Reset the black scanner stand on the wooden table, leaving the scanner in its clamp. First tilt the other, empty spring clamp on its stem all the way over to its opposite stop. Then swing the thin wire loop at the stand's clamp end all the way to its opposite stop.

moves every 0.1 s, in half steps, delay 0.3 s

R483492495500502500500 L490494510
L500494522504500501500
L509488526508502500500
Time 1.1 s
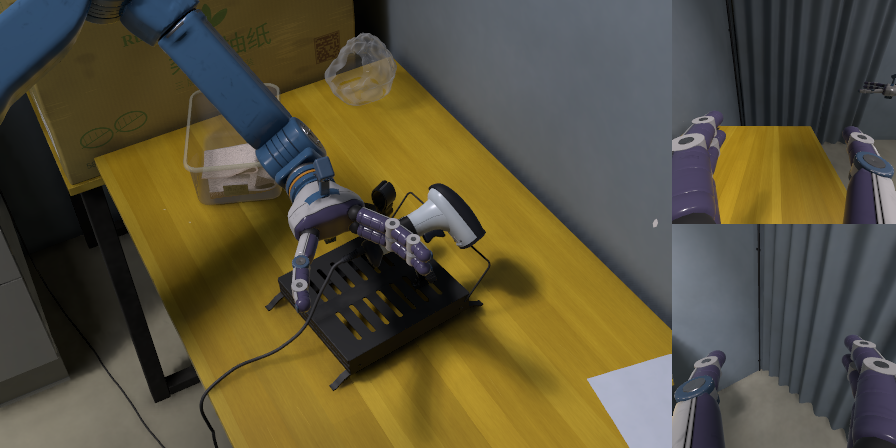C543 R439702254594506467468487406126t500425646i512574647m488574647e319648260 L494692427538505408408501462126t500575645i512426647m488426647e413635509

L517476538517506497500
L525464552525508495500
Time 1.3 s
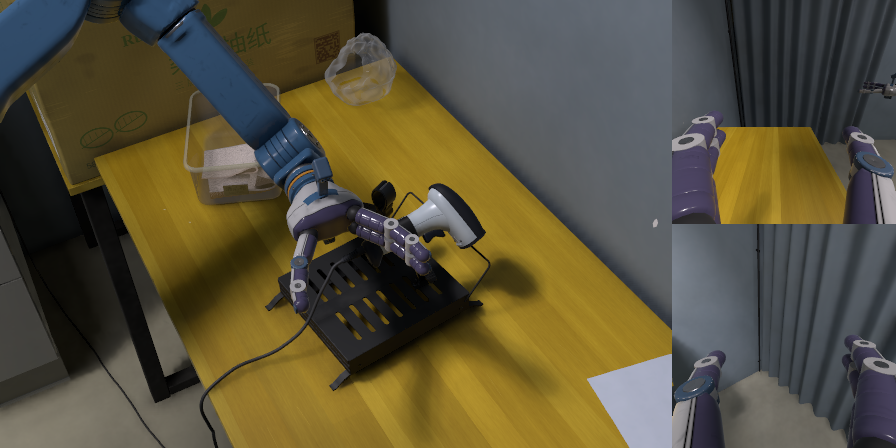C543 R439702253594505466467487407126t500425646i512574647m488574647e320647260 L494693428538506408408501462126t500575645i512426647m488426647e413635509

L530462565531508496500
L531466573535506501500
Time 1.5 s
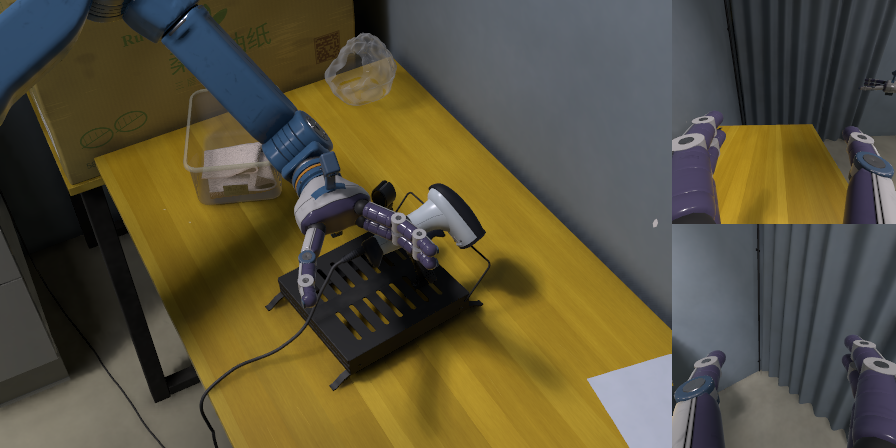C543 R440702254594506466466487407126t500425646i512574647m488574647e322645260 L496692430537509407407503463126t500575645i512426647m488426647e413635509

L526474576538500503500
L522480578540496506500
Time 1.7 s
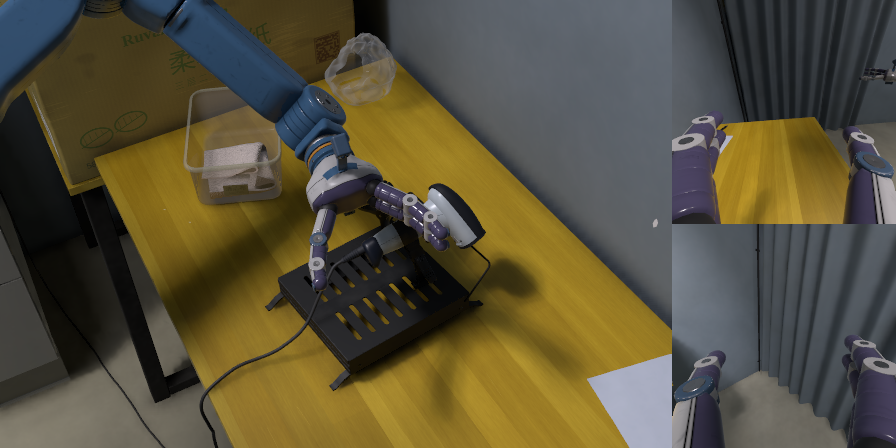C543 R439702253594505465466487407126t500425646i512574647m488574647e322645260 L500689435534517408406509467126t500575645i512426647m488426647e412633509

L513486578537492509500
L510490575537490511500
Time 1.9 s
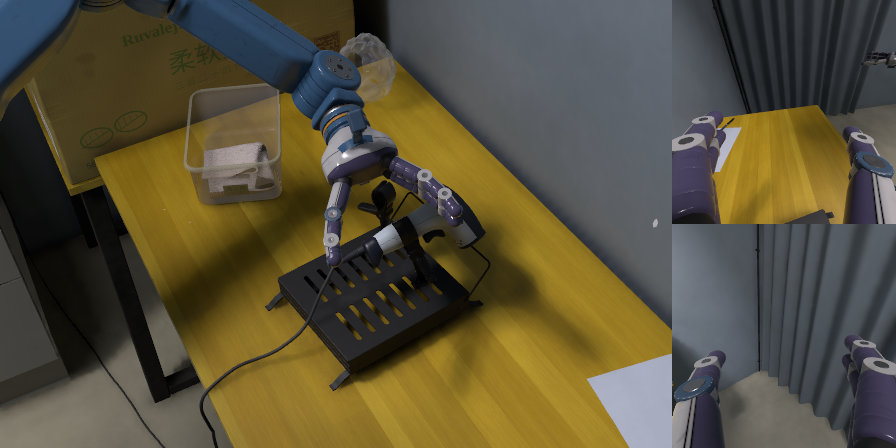C543 R439702253594506465466487407126t500425646i512574647m488574647e322645260 L505687442532528410405512470126t500575645i512426647m488426647e412631508

L508494575537488511500
L504496572535486511500
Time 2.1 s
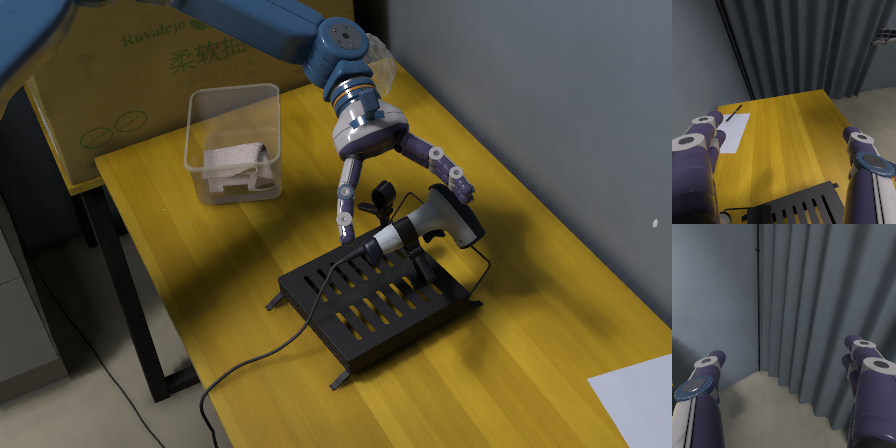C543 R439702253594506465466487407126t500425646i512574647m488574647e322645260 L508686450533541415406515470126t500575645i512426647m488426647e411629508

L500498571535484511500
L498500573535482511500
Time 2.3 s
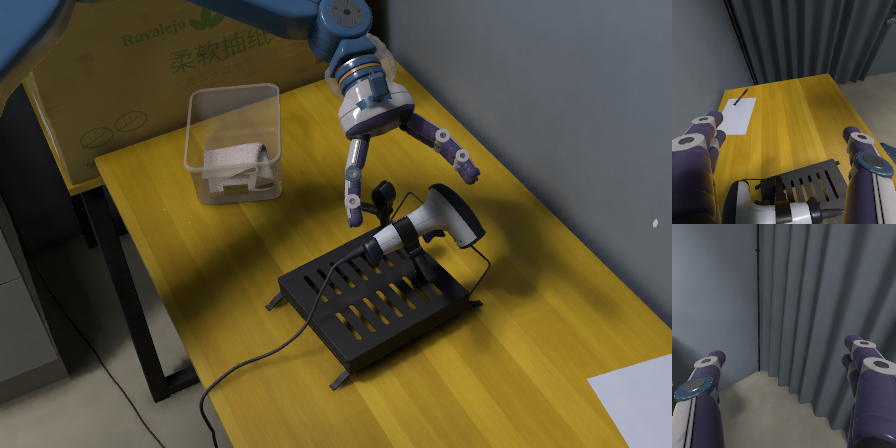C543 R439702253594505465466487407126t500425646i512574647m488574647e322645260 L510685457534553422406515469126t500575645i512426647m488426647e410627508

L494502570532480512500
L493502568532480512500
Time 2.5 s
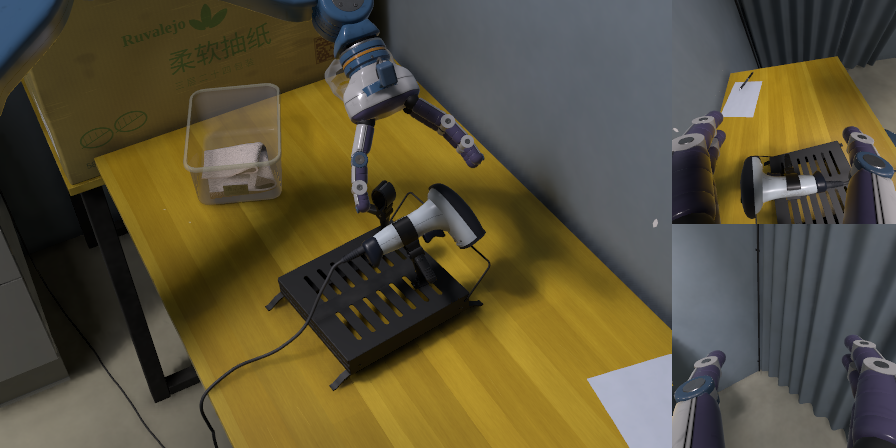C543 R439702253594506465466487407126t500425646i512574647m488574647e322645260 L512686464536563431407516466126t500575645i512426647m488426647e409625508

L491502568533480510500
L489504567533480510500
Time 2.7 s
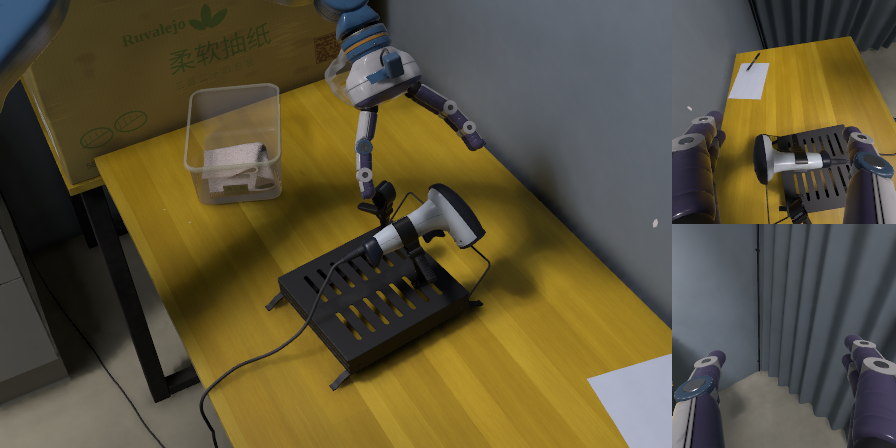C543 R439702253594506465466487407126t500425646i512574647m488574647e322645260 L513686472537572441409516462126t500575645i512426647m488426647e409624508

L489504565533478508500
L488504563533478508500
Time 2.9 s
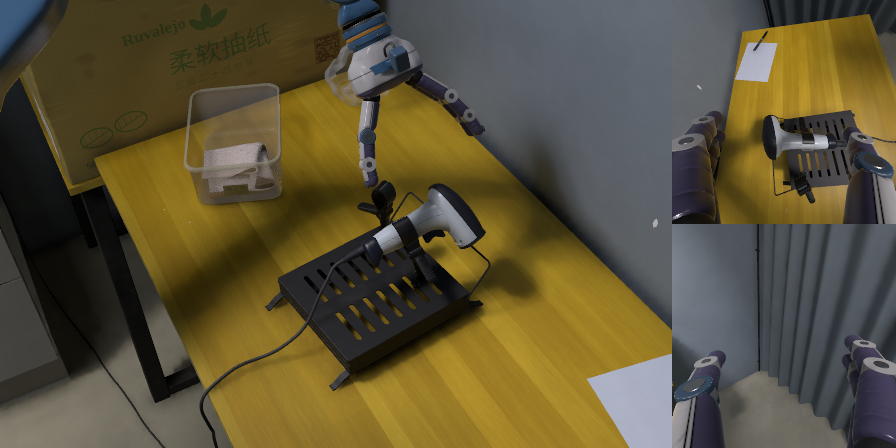C543 R439702253594506465466487407126t500425646i512574647m488574647e322645260 L514687479538579452411517458126t500575645i512426647m488426647e408623507

L487504559533478507500
L485504556534478505500
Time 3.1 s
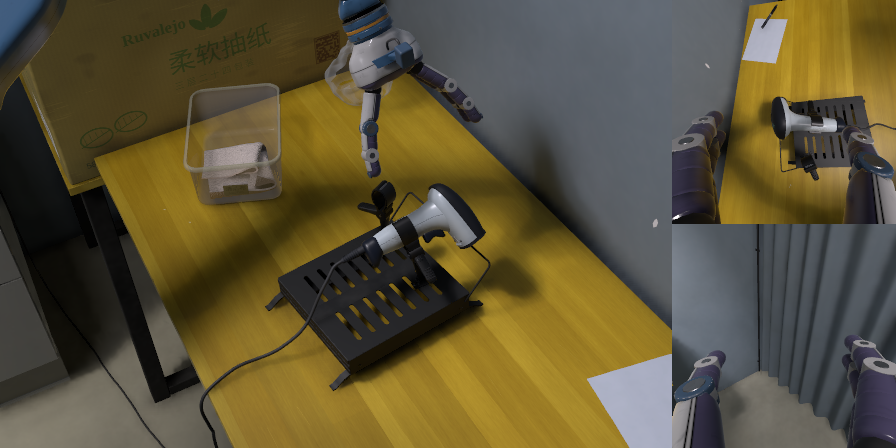C543 R439702253594506465466487407126t500425646i512574647m488574647e322645260 L515688487539586467414520452126t500575645i512426647m488426647e408621507

L485502554534480505500
L484502552534480503500
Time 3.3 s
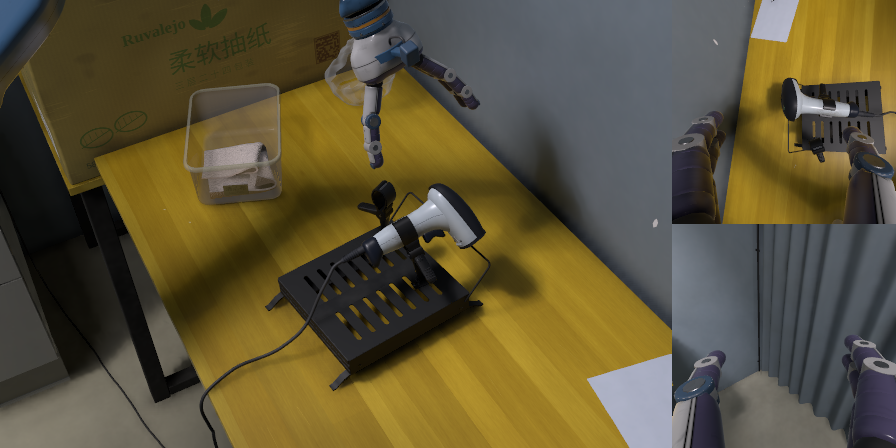C543 R439702253594506465466487407126t500425646i512574647m488574647e322645260 L515689492538589477417523449126t500575645i512426647m488426647e408621506

L485502546533482500500
L486502542533484498500
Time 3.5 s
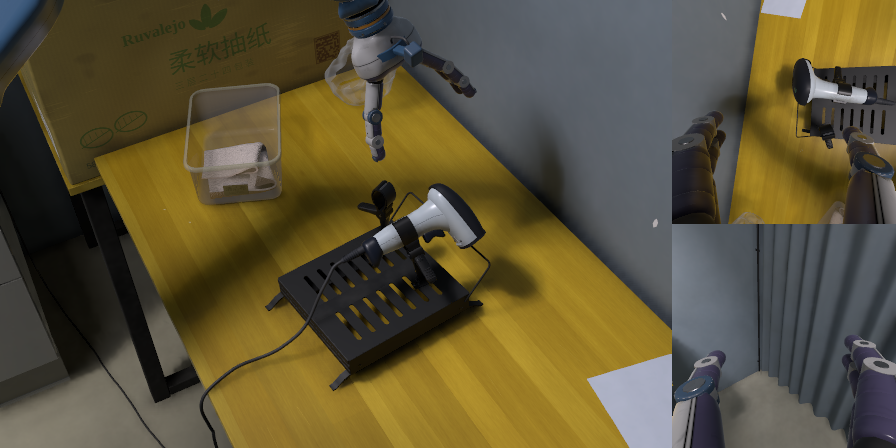C543 R439702253594506465466487407126t500425646i512574647m488574647e322645260 L515689498539592491421528446126t500575645i512426647m488426647e408620506

L487500534529486498500
L489500526527490497500
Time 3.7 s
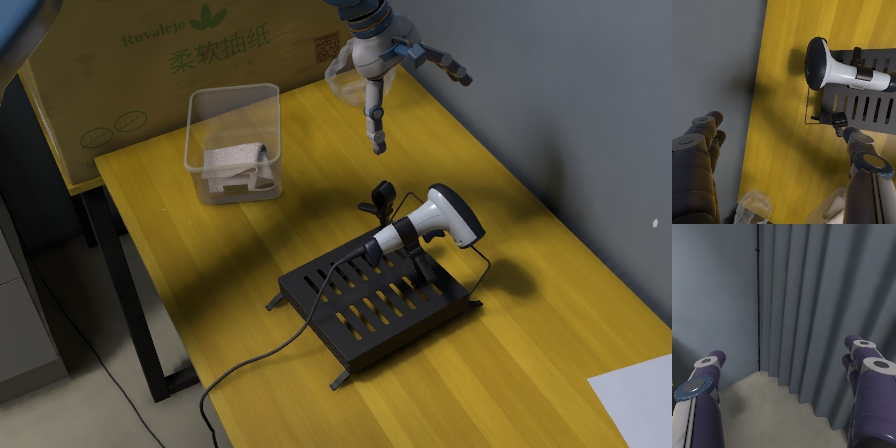C543 R439702253594506465466487407126t500425646i512574647m488574647e322645260 L515690504538592505424535445126t500575645i512426647m488426647e408619505

L488500518519494498500
L487500512513496498500
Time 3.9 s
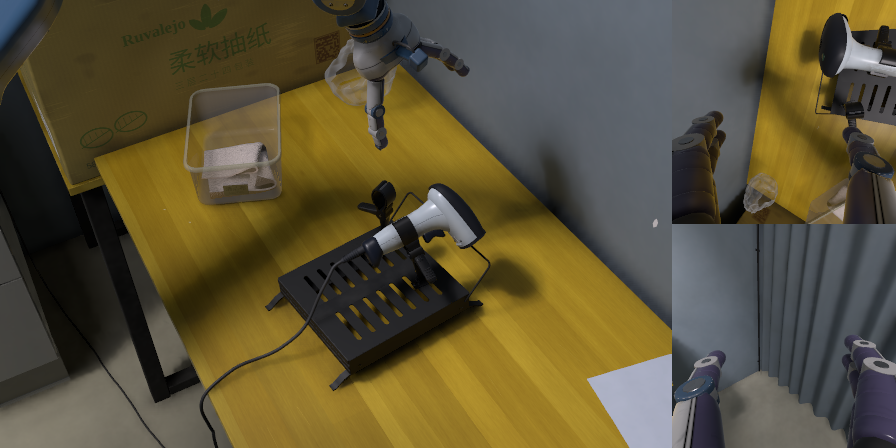C543 R439702253594506465466487407126t500425646i512574647m488574647e322645260 L515690508539591517427541445126t500575645i512426647m488426647e409618504

L486500509506496499500
hold
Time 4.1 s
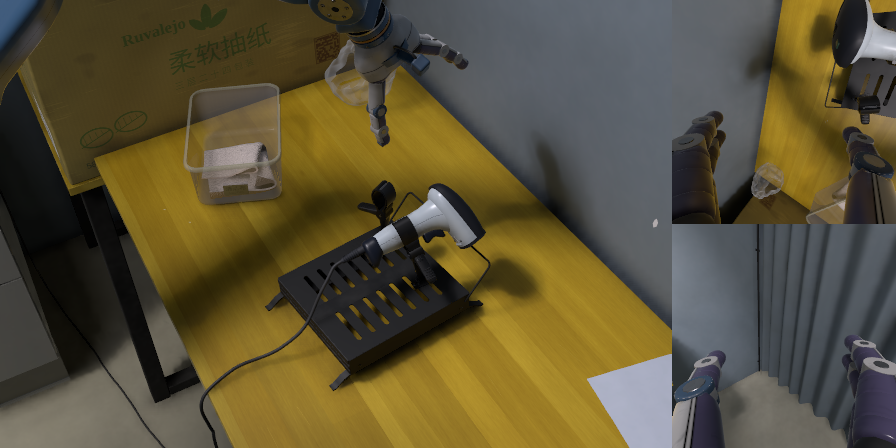C543 R439702253594506465466487407126t500425646i512574647m488574647e322645260 L515690510539588526429547447126t500575645i512426647m488426647e409617503

L487498506
hold
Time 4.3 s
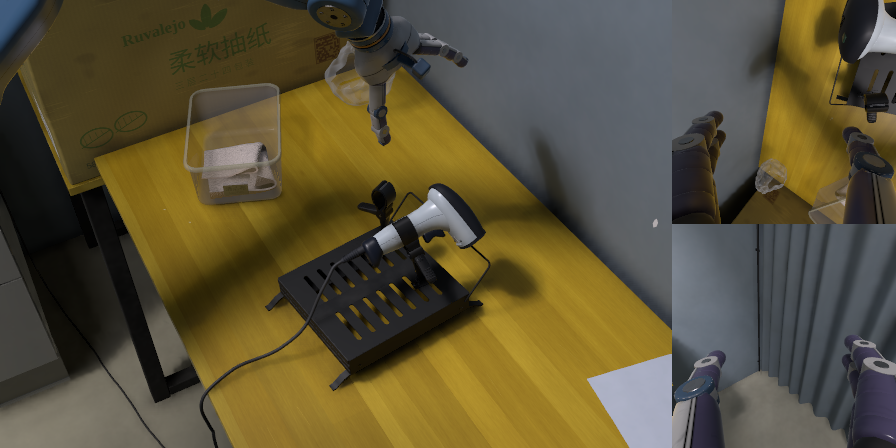C543 R439702253594506465466487407126t500425646i512574647m488574647e322645260 L515690510540587529430549448126t500575645i512426647m488426647e409617503

hold
hold
hold
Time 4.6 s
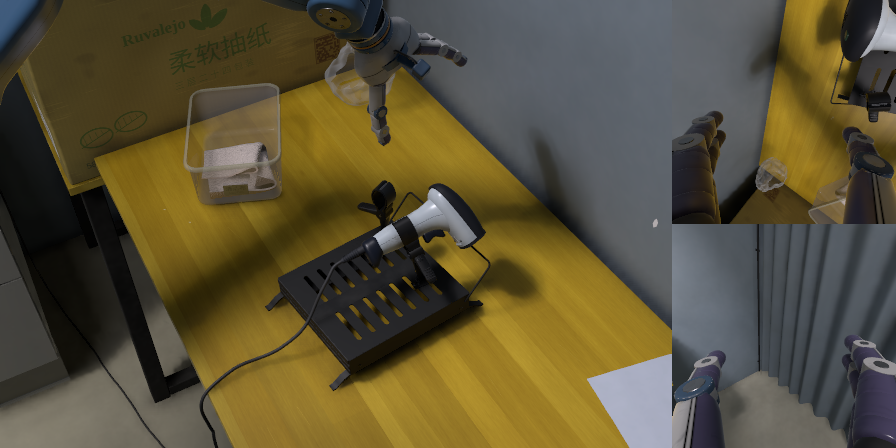C543 R439702253594506465466487407126t500425646i512574647m488574647e322645260 L515690511540587530431550448126t500575645i512426647m488426647e410617503

L485498505
hold
L485498505
hold
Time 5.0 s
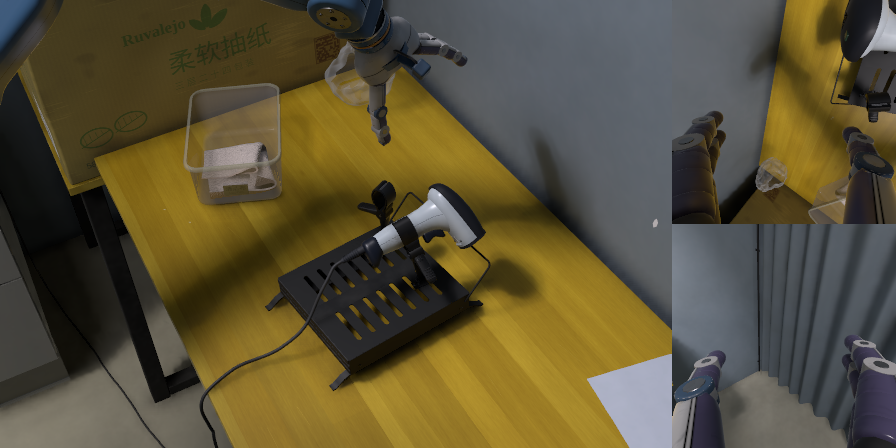C543 R439702253594506465466487407126t500425646i512574647m488574647e322645260 L515690511540587530431550448126t500575645i512426647m488426647e410617503

hold
L483504493
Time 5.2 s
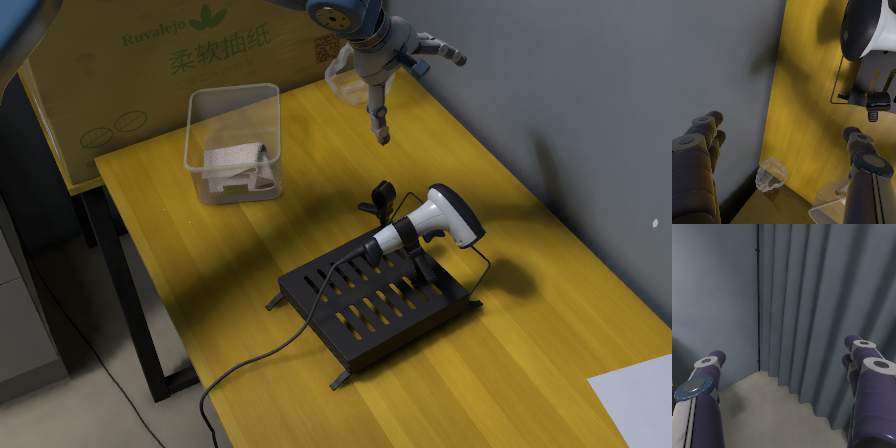C543 R439702253594506465466487407126t500425646i512574647m488574647e322645260 L515690511540587530431550448126t500575645i512426647m488426647e409617503

L480510480
L478522469502500500500
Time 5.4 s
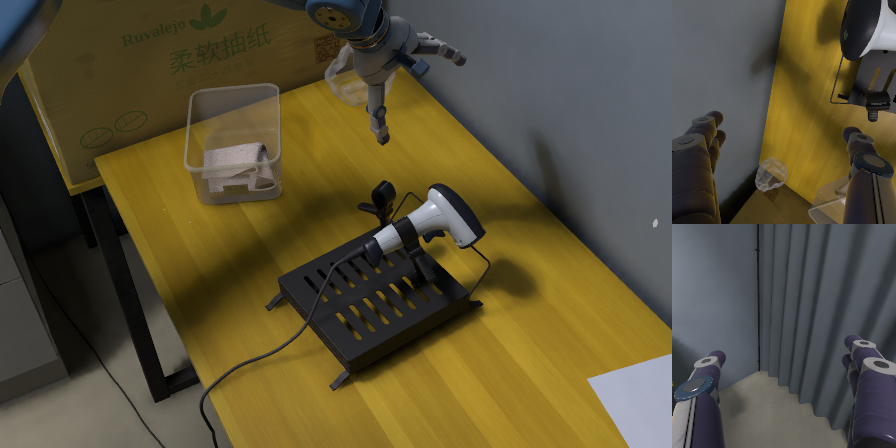C543 R439702253594506465466487407126t500425646i512574647m488574647e322645260 L515690511540587530431550448126t500575645i512426647m488426647e409617503

L476532467
L478536475
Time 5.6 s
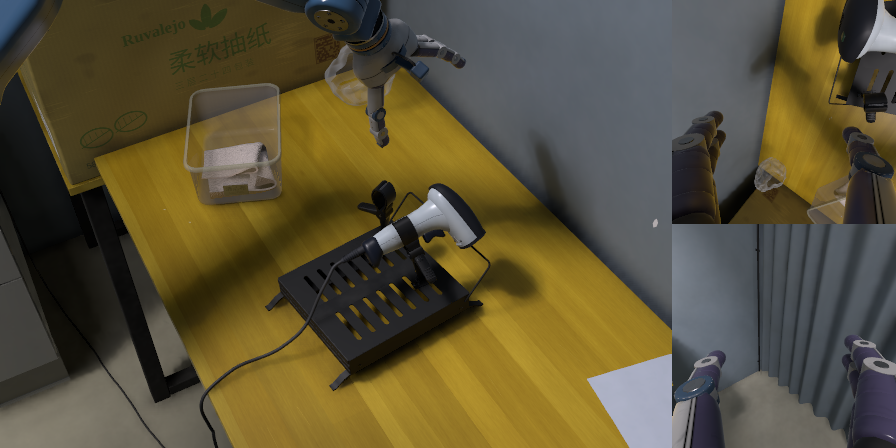C543 R439702253594506465466487407126t500425646i512574647m488574647e322645260 L514691509540587530431550447126t500575645i512426647m488426647e409617503

L482534486
L484528497
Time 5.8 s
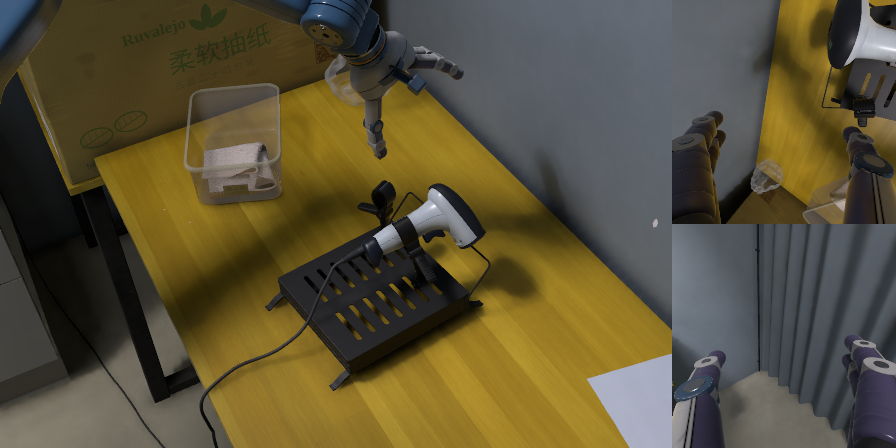C543 R439702253594506465466487407126t500425646i512574647m488574647e322645260 L513693505540586531431550448126t500575645i512426647m488426647e409616503

L485524503
L487520506
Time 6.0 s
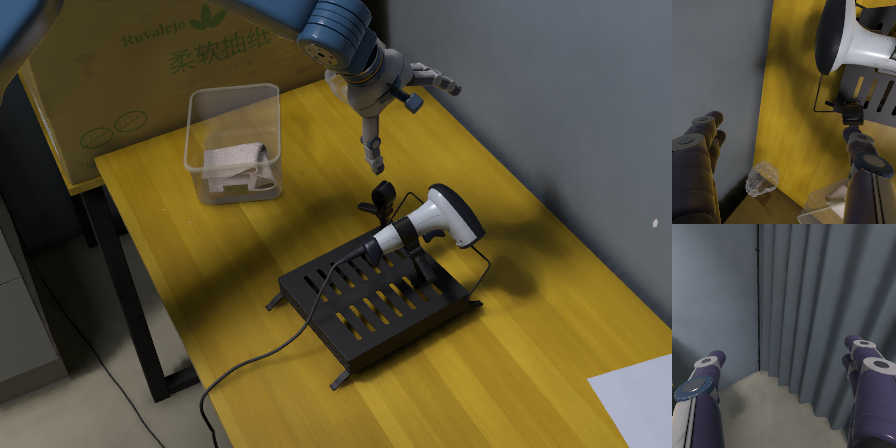C543 R439702253594506465466487407126t500425646i512574647m488574647e322645260 L512697502540586531431550448126t500575645i512426647m488426647e410617502

L489514506
L493516503
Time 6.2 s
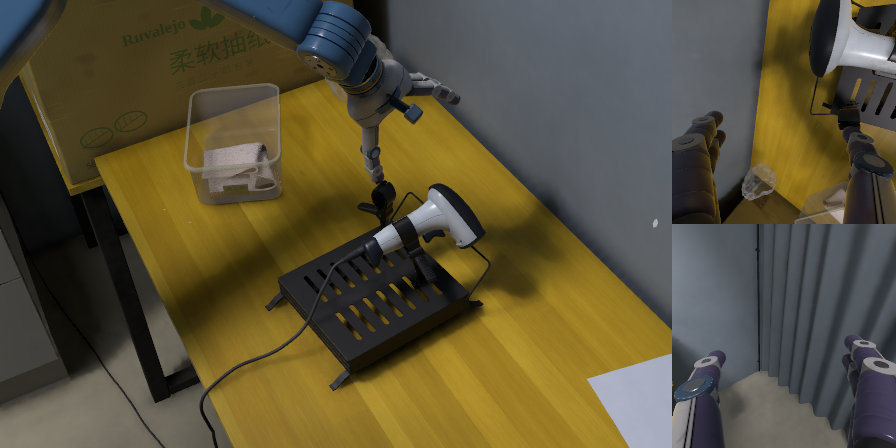C543 R439702253594506465466487407126t500425646i512574647m488574647e322645260 L512700502540586531431550448126t500575645i512426647m488426647e411617502

L502516500
L509514496t500504499
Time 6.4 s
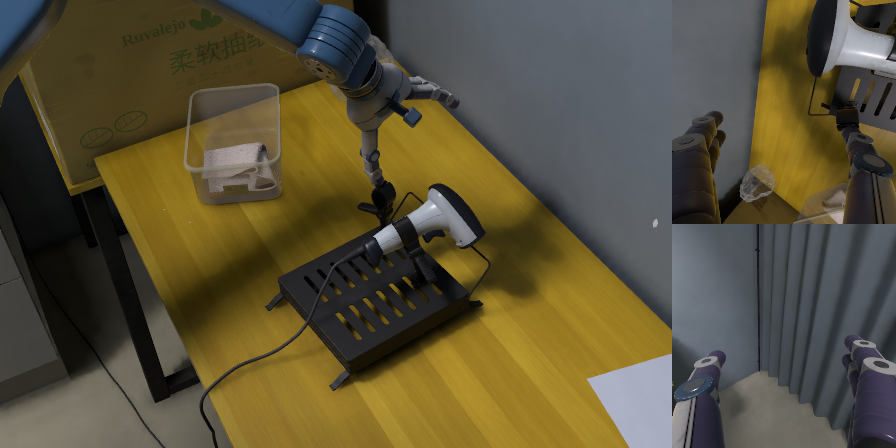C543 R439702253594505465466487407126t500425646i512574647m488574647e322645260 L511701501539587530431550448126t500574646i512426647m488426647e412618502

L516514493
L520516490t500505498
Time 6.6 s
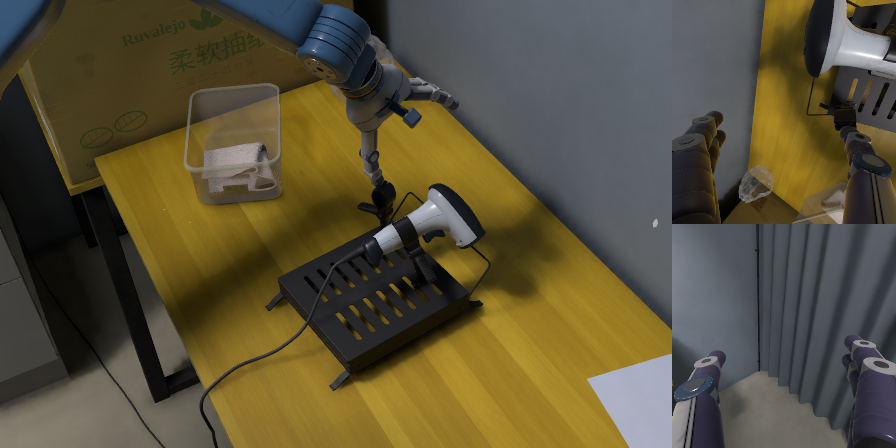C543 R439702253594505465466487407126t500425646i512574647m488574647e322645260 L511701501539587530430549448126t500572647i512426647m488426647e412617501

L521518488
L518518489t500506497
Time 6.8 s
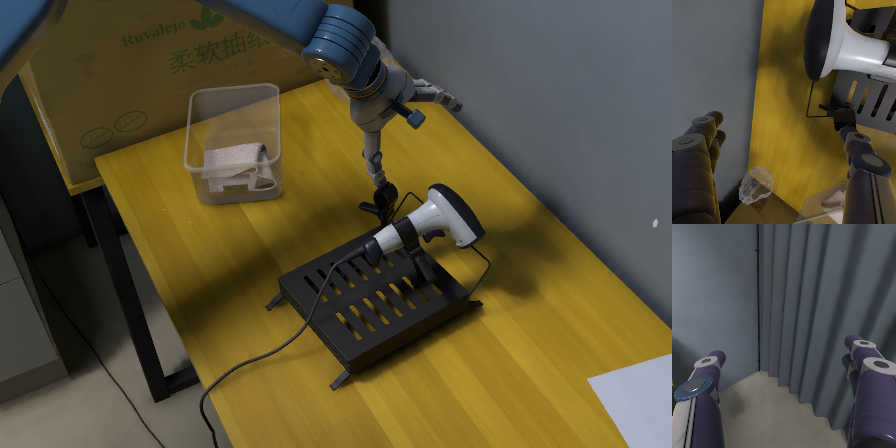C543 R439702253594505465466487407126t500425646i512574647m488574647e322645260 L513701500538588529429548448126t500572647i512426647m488426647e414616499

L516520491
L514520491t500507497
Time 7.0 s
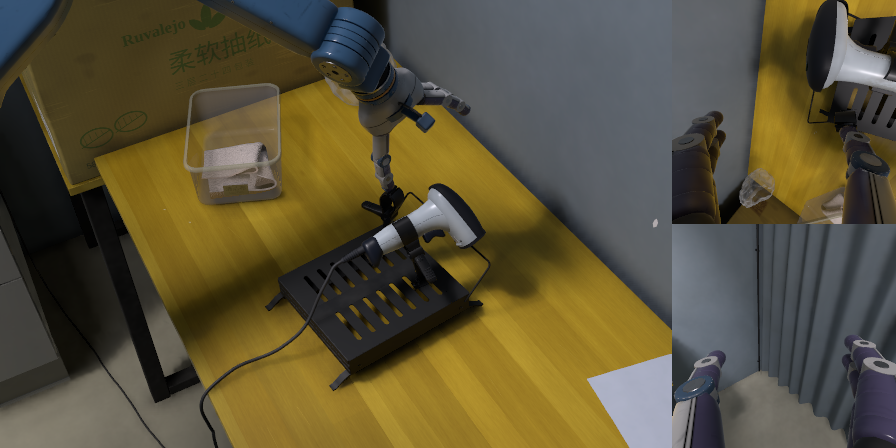C543 R439702253594505465466487407126t500425646i512574647m488574647e322645260 L516702498538588529430548447126t500572647i512426647m488426647e417615495

L512522492
L509520496t500507497
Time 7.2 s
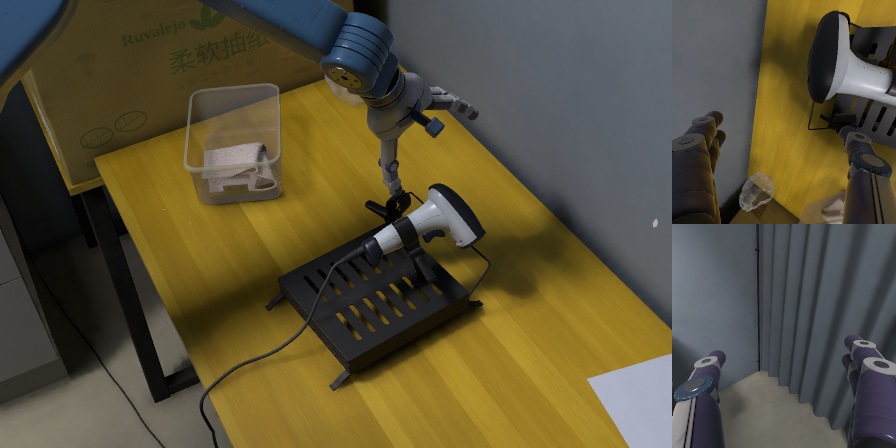C543 R439702253594505465466487407126t500425646i512574647m488574647e322645260 L518703496538588529430548447126t500573646i512426647m488426647e419615492

L502518498
L500508502t500503499
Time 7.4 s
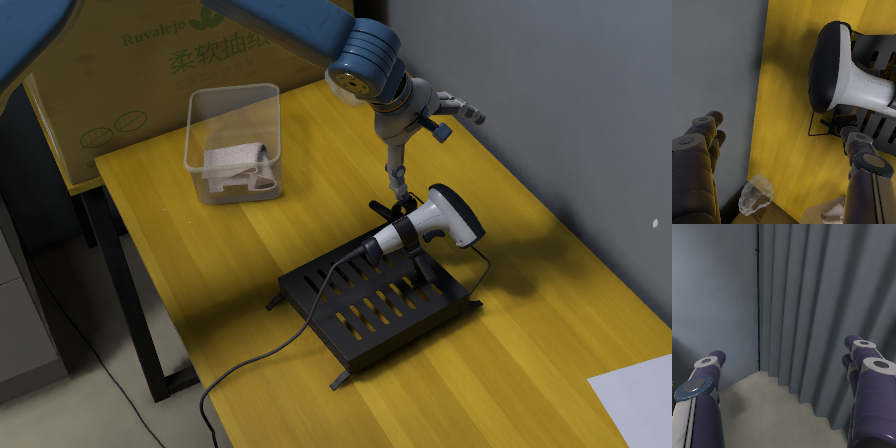C543 R439702253594506465466487407126t500425646i512574647m488574647e322645260 L521704495538588529430548447126t500574646i512426647m488426647e423615487

Lt500499501
Lt500498501
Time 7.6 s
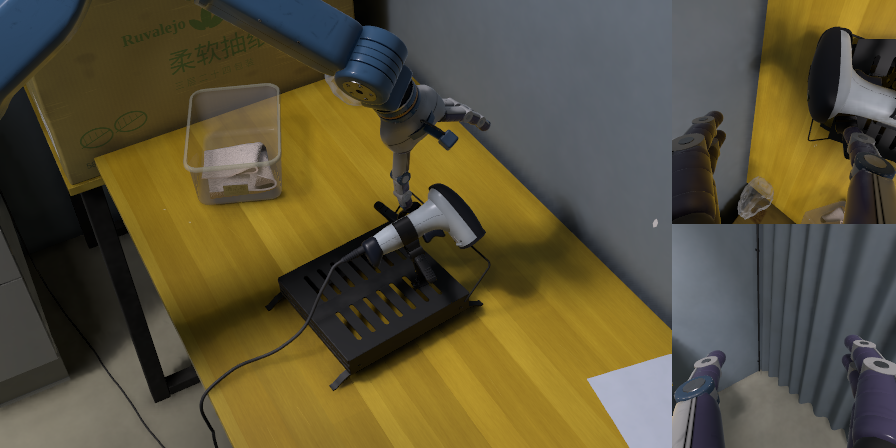C543 R439703253594506465466487407126t500425646i512574647m488574647e322645260 L522706494538588530430548447126t500578644i512426647m488426647e424615486

Lt500497501
L493500505t500497501
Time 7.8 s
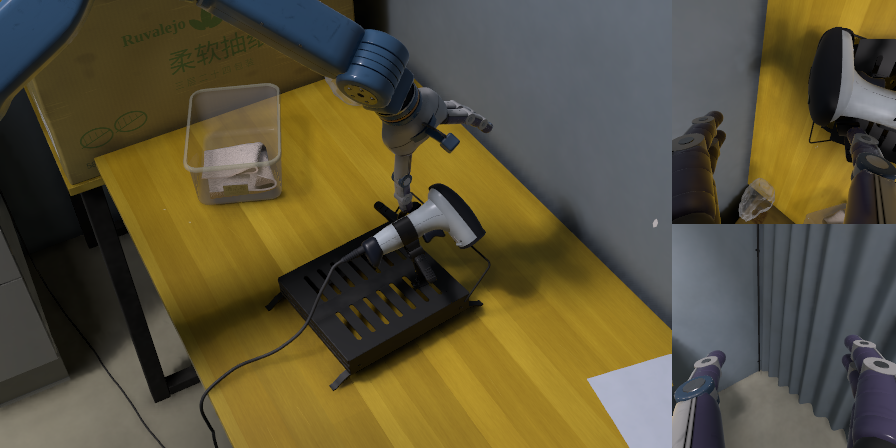C543 R439702254594505465466487407126t500425646i512574647m488574647e322645260 L522706494539587530430549448126t500579644i512426647m488426647e425615485

L489492512501496496500t500496501
L483486523501494496500t500496502
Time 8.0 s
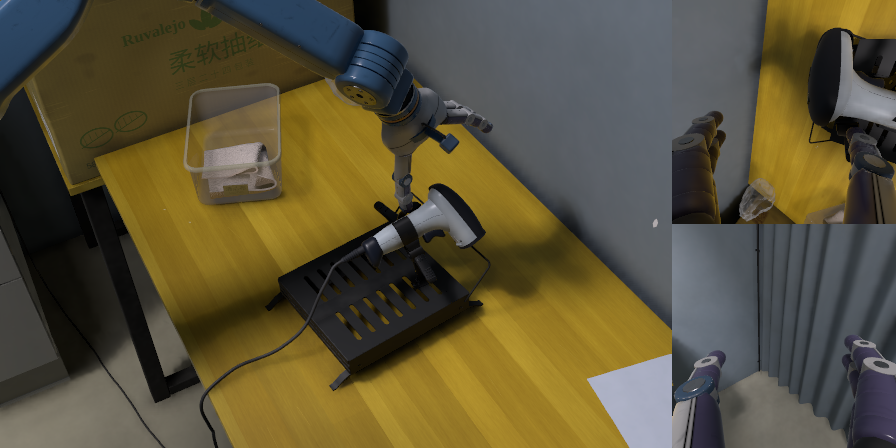C543 R439702253594505465466487407126t500425646i512574647m488574647e322645260 L522706494539587530430549448126t500579644i512426647m488426647e425615485

L479488537498488491500t500495502
R480490496 L475500546496480487500
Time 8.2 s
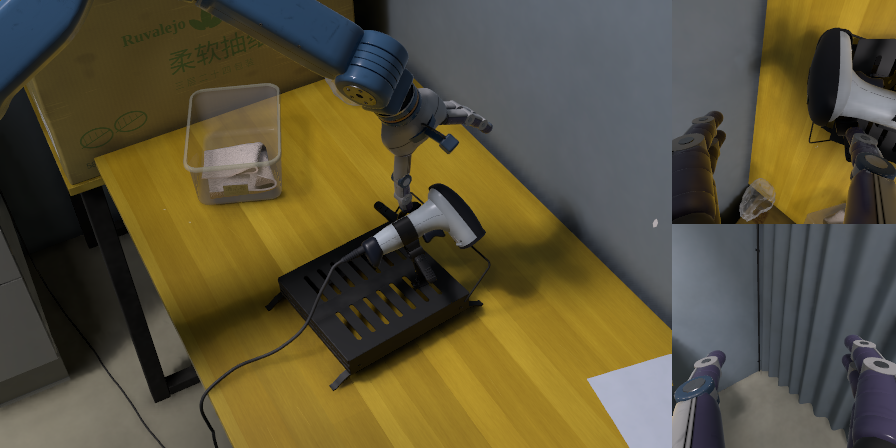C543 R439702253594505465466487407126t500425646i512574647m488574647e322645260 L522706494539587530430549448126t500578644i512426647m488426647e425615485

L473516554495474485500t500499500
L473532556495472485500t500501500
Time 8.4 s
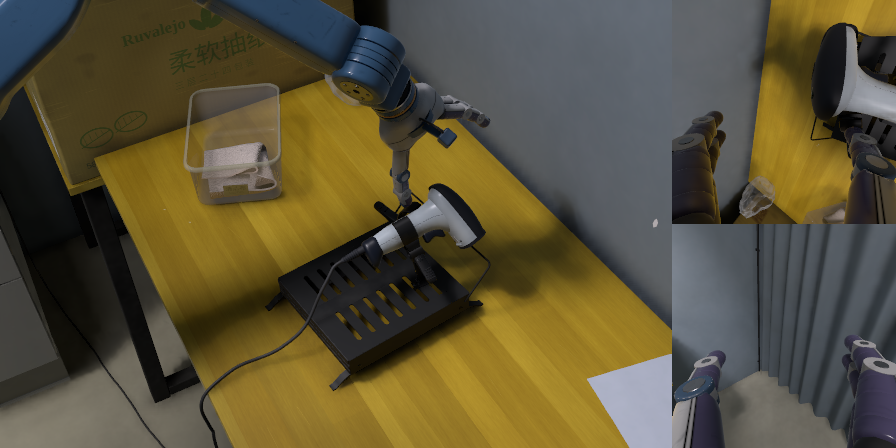C543 R440702253594506465466487407126t500425646i512574647m488574647e322645260 L521705496540587531432550447126t500576645i512426647m488426647e423615487

L480540551497476485500
L486544542498482489500
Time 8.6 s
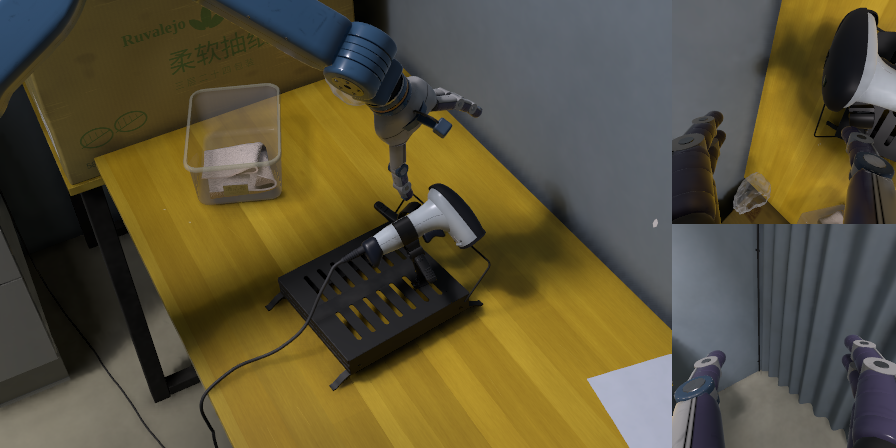C543 R439702254594505465466487407126t500425646i512574647m488574647e322645260 L520705500542585532439552441126t500574646i512426647m488426647e421616491

L494536529
L500524518
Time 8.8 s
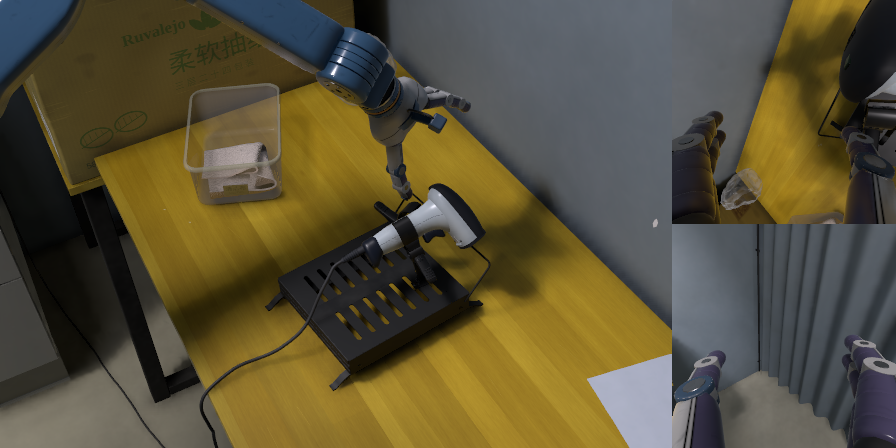C543 R439702254594505465466487407126t500425646i512574647m488574647e322645260 L518709506543583534448554434126t500575646i512426647m488426647e419619496

L504512513
L504510513
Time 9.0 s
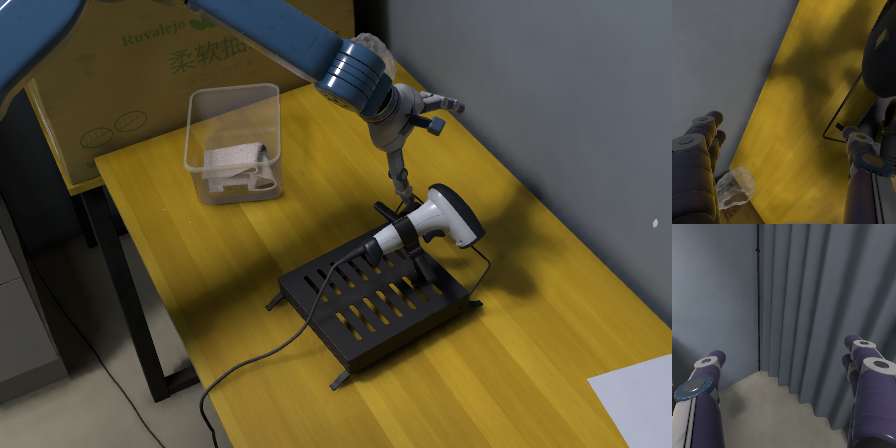C543 R439702254594506465466487407126t500425646i512574647m488574647e322645260 L518714510544582536453555431126t500575646i512426647m488426647e419622498

L505512515
L509516516
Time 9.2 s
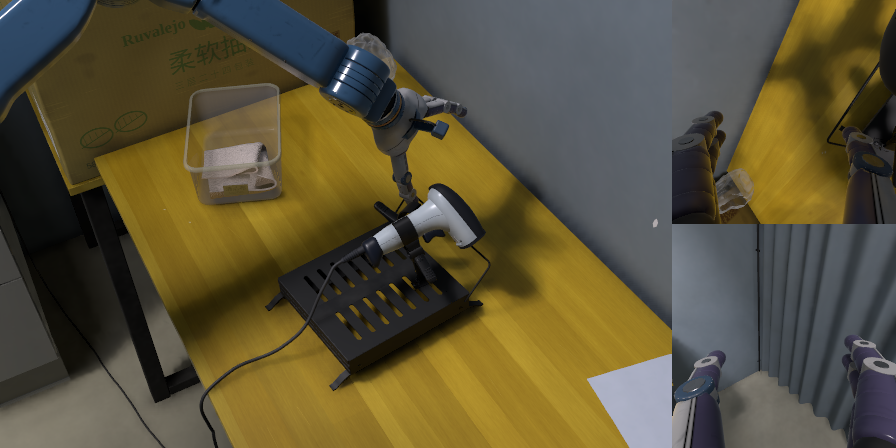C543 R439702254594506465466487407126t500425646i512574647m488574647e322645260 L520717511544582536454555431126t500575646i512426647m488426647e421624496

L509524516
L509532516
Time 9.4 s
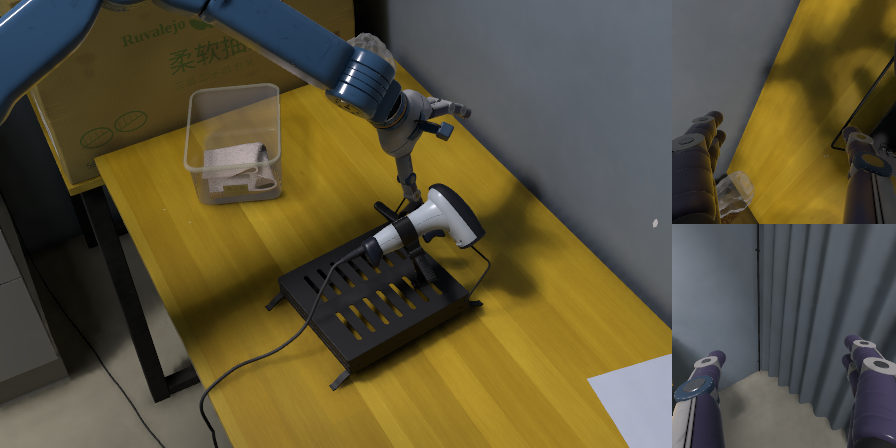C543 R439702253594506465466487407126t500425646i512574647m488574647e322645260 L522718512544582536454555431126t500575646i512426647m488426647e423625495

L504536513
L500538510
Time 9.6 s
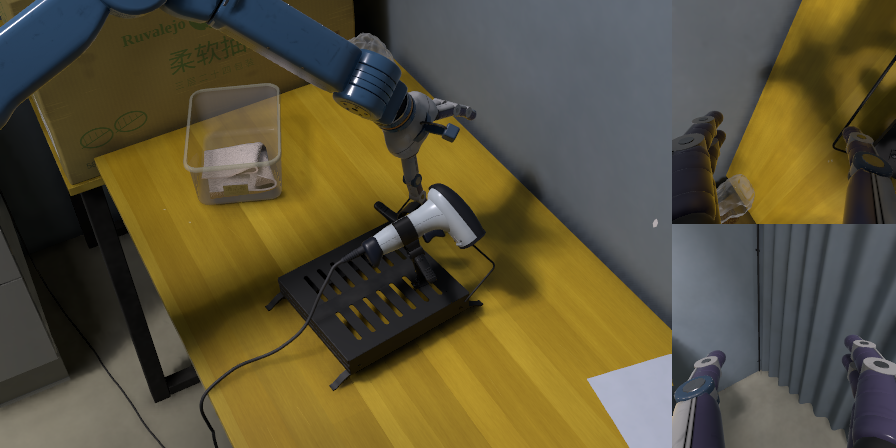C543 R439702254594506465466487407126t500425646i512574647m488574647e322645260 L524720513544582536453555431126t500575646i512426647m488426647e426626492

L493540505
L487538502
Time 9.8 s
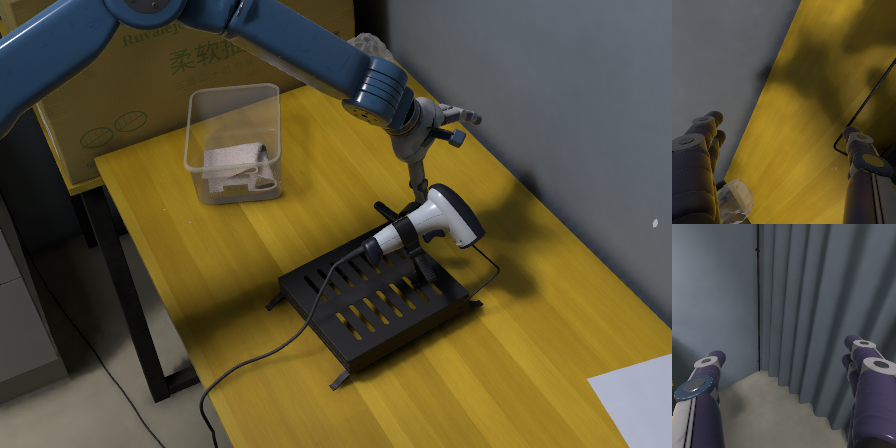C543 R439702253594506465466487407126t500425646i512574647m488574647e322645260 L526724515544582536453555431126t500575646i512426647m488426647e429629490

L484530501
L484520501
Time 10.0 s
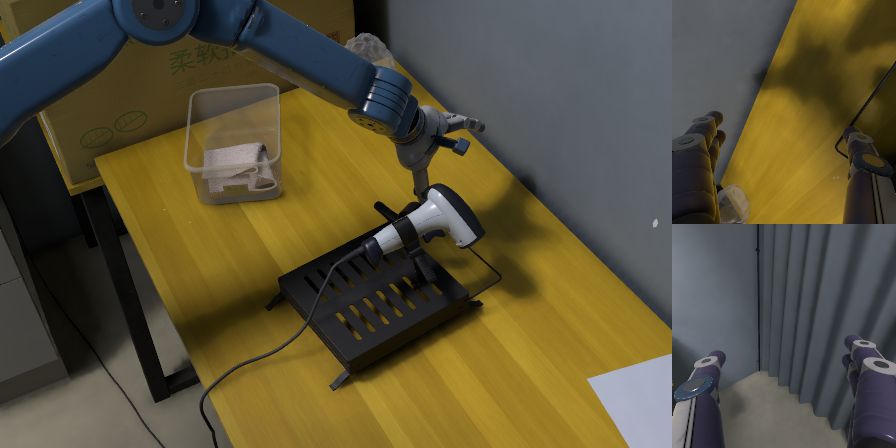C543 R439702254594506465466487407126t500425646i512574647m488574647e322645260 L527729516544582536453555431126t500575646i512426647m488426647e431632488

L484510501
hold
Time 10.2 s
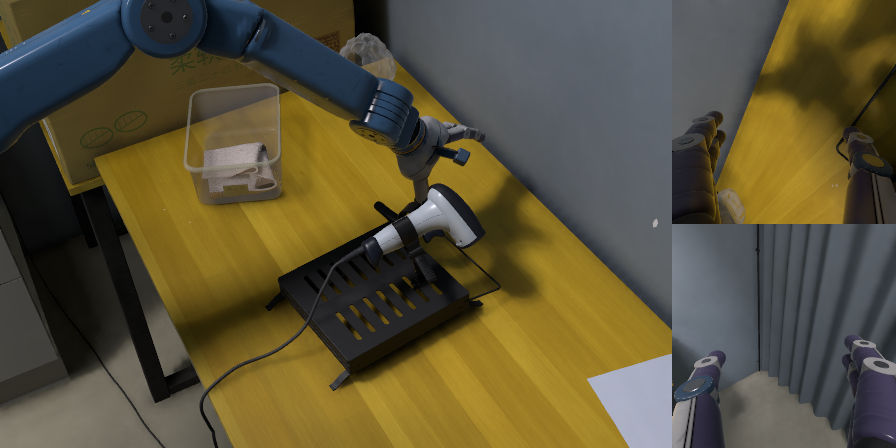C543 R439702253594506465466487407126t500425646i512574647m488574647e322645260 L527733516544582536453555431126t500575646i512426647m488426647e433635486

L485500501500498500500
hold
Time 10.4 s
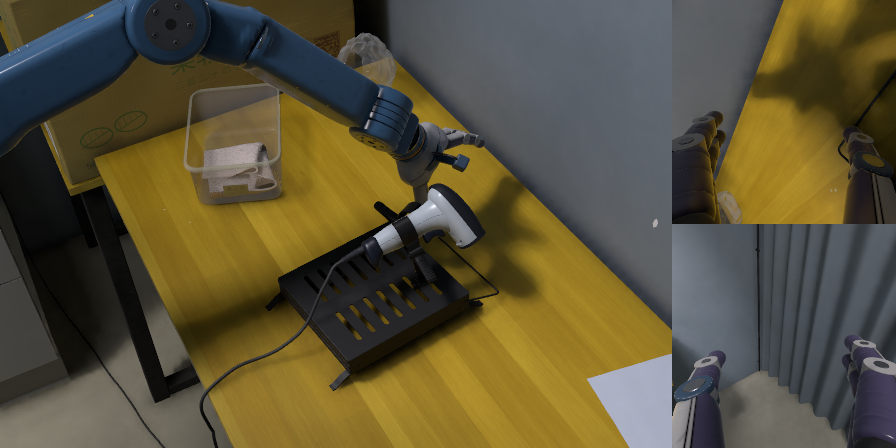C543 R439702253594506465466487407126t500425646i512574647m488574647e322645260 L527735515544582536453555431126t500575646i512426647m488426647e434637485

hold
L485486503t500502499
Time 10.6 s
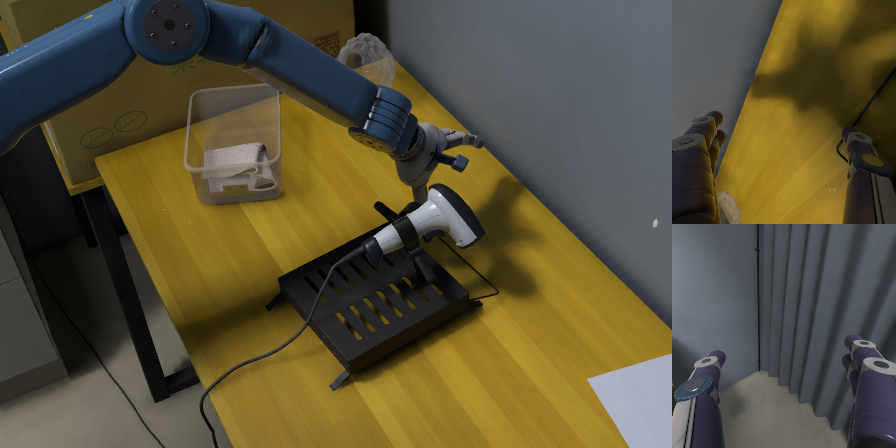C543 R439702253594505465466487407126t500425646i512574647m488574647e322645260 L527735515544582535453555431126t500574646i512426647m488426647e434637485

L483470503
L480444508
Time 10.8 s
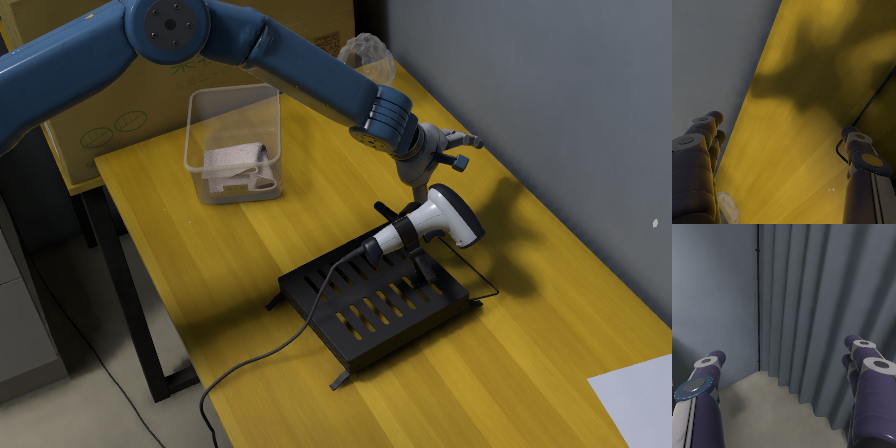C543 R439702253594506465466487407126t500425646i512574647m488574647e322645260 L527735515544583535453554430126t500574646i512426647m488426647e434637485

L475422513
L469408522
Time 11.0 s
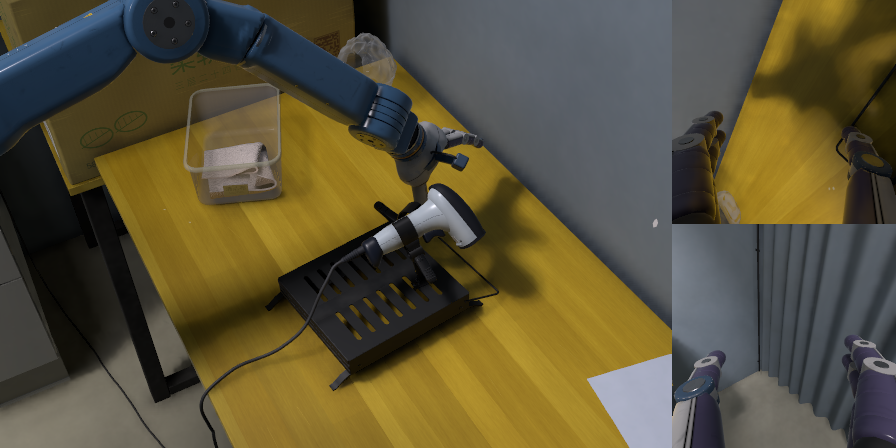C543 R439702253594506465466487407126t500425646i512574647m488574647e322645260 L527734515544583535453554430126t500575646i512426647m488426647e434636486

L470404529t500499500
L471408531
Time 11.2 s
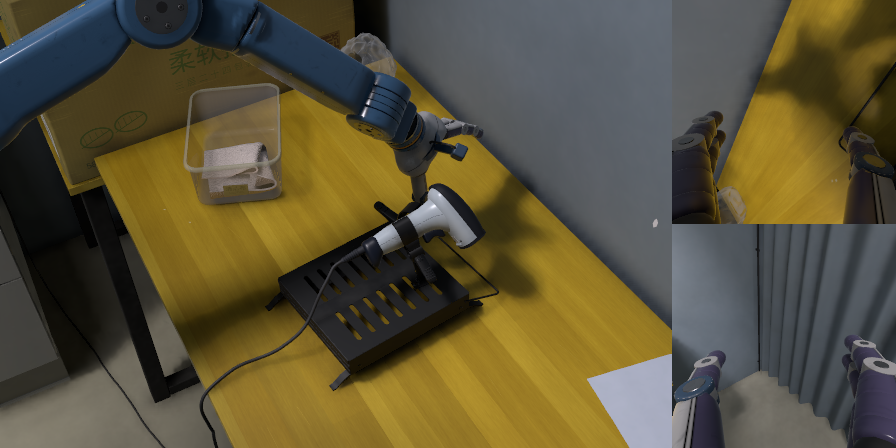C543 R440702253594506465466487407126t500425646i512574647m488574647e322645260 L526728516544582536454555430126t500576645i512426647m488426647e432633488

L474416530
L477428524
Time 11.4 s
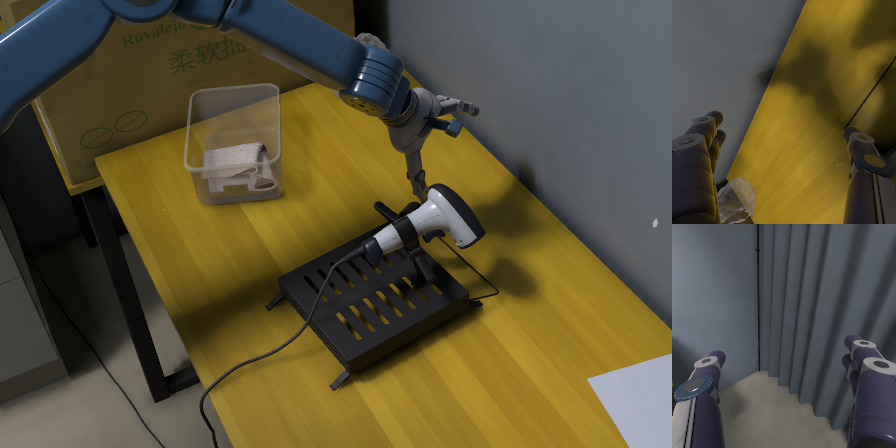C543 R439702253594505465466487407126t500425646i512574647m488574647e322645260 L524719518544582535454555431126t500576645i512426647m488426647e427629492

L480440519
L481458513
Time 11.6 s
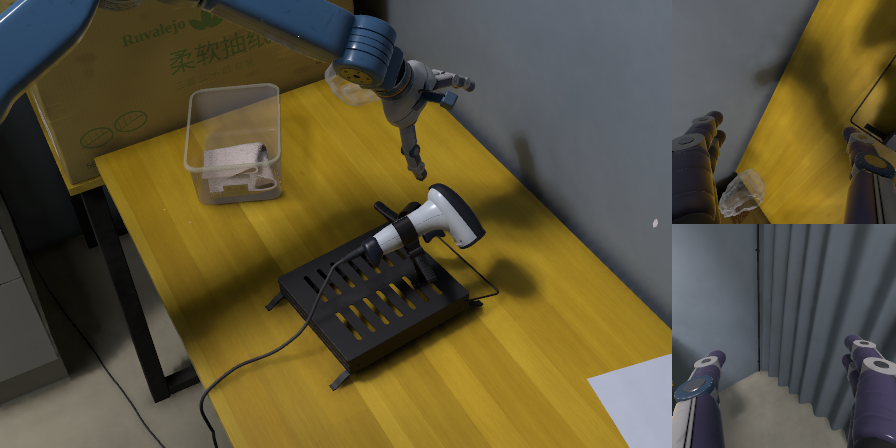C543 R439702254594505465466487407126t500425646i512574647m488574647e322645260 L523710521544582535454555430126t500575645i512426647m488426647e421626497

L484472509
hold
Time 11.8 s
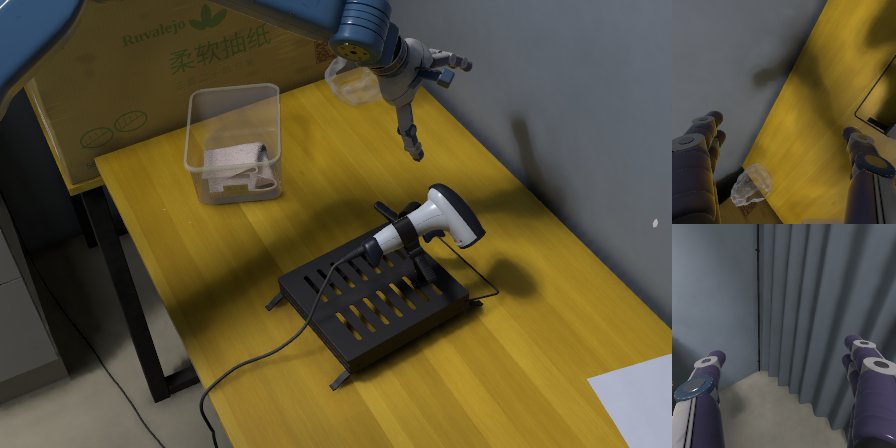C543 R439702253594505465466487407126t500425646i512574647m488574647e322645260 L522703523544582535454555430126t500575645i512426647m488426647e418624500

L487494504
hold
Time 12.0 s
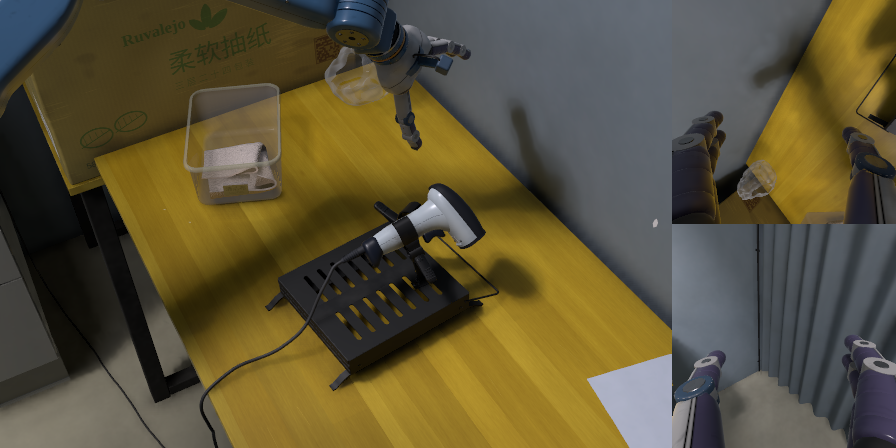C543 R439702253594505465466487407126t500425646i512574647m488574647e322645260 L522699524544582536454555430126t500575645i512426647m488426647e416623501

L485496503
hold
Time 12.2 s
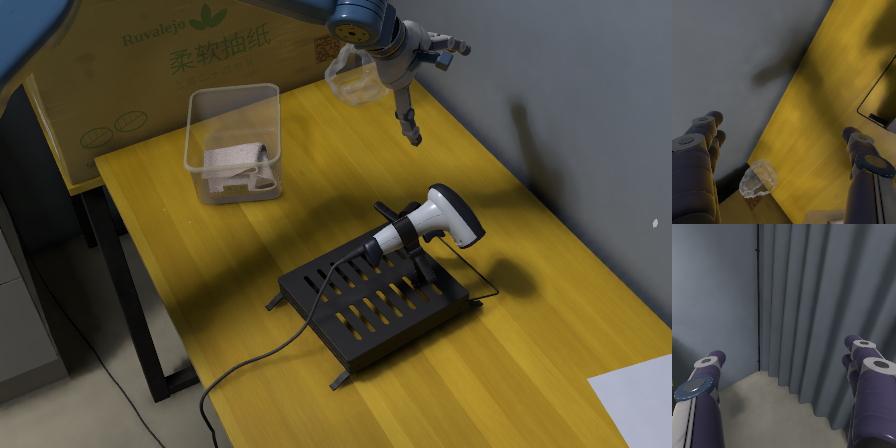C543 R439702253594506465466487407126t500425646i512574647m488574647e322645260 L522698524544582536454555430126t500575645i512426647m488426647e415622501

hold
hold
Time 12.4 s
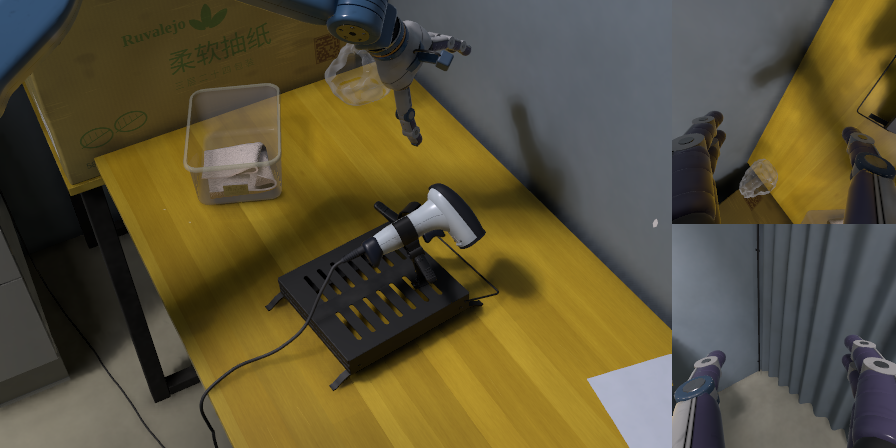C543 R439702253594506465466487407126t500425646i512574647m488574647e322645260 L522698524544582536454555430126t500575645i512426647m488426647e415622501

hold
hold
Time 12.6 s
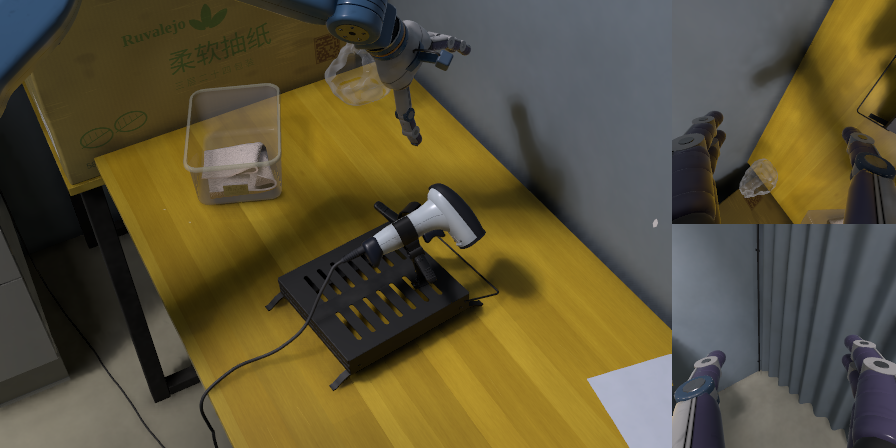C543 R439702253594506465466487407126t500425646i512574647m488574647e322645260 L522698524544582536454555430126t500575645i512426647m488426647e415622501

hold
hold
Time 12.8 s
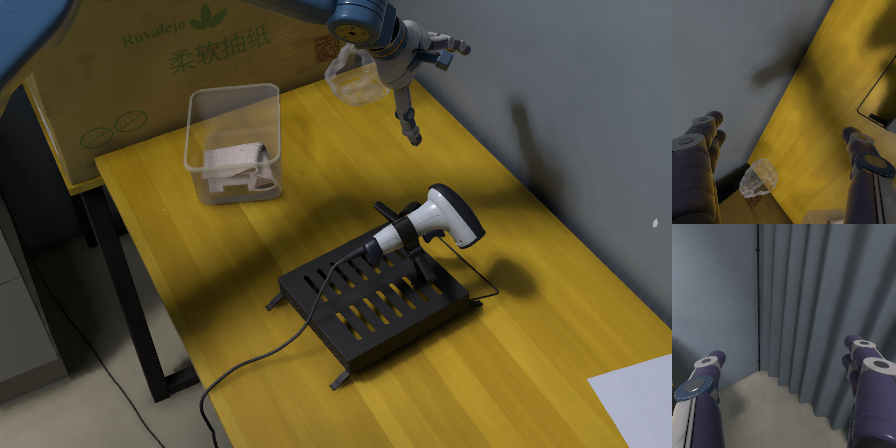C543 R439702253594506465466487407126t500425646i512574647m488574647e322645260 L522698524544582536454555430126t500575645i512426647m488426647e415622501

hold
hold
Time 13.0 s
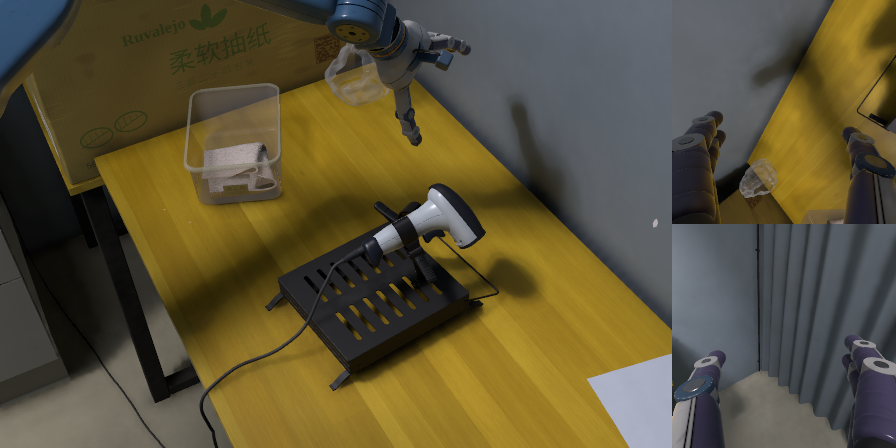C543 R439702253594506465466487407126t500425646i512574647m488574647e322645260 L522698524544582536454555430126t500575645i512426647m488426647e415622501

hold
hold
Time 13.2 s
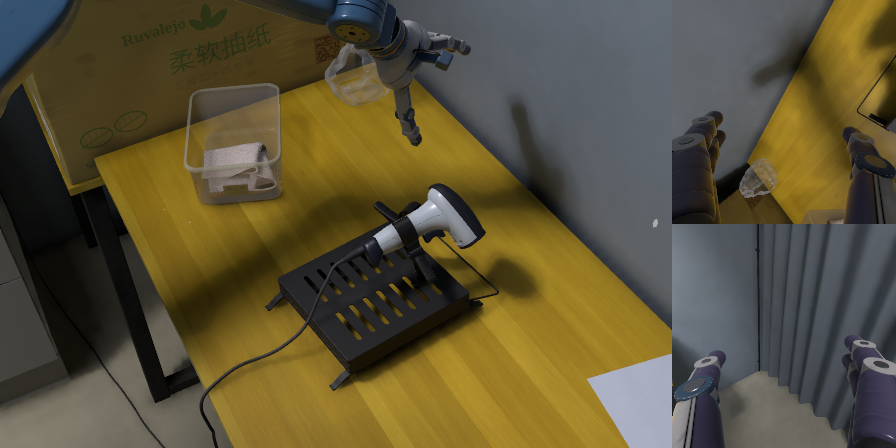C543 R439702253594506465466487407126t500425646i512574647m488574647e322645260 L522698524544582536454555430126t500575645i512426647m488426647e415622501

hold
hold
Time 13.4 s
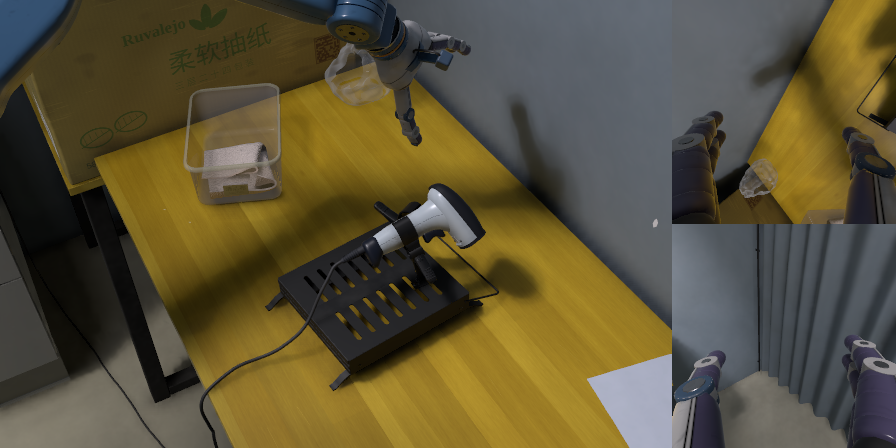C543 R439702253594506465466487407126t500425646i512574647m488574647e322645260 L522698524544582536454555430126t500575645i512426647m488426647e415622501

done
